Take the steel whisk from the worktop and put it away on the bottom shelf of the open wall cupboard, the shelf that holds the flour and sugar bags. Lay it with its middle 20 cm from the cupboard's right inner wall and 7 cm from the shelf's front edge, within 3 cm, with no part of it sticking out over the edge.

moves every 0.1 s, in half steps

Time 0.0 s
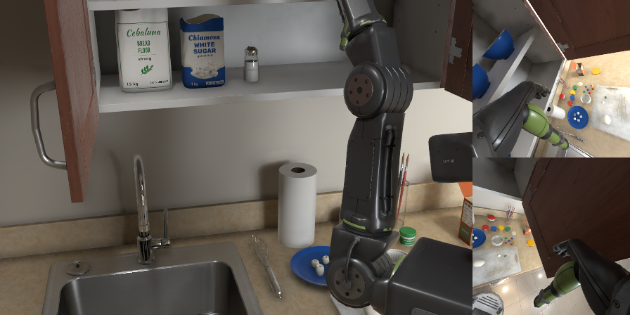C523 R629556482500600500555500584096t515488623i521606624m504606625r487607622l472604602e637567420 L561556538500600500445500417096t515512623i521394624m504394625r487393622l472396602e559565476

R500498496 L500498496
hold
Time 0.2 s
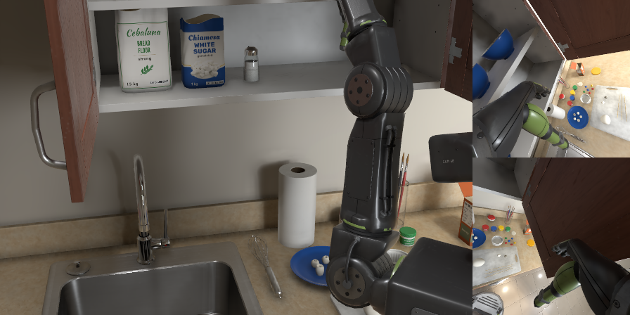C523 R629556482500600500555500584096t515488623i521606624m504606625r487607622l472604602e637567420 L561556538500600500445500417096t515512623i521394624m504394625r487393622l472396602e559565476

L501498497i501500500r500511501l500502501
R503500497 Li502500500m501500500r500542494l502524507
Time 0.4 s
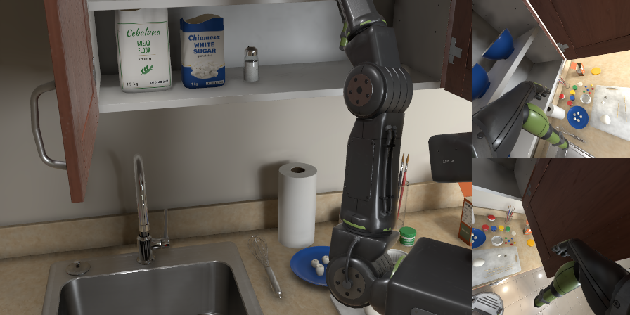C523 R629556482500600500555500584096t515488623i521606624m504606625r487607622l472604602e637567420 L561556538500600500445500417096t515512623i522395624m504394625r487400622l472397603e559565476

Lm502500500r502564467l506554496
Li502500500r503552448l507562468
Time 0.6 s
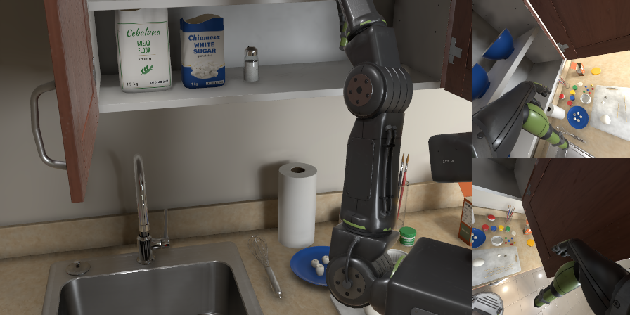C523 R629556482500600500555500584096t515488623i521606624m504606625r487607622l472604602e637567420 L561556538500600500445500417096t515512623i523395624m505394625r488436614l474422609e559565476

Lr502525456l504538454
Ll502512462
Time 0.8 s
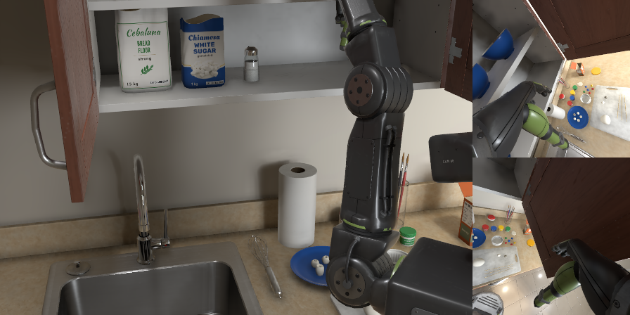C523 R629556482500600500555500584096t515488623i521606624m504606625r487607622l472604602e637567420 L561556538500600500445500417096t515512623i524395624m506394625r490461572l478462570e559565476

Lr500500495l500500484
Lt500499500i500501500m500501500r500499495l501500494
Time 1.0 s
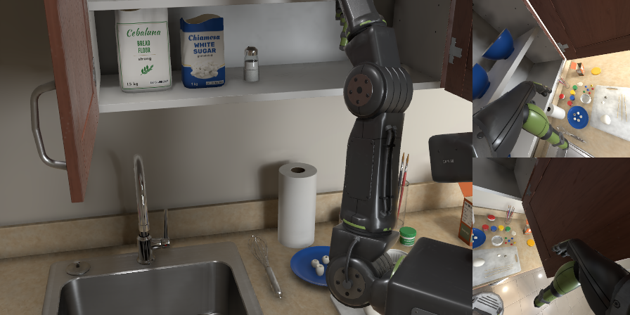C523 R629556482500600500555500584096t515488623i521606624m504606625r487607622l472604602e637567420 L561556538500600500445500417096t515512623i524395624m506394625r490461570l478461561e559565476

L497504499498498501500t500488501i500515501m500512500
L490516506496496500500
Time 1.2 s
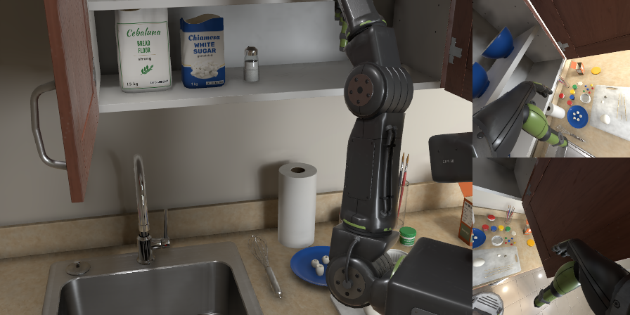C523 R629556482500600500555500584096t515488623i521606624m504606625r487607622l472604602e637567420 L561557539500600499445499416089t515506624i524404626m506400625r490460567l479461559e559565476

R501498497 L482530514493492499500t500486501i500513500m500512500
L473542517490488497500t500487500i500511500m500512500
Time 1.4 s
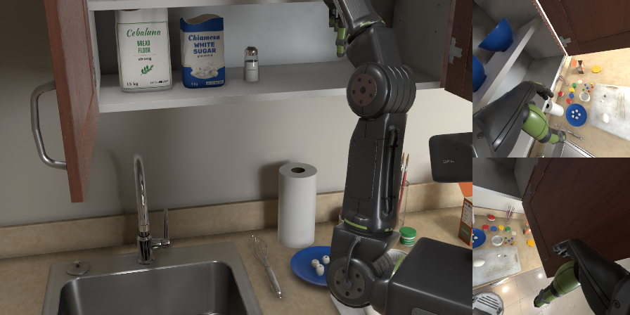C523 R629556482500600500555500584096t515488623i521606624m504606625r487607622l472604602e637567420 L559560540501600497447498415077t515500624i524410625m506406625r490460567l479461559e560565476

L462554518488484498500t500487500i500512500m500512500
L453566517488482496500t500487500i500511500m500512500e508500493
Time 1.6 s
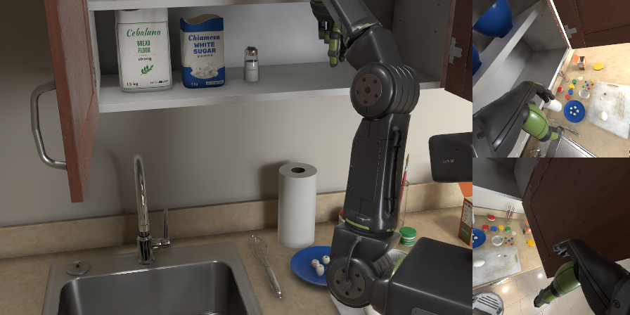C523 R629556482500600500555500584096t515488623i521606624m504606625r487607622l472604602e637567420 L555566543502600493452494412062t515492624i524417625m506414625r490460567l479461559e561566476

L445576513487480494500t500495500i500505500m500507500e493496481
L440582507489480494500t500497500i500503500m500505500e486492476
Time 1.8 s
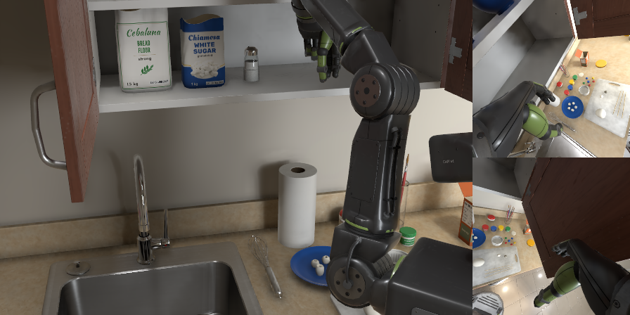C523 R629556482500600500555500584096t515488623i521606624m504606625r487607622l472604602e637567420 L547577545506599487461490409050t515486624i524422625m506420625r490460567l479461559e561565474

L440586500491478493500t500498500m501504500e496494480
L442588495495478493500i500502500m500502500r500500499e506498487
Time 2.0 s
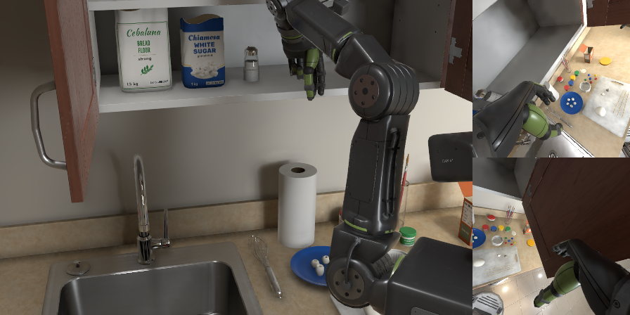C523 R629556482500600500555500584096t515488623i521606624m504606625r487607622l472604602e637567420 L540587545511598484468488406047t515485624i524423625m506423625r490460567l479461559e560564471

L443588493498476494500t501489498i499507499m500506498r500500497l500499498
L444588490501476493500t500496500i500503500m500502500r500500499l500499500
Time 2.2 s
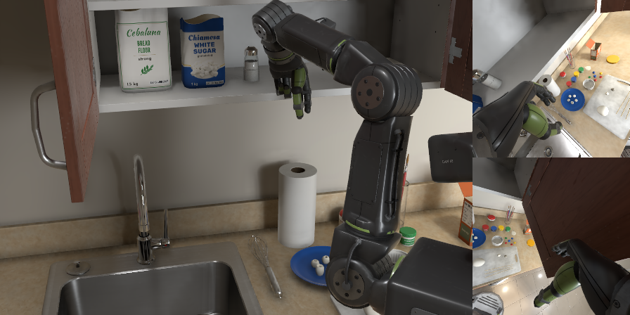C523 R629556482500600500555500584096t515488623i521606624m504606625r487607622l472604602e637567420 L534597544515598485477488403039t516479624i523427625m506425624r490460565l479461558e561564470

L447590491503476492500t500501500i500499500m501500500l500500501
L449592492505474491500m500498501r500500501
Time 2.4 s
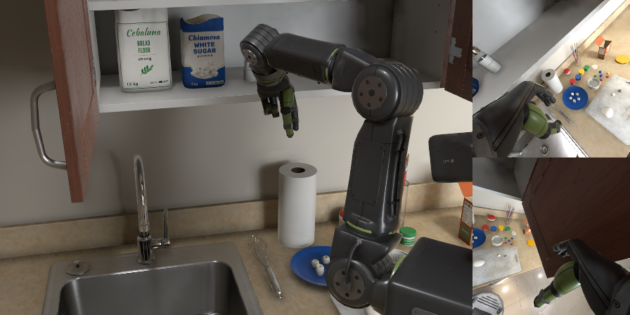C523 R629556482500600500555500584096t515488623i521606624m504606625r487607622l472604602e637567420 L528607543519597488486490402041t515481624i524426625m507425625r490460565l479461559e561564469

L455596494508472493500i500497500
L461598499509470496500t500501500
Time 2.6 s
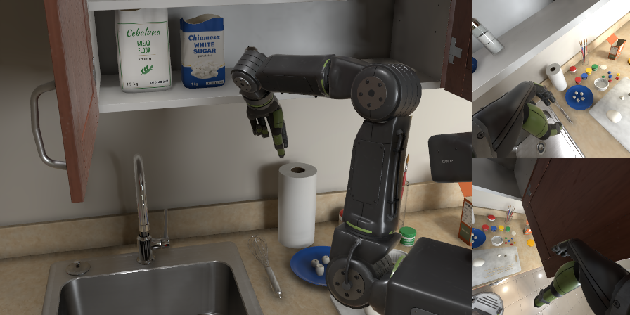C523 R629556482500600500555500584096t515488623i521606624m504606625r487607622l472604602e637567420 L523618543523597493496494400044t515483624i524424625m506424625r490460566l479461560e560564470

L467598504510468498500
L473598513512466497500
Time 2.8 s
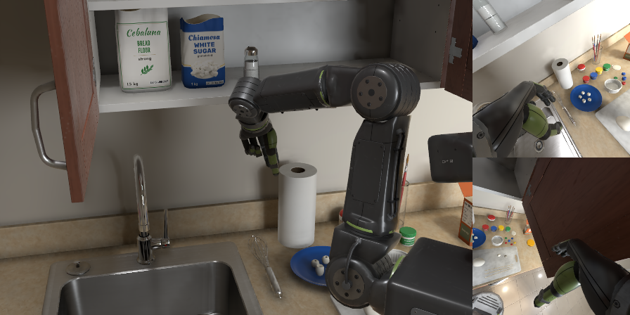C523 R629556482500600500555500584096t515488623i521606624m504606625r487607622l472604602e637567420 L520627544525597498505497400044t515483624i524424625m506424625r490460566l479461560e561565471

L478594520513464499500e505508539
L481588523509464501500e526520565
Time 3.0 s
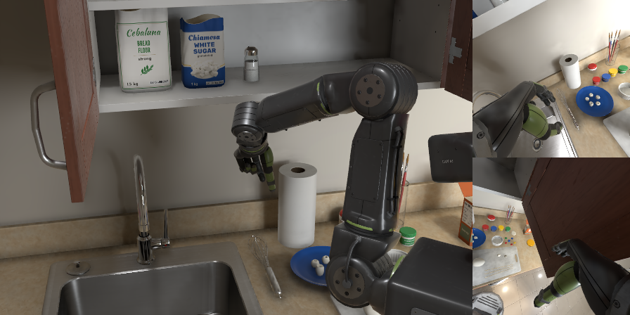C523 R629556482500600500555500584096t515488623i521606624m504606625r487607622l472604602e637567420 L517640547525597508522502403044t515483624i524424625m506424625r490460566l479461560e561565475

L486580523506464504500e529524568
L488576524506462504500e519520553
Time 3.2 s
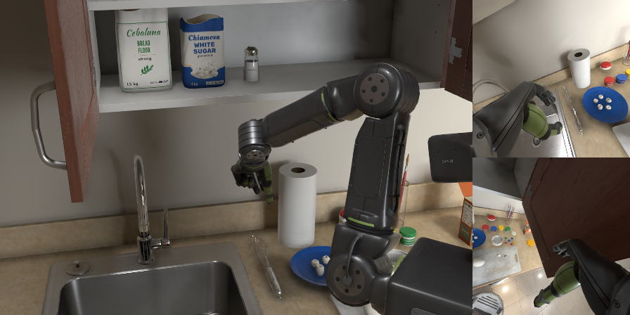C523 R629556482500600500555500584096t515488623i521606624m504606625r487607622l472604602e637567420 L515649550522597513536504407044t515483624i524424625m506424625r490460566l479461560e564568482

L492568523503462503500e511518543
L494562517501462502500
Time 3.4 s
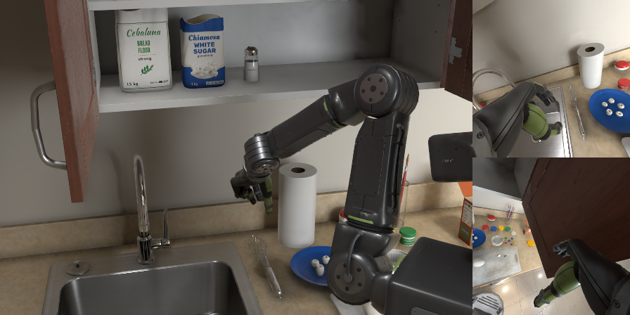C523 R629556482500600500555500584096t515488623i521606624m504606625r487607622l472604602e637567420 L514657553519597516549505413044t515483624i524424625m506424625r490460566l479461560e565570487

L496556517501462502500
L497554519501462502500
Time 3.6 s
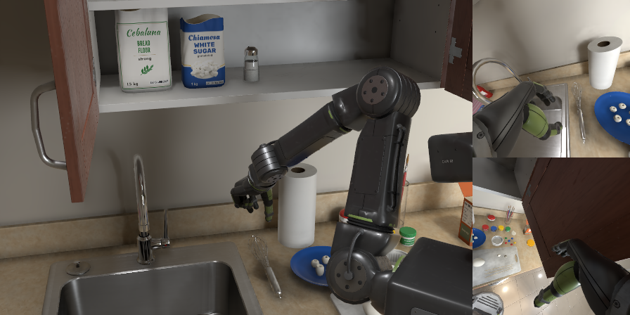C523 R629556482500600500555500584096t515488623i521606624m504606625r487607622l472604602e637567420 L513663555516597519561505421044t515483624i524424625m506424625r490460566l479461560e568572492

L499554520499464503500
L502552521499464503500
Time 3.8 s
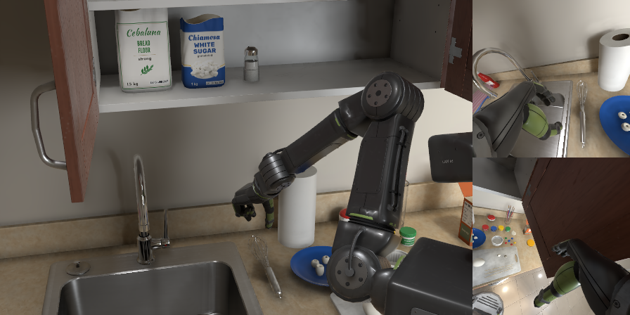C523 R629556482500600500555500584096t515488623i521606624m504606625r487607622l472604602e637567420 L513670557513597520571505430044t515483624i524424625m506424625r490460566l479461560e572577498

L504550520500462500500
L503550518500462500500
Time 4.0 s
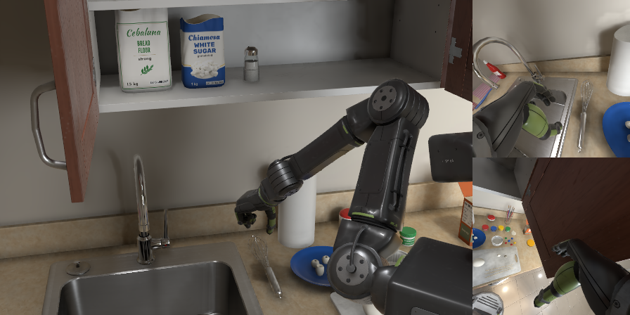C523 R629556482500600500555500584096t515488623i521606624m504606625r487607622l472604602e637567420 L513676560510597522581505441044t515483624i524424625m506424625r490460566l479461560e576582503

L505550517498462501500
L504548516498462501500
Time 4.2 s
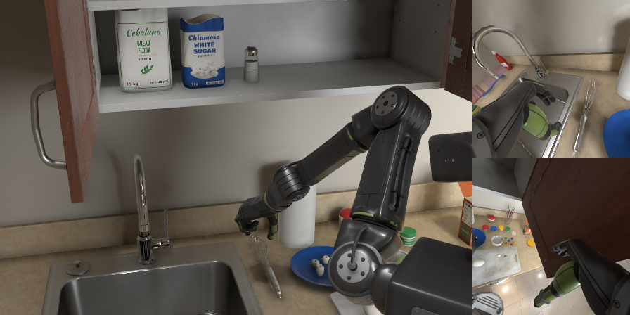C523 R629556482500600500555500584096t515488623i521606624m504606625r487607622l472604602e637567420 L513680561507597522587505450044t515483624i524424625m506424625r490460566l479461560e579586507

L506546515498464501500
L509546516496464501500
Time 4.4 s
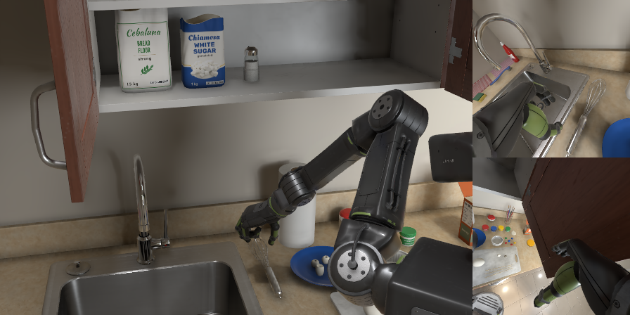C523 R629556482500600500555500584096t515488623i521606624m504606625r487607622l472604602e637567420 L514687564503598522594505466044t515483624i524424625m506424625r490460566l479461560e578589510

L509542518496464500500
L510538520496464500500
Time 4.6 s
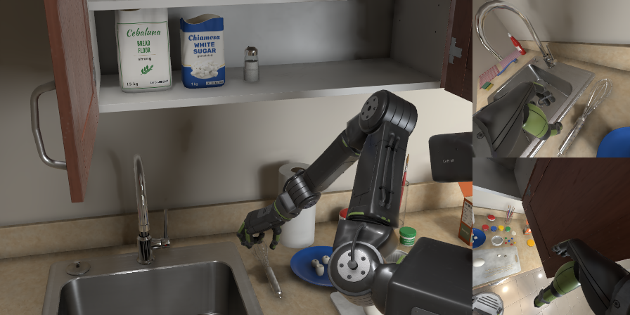C523 R629556482500600500555500584096t515488623i521606624m504606625r487607622l472604602e637567420 L514692566500598520598504480044t515483624i524424625m506424625r490460566l479461560e574589513

L510536520494464500500
L512536519491464499500
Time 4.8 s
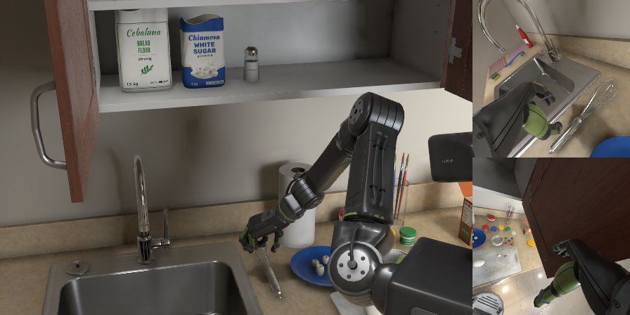C523 R629556482500600500555500584096t515488623i521606624m504606625r487607622l472604602e637567420 L516697568498598517600504493044t515483624i524424625m506424625r490460566l479461560e569591516

L513534516490466497500
L512534514492468497500
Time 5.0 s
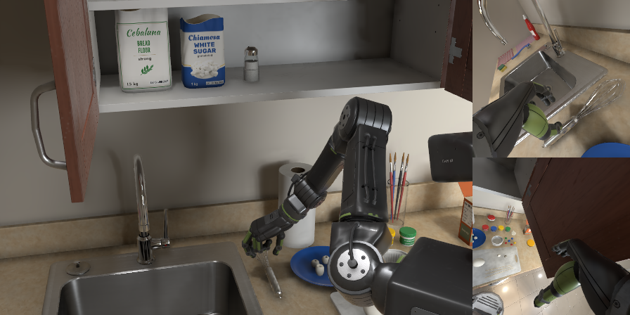C523 R629556482500600500555500584096t515488623i521606624m504606625r487607622l472604602e637567420 L517701570497599513600502506044t515483624i524424625m506424625r490460566l479461560e565594519

L512530513492474497500e482538531
L510528509492480497500e496538527
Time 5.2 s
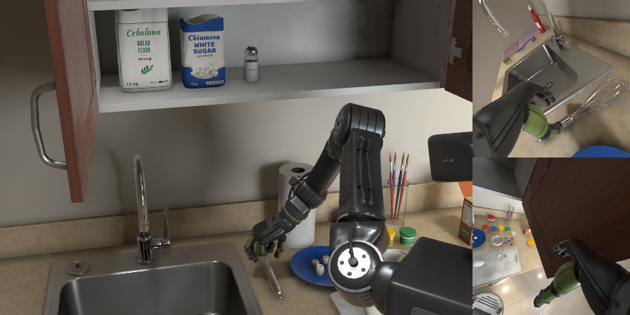C523 R629556482500600500555500584096t515488623i521606624m504606625r487607622l472604602e637567420 L518704572497599511599502514044t515483624i524424625m506424625r490460566l479461560e563598523

L507524508494486496500e506536521
L506522504497490497500e509534518
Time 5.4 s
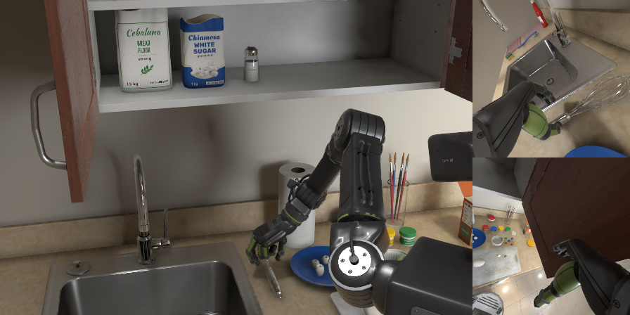C523 R629556482500600500555500584096t515488623i521606624m504606625r487607622l472604602e638567419 L519707573498600508598500521044t515483624i524424625m506424625r490460566l479461560e564602525

L504514500497494499500e507524512
L502504499
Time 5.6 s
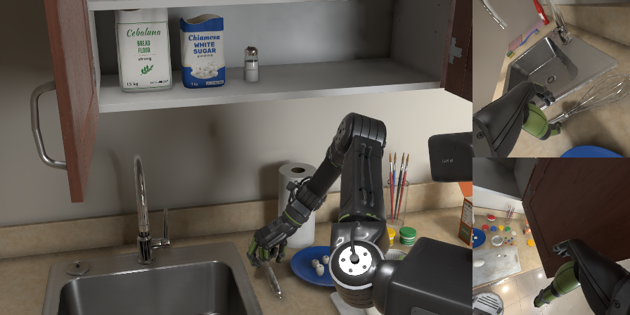C523 R629556482500600500555500584096t515488623i521606624m504606625r487607622l472604602e637567420 L519709573498600507597500523044t515483624i524424625m506424625r490460566l479461560e565605526

hold
hold
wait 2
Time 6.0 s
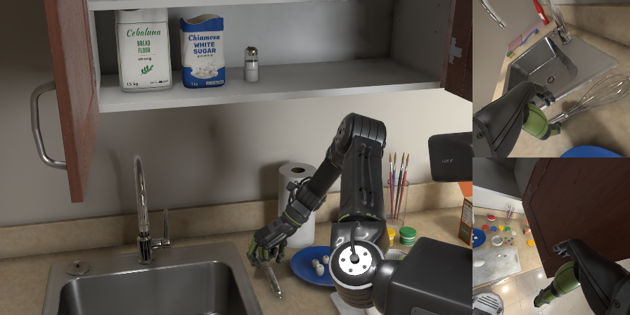C523 R629556482500600500555500584096t515488623i521606624m504606625r487607622l472604602e637567420 L519709573498600507597500522044t515483624i524424625m506424625r490460566l479461560e565605526

L501494497
L500494496
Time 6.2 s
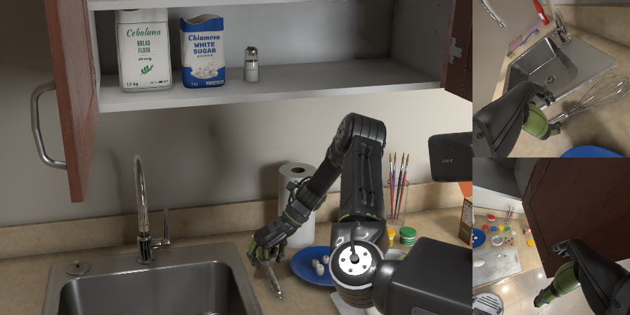C523 R629556482500600500555500584096t515488623i521606624m504606625r487607622l472604602e637567420 L519709573498600507597500522044t515483624i524424625m506424625r490460566l479461560e565605526

L500494496
hold
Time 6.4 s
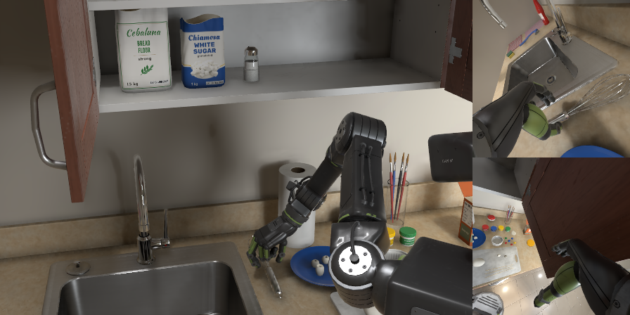C523 R629556482500600500555500584096t515488623i521606624m504606625r487607622l472604602e637567420 L519709573498600507597500522044t515483624i524424625m506424625r490460566l479461560e565604526

hold
hold
L503500497
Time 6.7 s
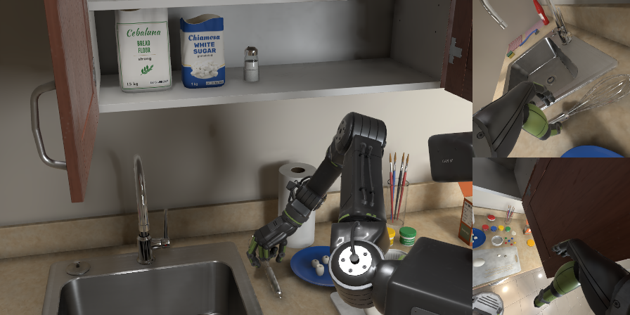C523 R629556482500600500555500584096t515488623i521606624m504606625r487607622l472604602e637567420 L519709573498600507597500522044t515483624i524424625m506424625r490460566l479461560e565604526

L505504496
L505506496
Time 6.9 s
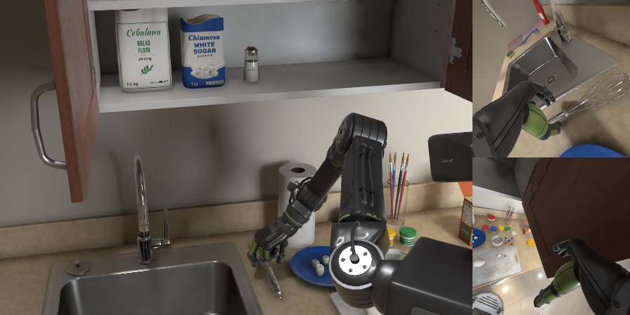C523 R629556482500600500555500584096t515488623i521606624m504606625r487607622l472604602e637567420 L520710573498600507597500522044t515483624i524424625m506424625r490460566l479461560e565605526

L504506494
L505506496t500495500i500505500m500505500
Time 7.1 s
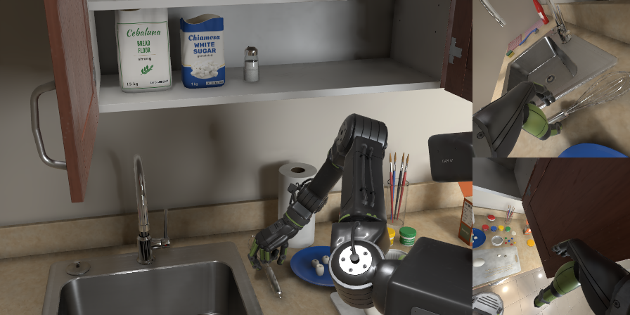C523 R629556482500600500555500584096t515488623i521606624m504606625r487607622l472604602e637567420 L520710572498600507597500522044t515483624i524424625m506424625r490460566l479461560e565605526

L503508497
L503508497m500505500e509512505
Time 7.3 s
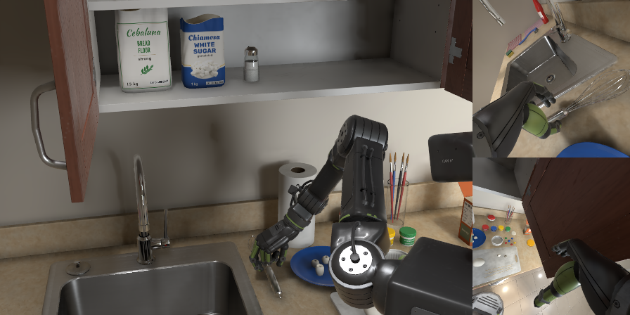C523 R629556482500600500555500584096t515488623i521606624m504606625r487607622l472604602e637567420 L521711572498600507597500522037t515480624i524427625m506428625r490460566l479461560e566606527

L502506495i500501500m500501500e508510503
L503506497500502500500t500494499i500503499m500503499r500499498l500500498e506510504
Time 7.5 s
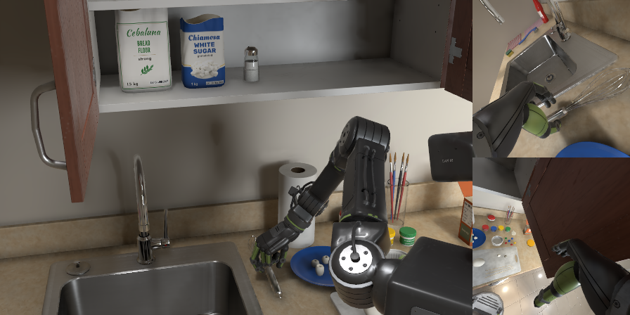C523 R629556482500600500555500584096t515488623i521606624m504606625r487607622l472604602e637566419 L521713572498600507597500522034t515478624i524428625m506429625r490460566l479461560e567607527

L503508497t500499500i500501500m500501500r500499500l501500500e504512505
L501506497t500496499i500503499m500503499r500500499l500500499e504512505
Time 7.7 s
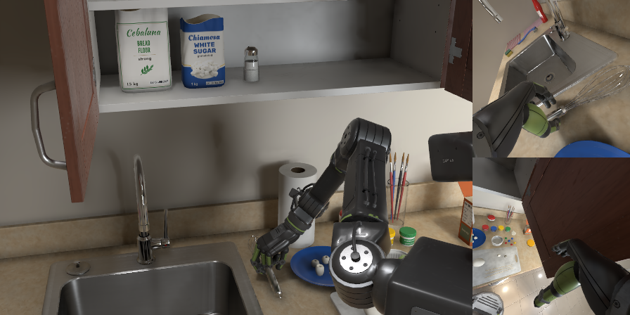C523 R629556482500600500555500584096t515488623i521606624m504606625r487607622l472604602e637566419 L521714572498600507598500522030t515475624i524430625m506430625r490459565l479461559e568608528

L500506496t500500501i500499500m501500500r500500501l500500501
L501508497t500501501i500500501m500499501
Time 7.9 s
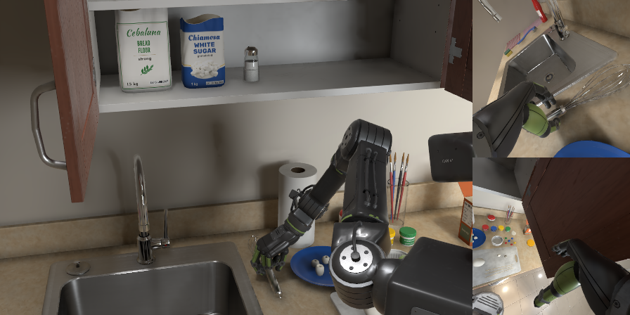C523 R629556482500600500555500584096t515488623i521606624m504606625r487607622l472604602e637567420 L521715572498600507598500522029t515475624i524430625m506431625r490460565l478461559e568609528

L501508497i500499501m500498501r500500501
L501508497
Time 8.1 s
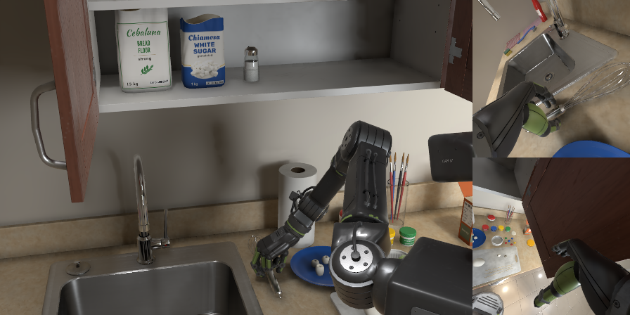C523 R629556482500600500555500584096t515488623i521606624m504606625r487607622l472604602e637567420 L521716572498600507598500522032t515476625i524430626m506430626r490460566l478461560e568610528

L501508497
L501506497
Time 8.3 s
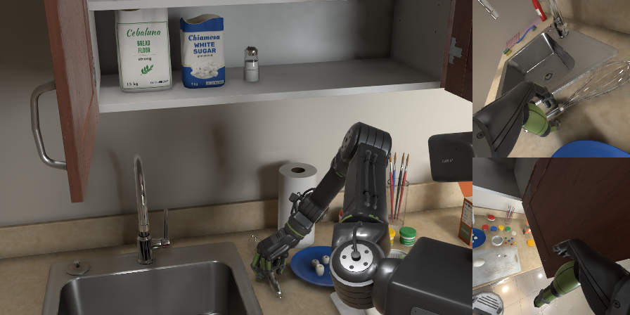C523 R629556482500600500555500584096t515488623i521606624m504606625r487607622l472604602e637567420 L521717572498600507598500522032t515476625i524430625m506429626r490460566l478461560e569611529

L500504496
L500504496e505510502
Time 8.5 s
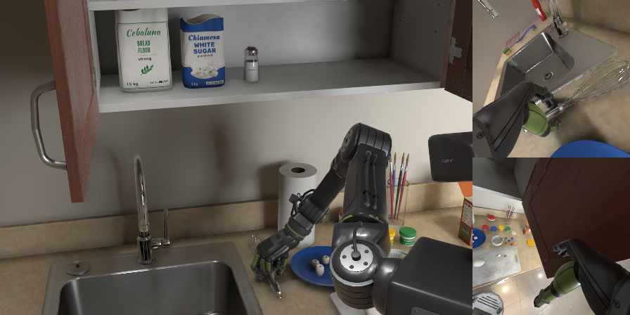C523 R629556482500600500555500584096t515488623i521606624m504606625r487607622l472604602e637567420 L521718572498600507598500522032t515476625i524430625m506429626r490460566l478461560e569612529

L500504496e506512504
L499504498e501510504
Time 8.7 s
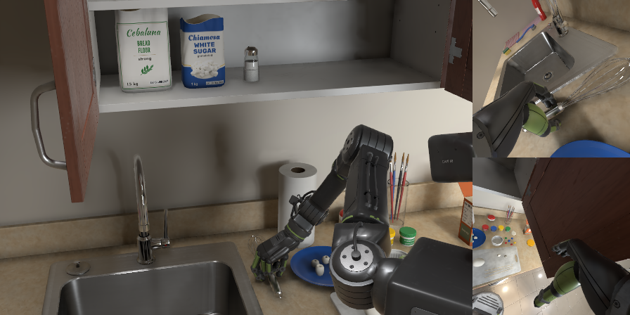C523 R629556482500600500555500584096t515488623i521606624m504606625r487607622l472604602e637567420 L521719572498600507598500522032t515476625i524430625m506429626r490460566l478461560e570613529

L499502498e500508504
L501504497
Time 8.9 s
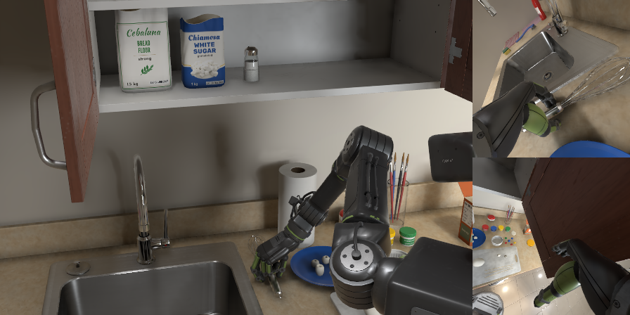C523 R629556482500600500555500584096t515488623i521606624m504606625r487607622l472604602e637567420 L521720572498600507598500522032t515476625i524430625m506429626r490460566l478461560e570613529

L501504497
L501504497
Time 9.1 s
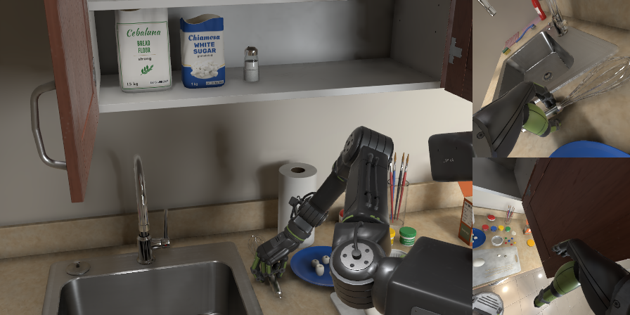C523 R629556482500600500555500584096t515488623i521606624m504606625r487607622l472604602e638566419 L521720572498600507598500522032t515476625i524430625m506430625r490460566l478461560e570614530

L501496497
hold
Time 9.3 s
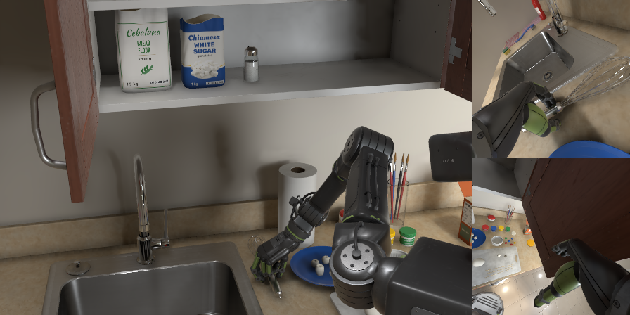C523 R629556482500600500555500584096t515488623i521606624m504606625r487607622l472604602e638566419 L521720572498600507598500522032t515476625i524430625m506429625r490460566l478461560e570614530

hold
hold
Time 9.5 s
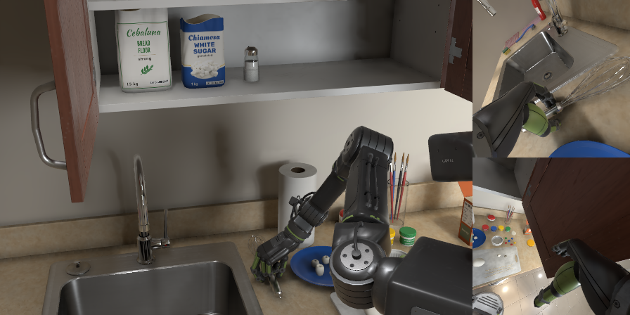C523 R629556482500600500555500584096t515488623i521606624m504606625r487607622l472604602e637566419 L521720572498600507598500522032t515476625i524430625m506429625r490460566l478461560e570614530

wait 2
L500492496t500494500i500505500m500505500
L500488496
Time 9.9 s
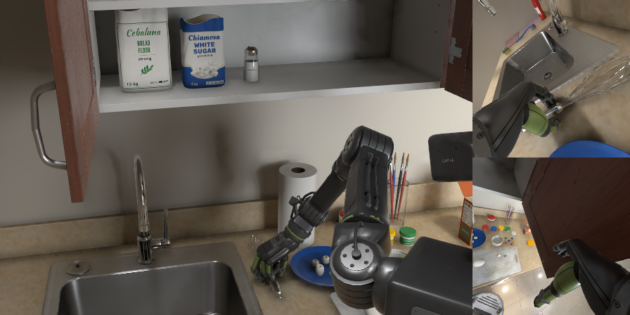C523 R629556482500600500555500584096t515488623i521606624m504606625r487607622l472604602e638566419 L521720572498600507598500522032t515476625i524430625m506430625r490460566l478461560e570613529

Lt500494500i500505500m500505500
Lt500495500i500506500m500505500
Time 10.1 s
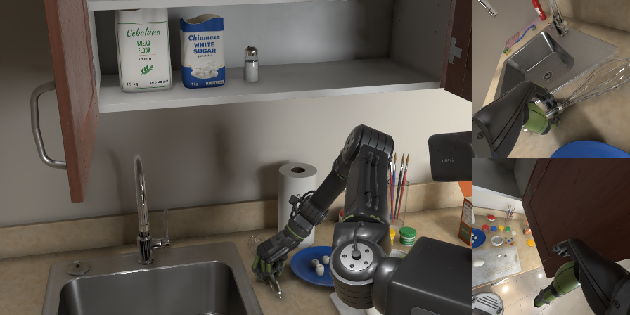C523 R629556482500600500555500584096t515488623i521606624m504606625r487607622l472604602e638566419 L521719572498600507598500522022t515471625i524435626m506434625r490460566l478461560e570613529

Lt500495500i500505500m500505500
Lt500495500i500506500m500506500
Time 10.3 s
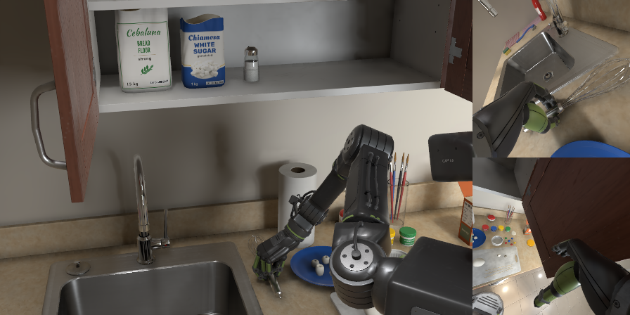C523 R629556482500600500555500584096t515488623i521606624m504606625r487607622l472604602e638566419 L521719572498600507598500522018t515470625i524437626m506437626r490460566l478461560e570613529

Lt500496499i500502499m500501499
Lt500491497i499503498m500502498r500500498l501500499
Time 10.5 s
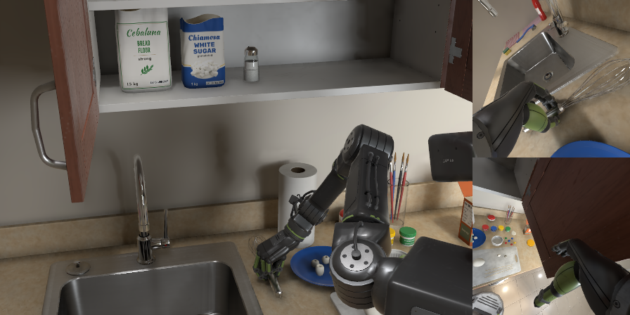C523 R629556482500600500555500584096t515488623i521606624m504606625r487607622l472604602e638566419 L521719572498600507598500522017t515470626i524438626m506438626r490460566l478461560e570613529

Lt501487496i499504498m500504498r500500497l501500497
Lt501488496m500505498
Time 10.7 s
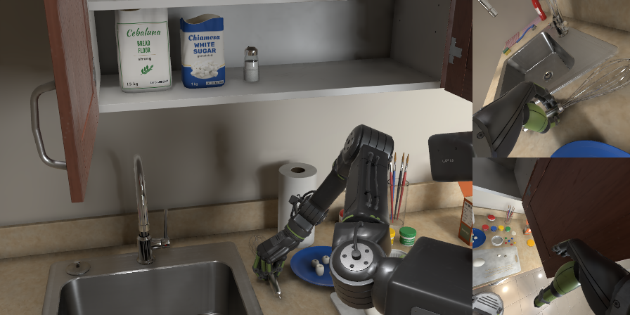C523 R629556482500600500555500584096t515488623i521606624m504606625r487607622l472604602e638566419 L521719572498600507598500522016t515468625i524437625m506437625r490460564l479461558e570613529

Li499506499r500500497l501500497
L501496497t501490497r500500497l501499497
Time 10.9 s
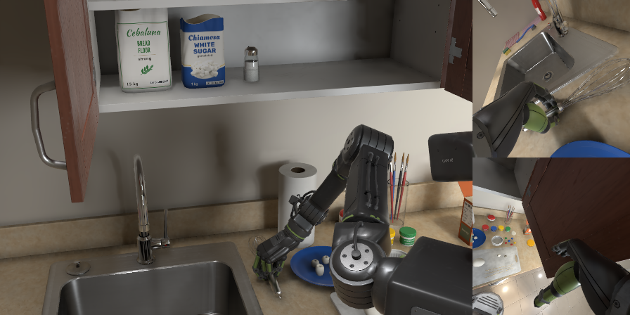C523 R629556482500600500555500584096t515488623i521606624m504606625r487607622l472604602e638566419 L521719572498600507598500522016t515468624i524437626m507437625r490460563l479461557e570613529

L501494497i499507498m499506498
L498488494503502501500r500500497l500500498
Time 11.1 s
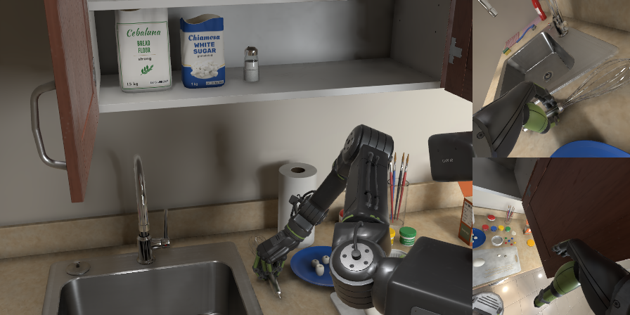C523 R629556482500600500555500584096t515488623i521606624m504606625r487607622l472604602e638566419 L521719572498600507598500522016t515468624i524437626m507437625r490460561l479460555e570613529

L492480490506506504500l500500498
L487476488509510505500m500505498r500499497l500500498
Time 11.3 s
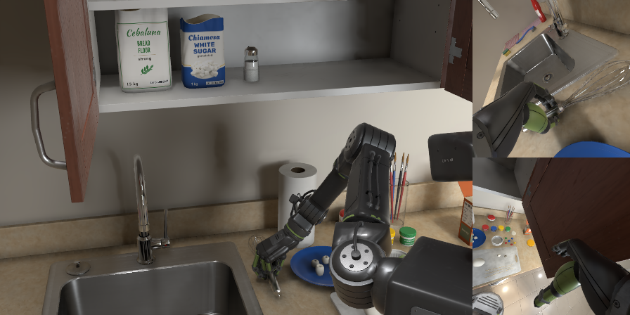C523 R629556482500600500555500584096t515488623i521606624m504606625r487607622l472604602e638566419 L520717571497600509598501520016t515468624i524438625m506438625r490460559l479460554e571611528

L483474485510514509500e513482488
L477470486513518512500e520482485
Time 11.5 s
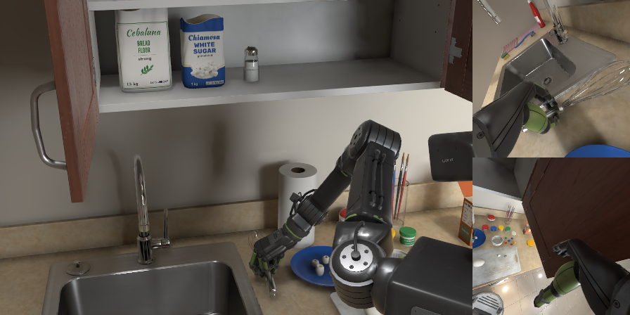C523 R629556482500600500555500584096t515488623i521606624m504606625r487607622l472604602e638566419 L518714570495599512599503515016t515468624i524438625m506438625r490459558l479460553e573609527

L474466483515522511500i499505498r500499498l500499499e536490483
L470458478515526511500
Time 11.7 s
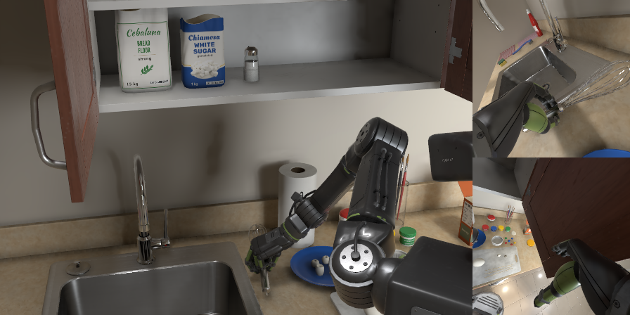C523 R629556482500600500555500584096t515488623i521606624m504606625r487607622l472604602e638566419 L515711569492598519600507507016t515468624i523438625m506438625r490459557l479460552e577607525

L466452475517530510500
L467444472516532509500r499498499l500499499
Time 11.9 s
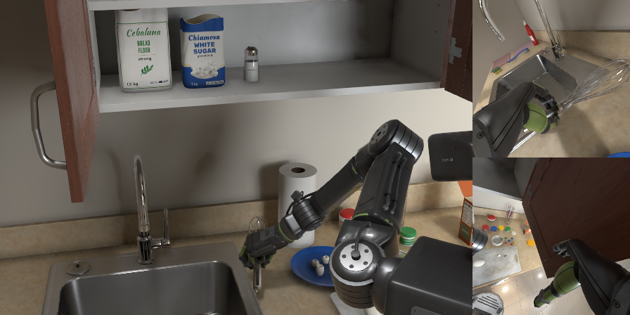C523 R629556482500600500555500584096t515488623i521606624m504606625r487607622l472604602e638566419 L511706567491596526599511496016t515468624i523438625m506438625r490458556l478459551e585610522

L469436471514534507500e561542484
L470428473514534507500e537534491
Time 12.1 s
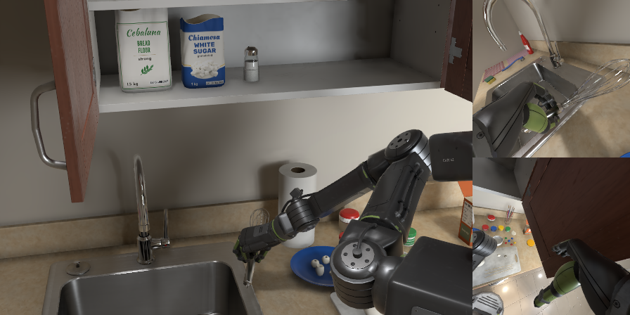C523 R629556482500600500555500584096t515488623i521606624m504606625r487607622l472604602e638566419 L509701565491595530598513487016t515468624i523438625m506438625r490457556l478459551e592614520

L473424476514534509500e518528497
L478418478513534510500e506516500
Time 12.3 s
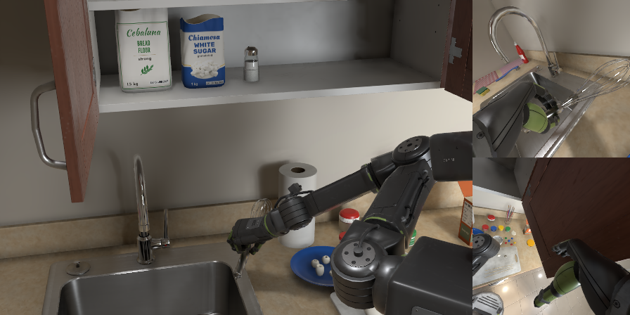C523 R629556482500600500555500584096t515488623i521606624m504606625r487607622l472604602e638566419 L504691562493593537594518472016t515468624i523438625m506438625r490457556l478458551e595617520

L483414479511534511500e494500502
L489410478510534513500e487482501
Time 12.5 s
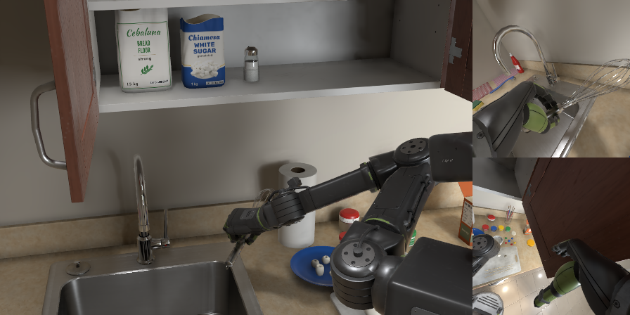C523 R629556482500600500555500584096t515488623i521606624m504606625r487607622l472604602e637567420 L502682560494591541589523461016t515468624i523438625m506438625r490457556l478458551e595617520

L493408477510534513500
L497404475509534512500
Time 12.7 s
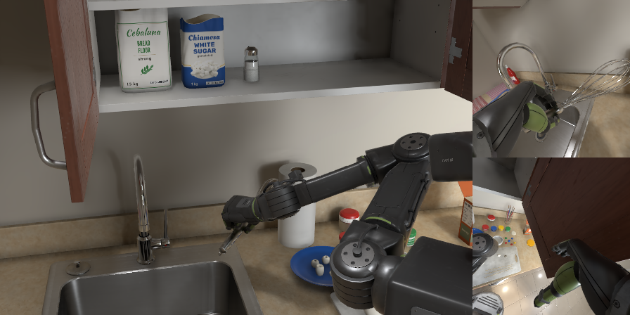C523 R629556482500600500555500584096t515488623i521606624m504606625r487607622l472604602e638566419 L502672558495589545582529450016t515468624i523438625m506438625r490457556l478458551e593613520

L502402473509534512500
L508398471509534512500
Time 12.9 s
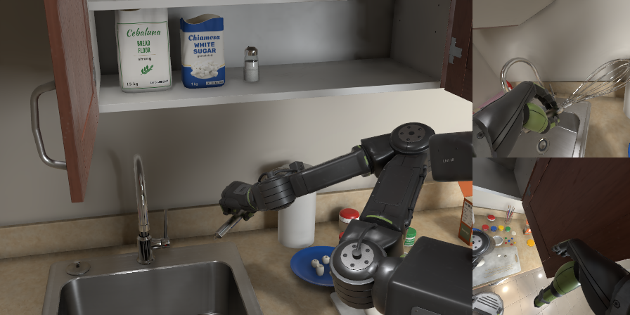C523 R629556482500600500555500584096t515488623i521606624m504606625r487607622l472604602e638566419 L502661556497588548573535441016t515468624i523438625m506438625r490457556l478458551e590607518

L511396470509534512500
L519396471509532512500e487452473
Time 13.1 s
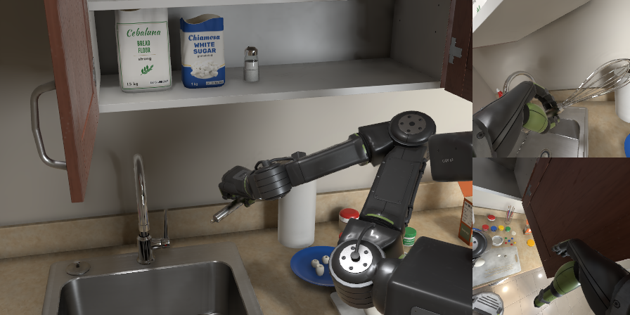C523 R629556482500600500555500584096t515488623i521606624m504606625r487607622l472604602e638566419 L503650553500586551563540434016t515468624i523438625m506438625r490457556l478458551e587600515

L526396472506528510500e502486488
L534396478504526511500e510512503
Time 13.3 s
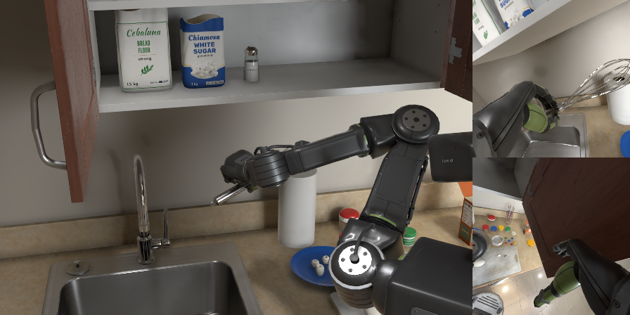C523 R629556482500600500555500584096t515488623i521606624m504606625r487607622l472604602e638566419 L506639550502585553554544428016t515468624i523438625m506438625r490457556l478458551e588598513

L540398482504524509500e507522512
L542400485504522509500e505526517
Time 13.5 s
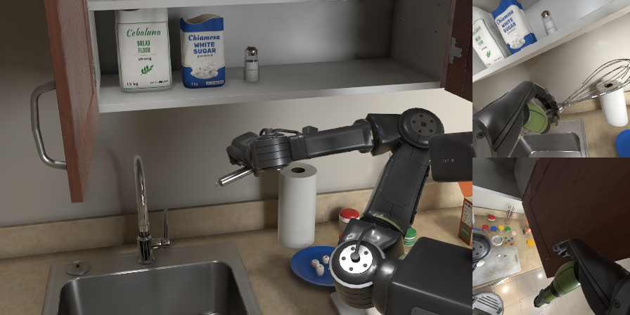C523 R629556482500600500555500584096t515488623i521606624m504606625r487607622l472604602e638566419 L509630549502584554547546425016t515468624i523438625m506438625r490457556l478458551e589600514

L543400489502518510500e500526517
L547402494499514509500e504518509
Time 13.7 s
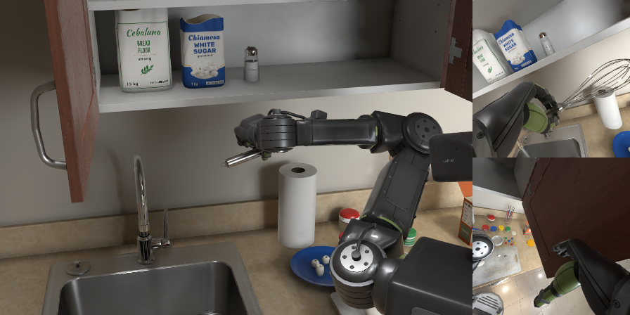C523 R629556482500600500555500584096t515488623i521606624m504606625r487607622l472604602e637567420 L515617547503584554538549422016t515468624i523438625m506438625r490457556l478458551e590603516

L549402500499512509500e503508503
L553402509499512509500e503504501
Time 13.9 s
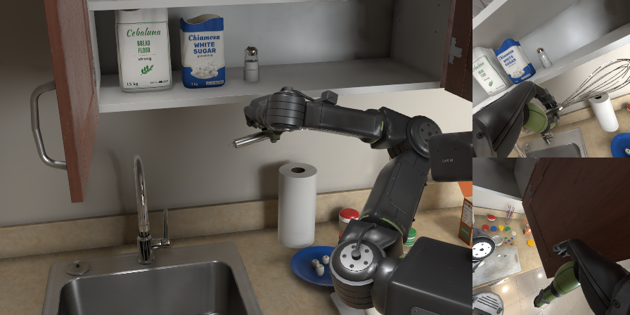C523 R629556482500600500555500584096t515488623i521606624m504606625r487607622l472604602e638566419 L520606548502585553532550420016t515468624i523438625m506438625r490457556l478458551e590604516

L554406517499510507500e500502500
L554412528499506507500e499502503
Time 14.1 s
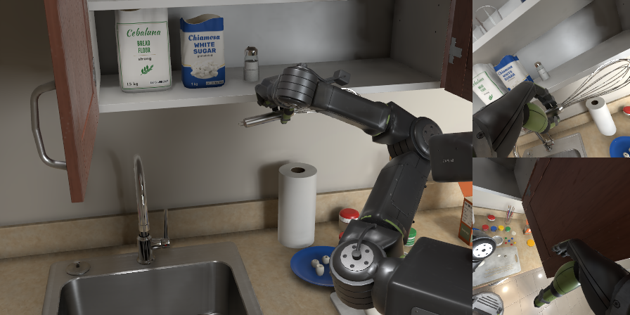C523 R629556482500600500555500584096t515488623i521606624m504606625r487607622l472604602e637567420 L526596550502585552528550418016t515468624i523438625m506438625r490457556l478458551e590604516

L556418538499504507500e501502502
L563428550498504505500e501506504
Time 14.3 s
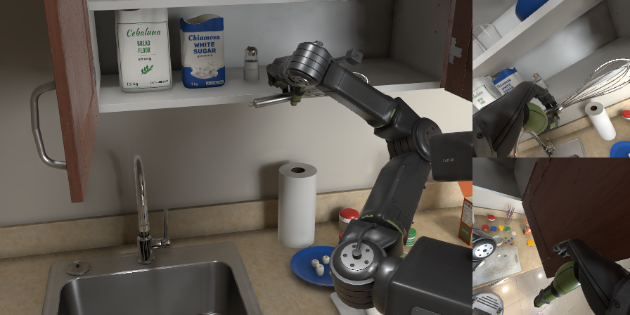C523 R629556482500600500555500584096t515488623i521606624m504606625r487607622l472604602e638566419 L532587554500586551525550417016t515468624i523438625m506438625r490457556l478458551e591605516

L566438557500502504500e504508500
L565454566500502504500e506514504
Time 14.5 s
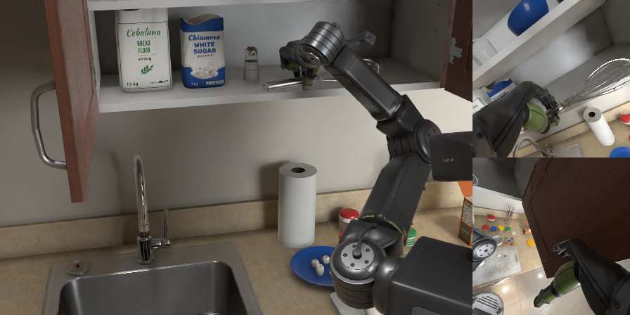C523 R629556482500600500555500584096t515488623i521606624m504606625r487607622l472604602e637566419 L539580561499586550523549416016t515468624i523438625m506438625r490457556l478458551e591606517

L567468575500500504500e505518507
L564484580e507522508
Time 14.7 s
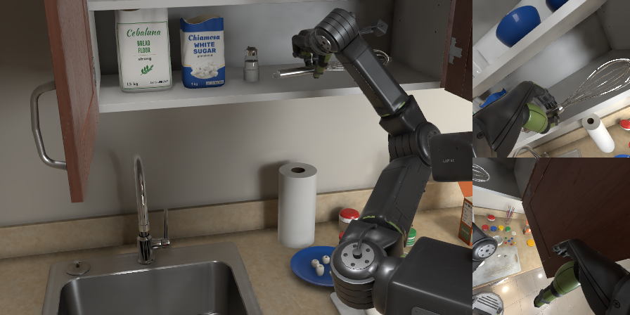C523 R629556482500600500555500584096t515488623i521606624m504606625r487607622l472604602e637567420 L547577570497587549522549415016t515468624i523438625m506438625r490457556l478458551e591607517

L561498581501500504500e506524510
L549506575e500528515
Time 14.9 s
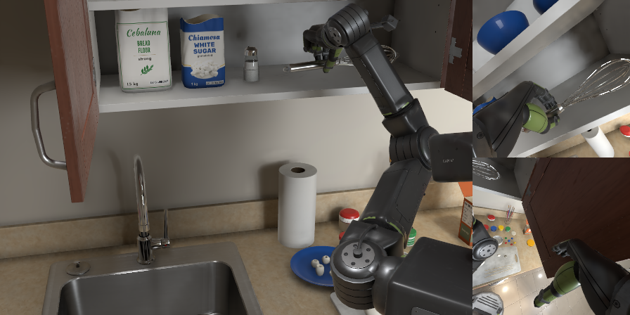C523 R629556482500600500555500584096t515488623i521606624m504606625r487607622l472604602e637566420 L553577579496587549521549415016t515468624i523438625m506438625r490457556l478458551e592610518

L538512567e497526514
L526514554e496520512
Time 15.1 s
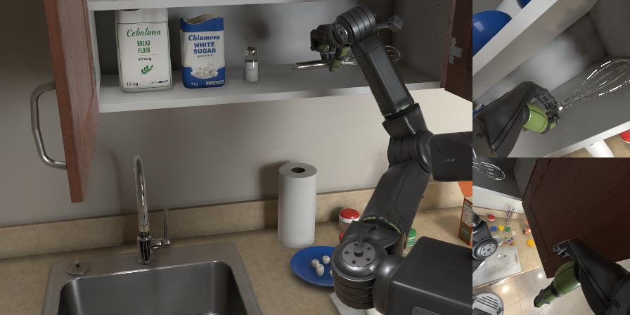C523 R629556482500600500555500584096t515488623i521606624m504606625r487607622l472604602e637566419 L558579588496587549521549415016t515468624i523438625m506438625r490457556l478458551e592612520

L516512541
L511510528
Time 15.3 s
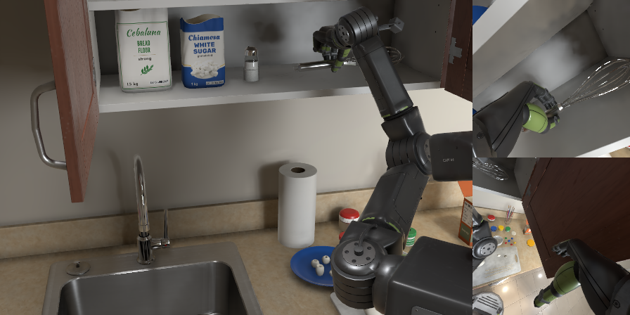C523 R629556482500600500555500584096t515488623i521606624m504606625r487607622l472604602e638566419 L560580593496587550521549416016t515468624i523438625m506438625r490457556l478458551e591614521

L507506517
L502500506
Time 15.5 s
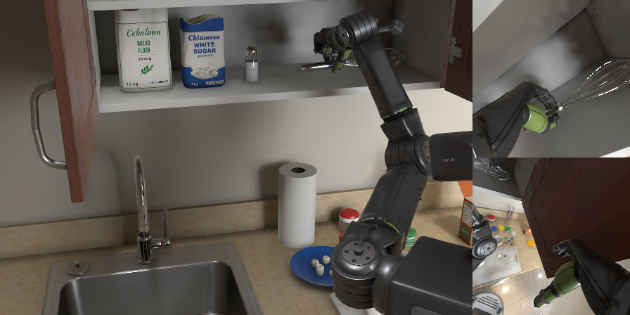C523 R629556482500600500555500584096t515488623i521606624m504606625r487607622l472604602e638566419 L561582596496587550521549416016t515468624i523438625m506438625r490457556l478458551e591615521

hold
hold
hold
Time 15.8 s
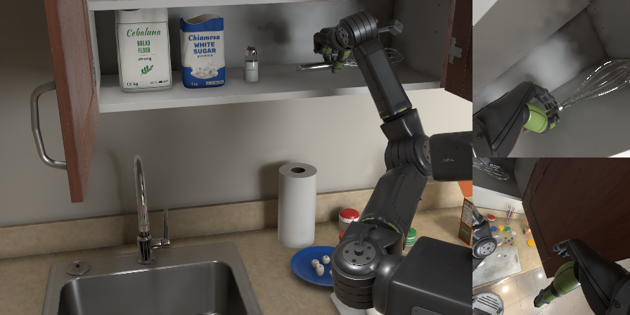C523 R629556482500600500555500584096t515488623i521606624m504606625r487607622l472604602e638566419 L560582596496587550521550416016t515468624i523438625m506438625r490457556l478458551e591615521

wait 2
L501498493
hold
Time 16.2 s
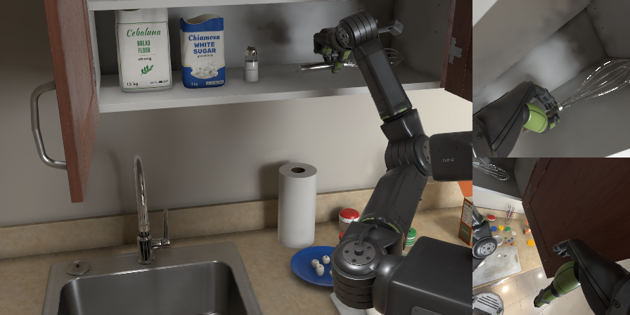C523 R629556482500600500555500584096t515488623i521606624m504606625r487607622l472604602e638566419 L560582596496587550521550416016t515468624i523438625m506438625r490457556l478458551e591615521

hold
L500496496
hold
L500498496
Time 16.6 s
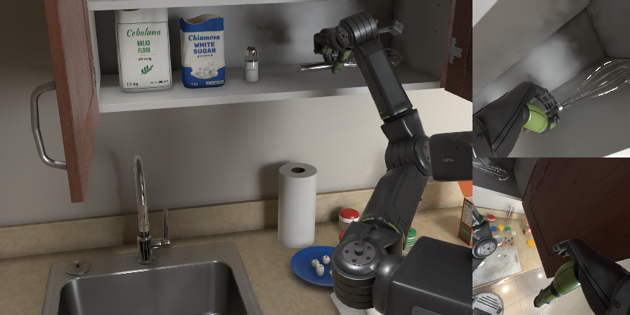C523 R629556482500600500555500584096t515488623i521606624m504606625r487607622l472604602e638566419 L560582596496587550521550416016t515468624i523438625m506438625r490457556l478458551e591615521

L500502496
L500506496
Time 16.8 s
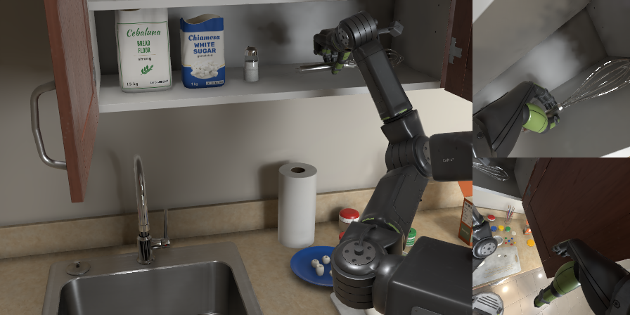C523 R629556482500600500555500584096t515488623i521606624m504606625r487607622l472604602e638566419 L560583596496587550521550416016t515468624i523438625m506438625r490457556l478458551e591615521

L500508496t502488497i500504499
L503508497
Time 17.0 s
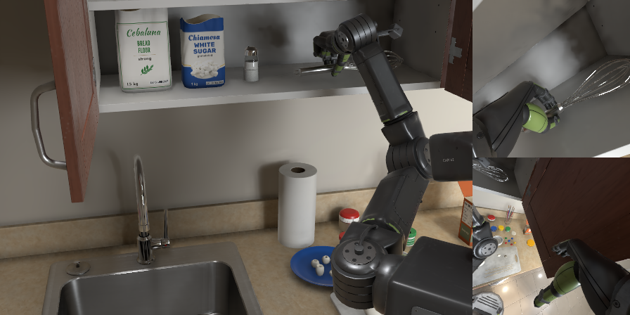C523 R629556482500600500555500584096t515488623i521606624m504606625r487607622l472604602e638566419 L560584596496587550521550416016t515468625i524438625m506438625r490457556l478458551e592616522

L502506495
L500506496
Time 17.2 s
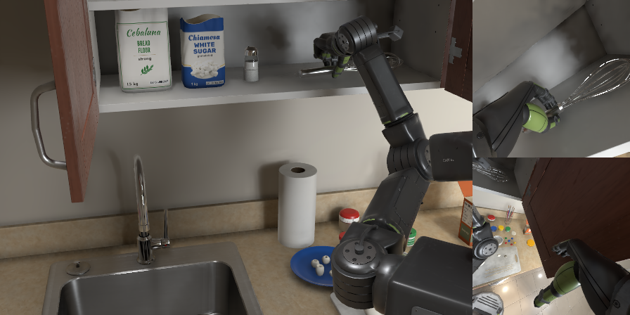C523 R629556482500600500555500584096t515488623i521606624m504606625r487607622l472604602e638566419 L560585596496587550521550416016t516468625i524438625m506438625r490457556l478458551e592617522

L500508496
L500508496
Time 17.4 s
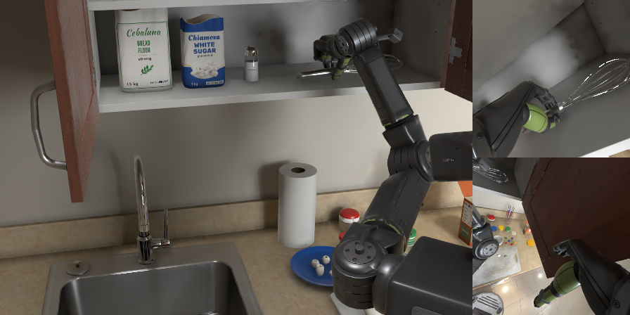C523 R629556482500600500555500584096t515488623i521606624m504606625r487607622l472604602e638566419 L560586596496587550521550416016t516468625i524438625m506438625r490457556l478458551e593618522

L500506496
L500496496
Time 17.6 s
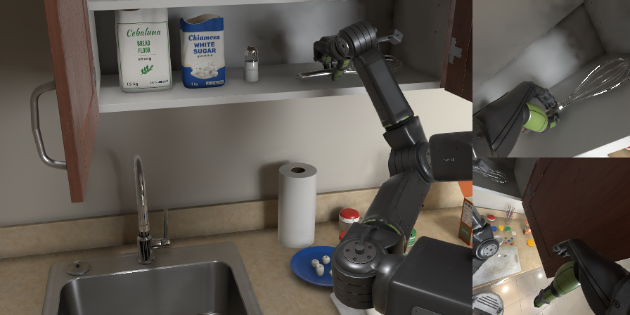C523 R629556482500600500555500584096t515488623i521606624m504606625r487607622l472604602e638566419 L560586595496586550521550416016t516467625i524437625m506437625r490457556l478458551e593619522

L501494497
hold
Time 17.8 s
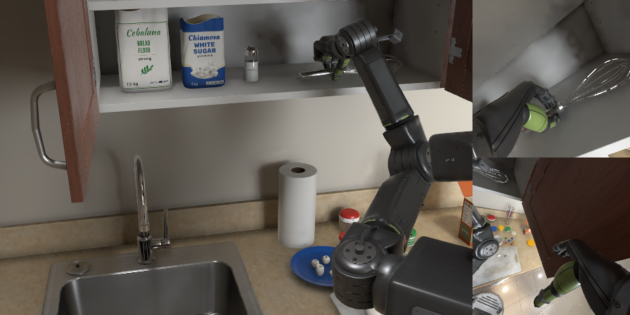C523 R629556482500600500555500584096t515488623i521606624m504606625r487607622l472604602e638566419 L561586596496587550521549416016t516468625i524437625m506437625r490457556l478458551e593619522

hold
hold
hold
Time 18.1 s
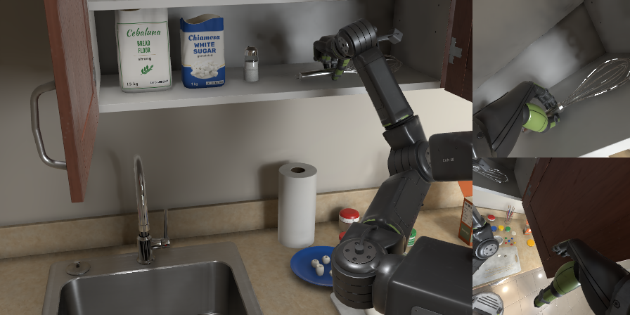C523 R629556482500600500555500584096t515488623i521606624m504606625r487607622l472604602e638566419 L560586596496587550521549416016t516468625i524437625m506437625r490457556l478458551e593619522

Lt500491497i499506499
Lt500496499i500503500m500502500
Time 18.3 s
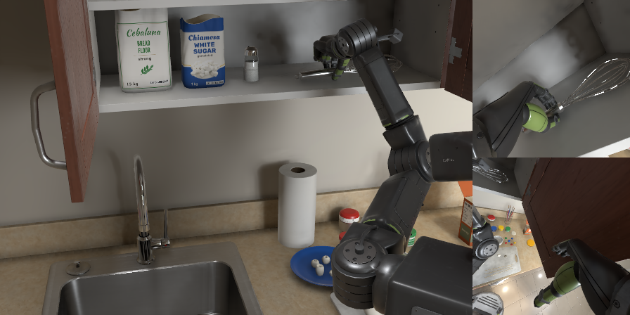C523 R629556482500600500555500584096t515488623i521606624m504606625r487607622l472604602e638566419 L560586596496587550521549416016t516468625i524437625m506437625r490457556l478458551e593619522

Lt500501500i500499500m500499500
Lt500502500i500497500m500497500
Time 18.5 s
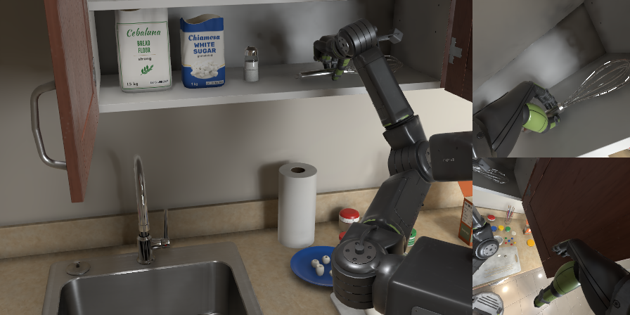C523 R629556482500600500555500584096t515488623i521606624m504606625r487607622l472604602e638566419 L560586595496587550521550416017t516469625i524437626m506437626r490457556l478458551e593619522

Lt500504500i500495500m500495500
Lt500507500i500494500m500494500r500501502l500501501
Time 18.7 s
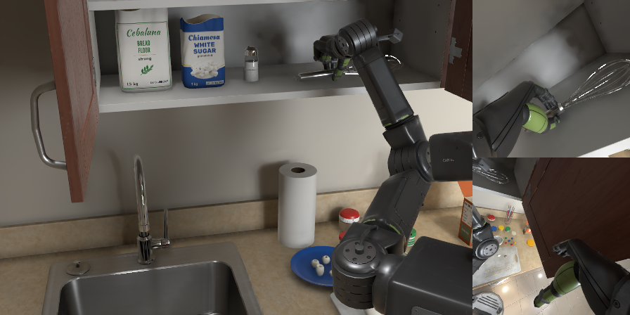C523 R629556482500600500555500584096t515488623i521606624m504606625r487607622l472604602e638566419 L560586596496587550521550416021t516470625i524434626m506434625r490457556l478458551e593619522

Li500497500m500497500r500502506l501502505
Lt500506500r500501504l500501504
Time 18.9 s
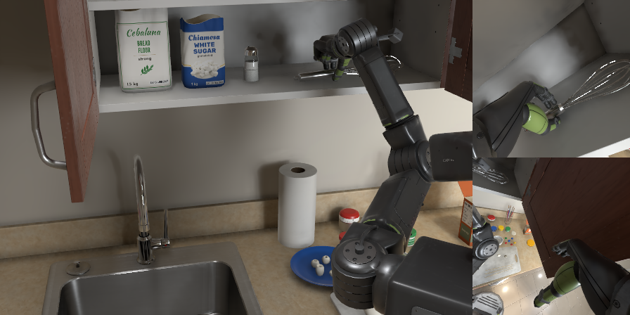C523 R629556482500600500555500584096t515488623i521606624m504606625r487607622l472604602e638566419 L560586595496587550521550416027t516472624i524431626m506431626r490458558l478459552e593618522

Lt499506500r500503504l501502504
L501492493t499510500i500497500m500497500r500502504l501501504
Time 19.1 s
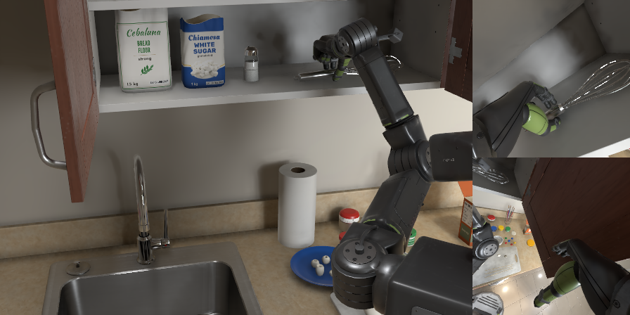C523 R629556482500600500555500584096t515488623i521606624m504606625r487607622l472604602e638566419 L560586595496587550521550416027t516473624i524431626m506431626r490459561l478460555e593618522

L502484488t499509500i500498500m500498500l501501504
L504476477t499516500i500491500m500491500
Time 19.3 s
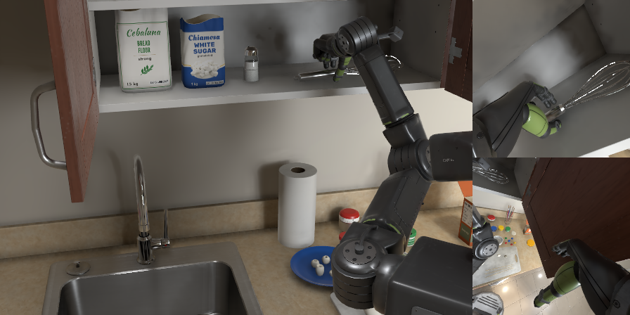C523 R629556482500600500555500584096t515488623i521606624m504606625r487607622l472604602e638566419 L561585595496587550521549416036t515480624i524429626m506429626r490461564l479461558e593617521

L507470465t500502500i500497500m500497500r500500502
L510470449t500509500i500487500m500487500l500500501e504492494
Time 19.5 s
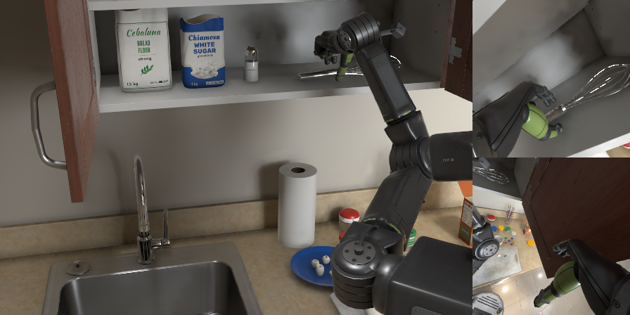C523 R629556482500600500555500584096t515488623i521606624m504606625r487607622l472604602e638566419 L561582592496587550521549416047t514487624i524425626m506425626r490461564l479461559e594615520

L514476432t501498500i500497500m500496500e504504499
L517486420t500510500i500487499m500487499r500499501e505514502
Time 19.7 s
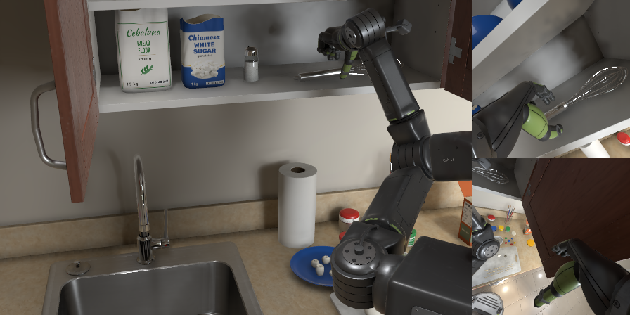C523 R629556482500600500555500584096t515488623i521606624m504606625r487607622l472604602e638566419 L562579585496586550521550416055t515488624i524419626m506419626r490461565l478461559e594616520

L519494408t500520500i500479500m500479500e507518501
L518500406t501521500i500477499m500476500e502518506
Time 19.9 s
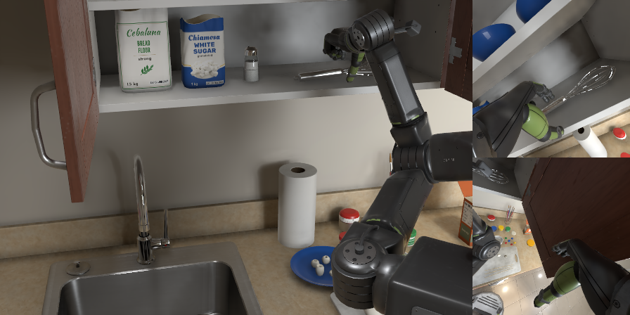C523 R629556482500600500555500584096t515488623i521606624m504606625r487607622l472604602e637566419 L564579578496586550521550416061t515491624i524415626m506415625r490460566l478461560e595617520

L519506408t500517498e503514503
L517506418i499494498e516506491
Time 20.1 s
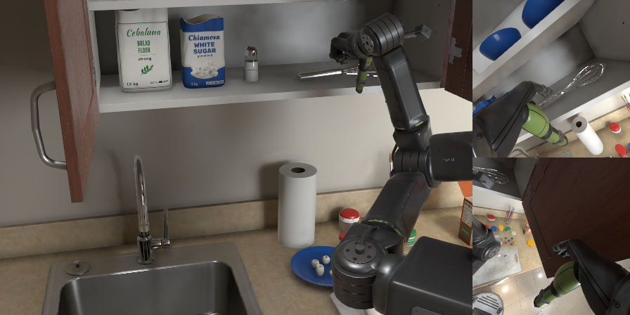C523 R629556482500600500555500584096t515488623i521606624m504606625r487607622l472604602e638566419 L566579566496586551521550416096t515509624i524396625m506396626r490460566l478461560e595619520

L516506431e533496474
L513502445e535490469
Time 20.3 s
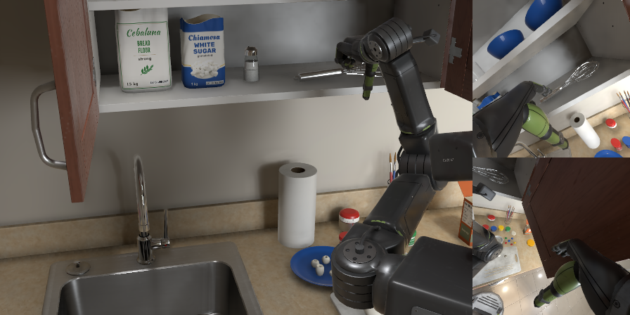C523 R629556482500600500555500584096t515488623i521606624m504606625r487607622l472604602e638566419 L568580558496586551521550416096t515512623i523396625m506394626r490460566l478461560e599619518

L509502458e528492474
L504500473500500500500e516496485
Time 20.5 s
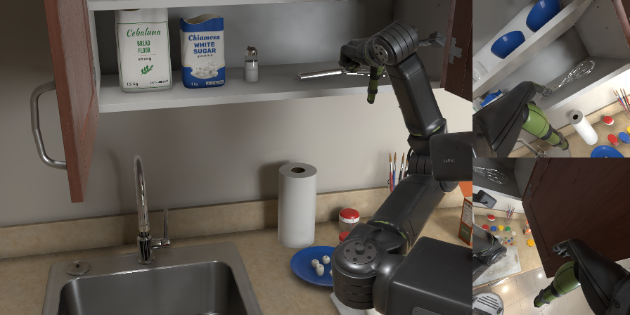C523 R629556482500600500555500584096t515488623i521606624m504606625r487607622l472604602e638566419 L569581554496586550521550416096t515512623i523397625m506394626r490460566l478461560e602618515

Le506498493
hold
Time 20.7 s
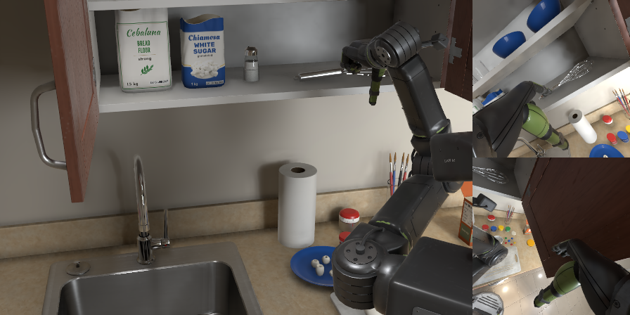C523 R629556482500600500555500584096t515488623i521606624m504606625r487607622l472604602e637566419 L570581552496586550521550416096t515512623i523397625m506394626r490460566l478461560e603618514

hold
hold
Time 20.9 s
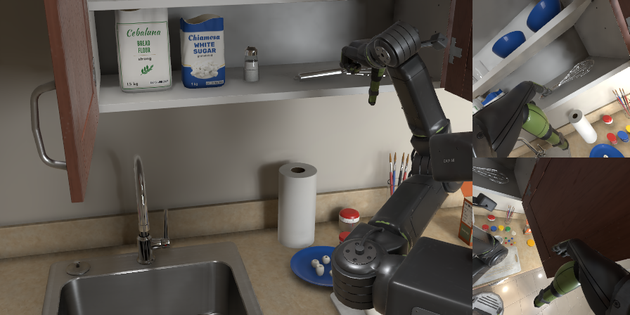C523 R629556482500600500555500584096t515488623i521606624m504606625r487607622l472604602e637566420 L569581553496586550521550416096t515512623i523397625m506394626r490460566l478461560e603618514

hold
hold
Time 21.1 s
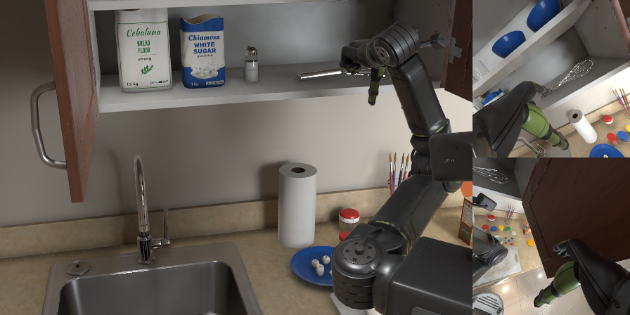C523 R629556482500600500555500584096t515488623i521606624m504606625r487607622l472604602e637566420 L569581553496586550521550416096t515512623i523397625m506394626r490460566l478461560e603618514

hold
hold
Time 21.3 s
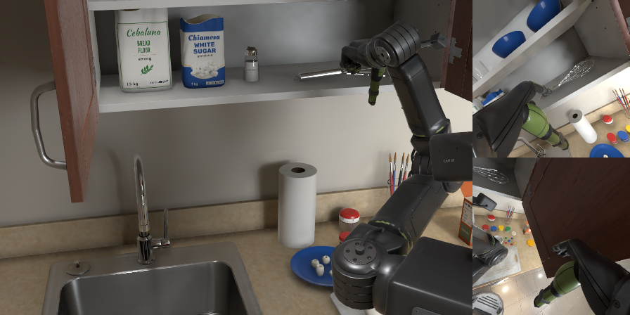C523 R629556482500600500555500584096t515488623i521606624m504606625r487607622l472604602e637566420 L569581553496586550521550416096t515512623i523397625m506394626r490460566l478461560e603618514

hold
hold
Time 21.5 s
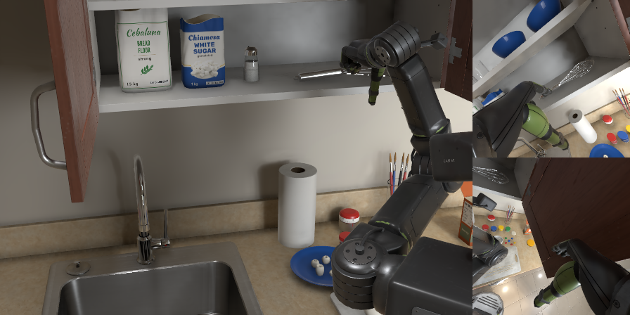C523 R629556482500600500555500584096t515488623i521606624m504606625r487607622l472604602e637566419 L569581553496586550521550416096t515512623i523397625m506394626r490460566l478461560e603618514

hold
hold
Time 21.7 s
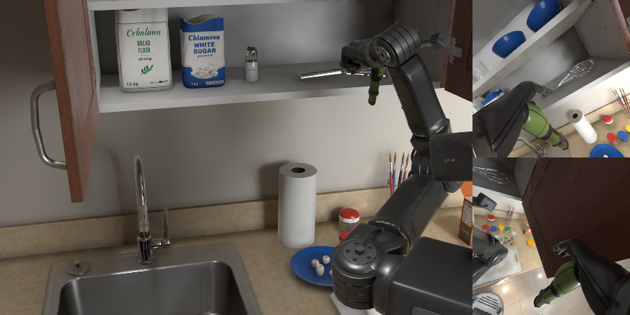C523 R629556482500600500555500584096t515488623i521606624m504606625r487607622l472604602e637566419 L569581553496586550521550416096t515512623i523397625m506394626r490460566l478461560e603618514

done
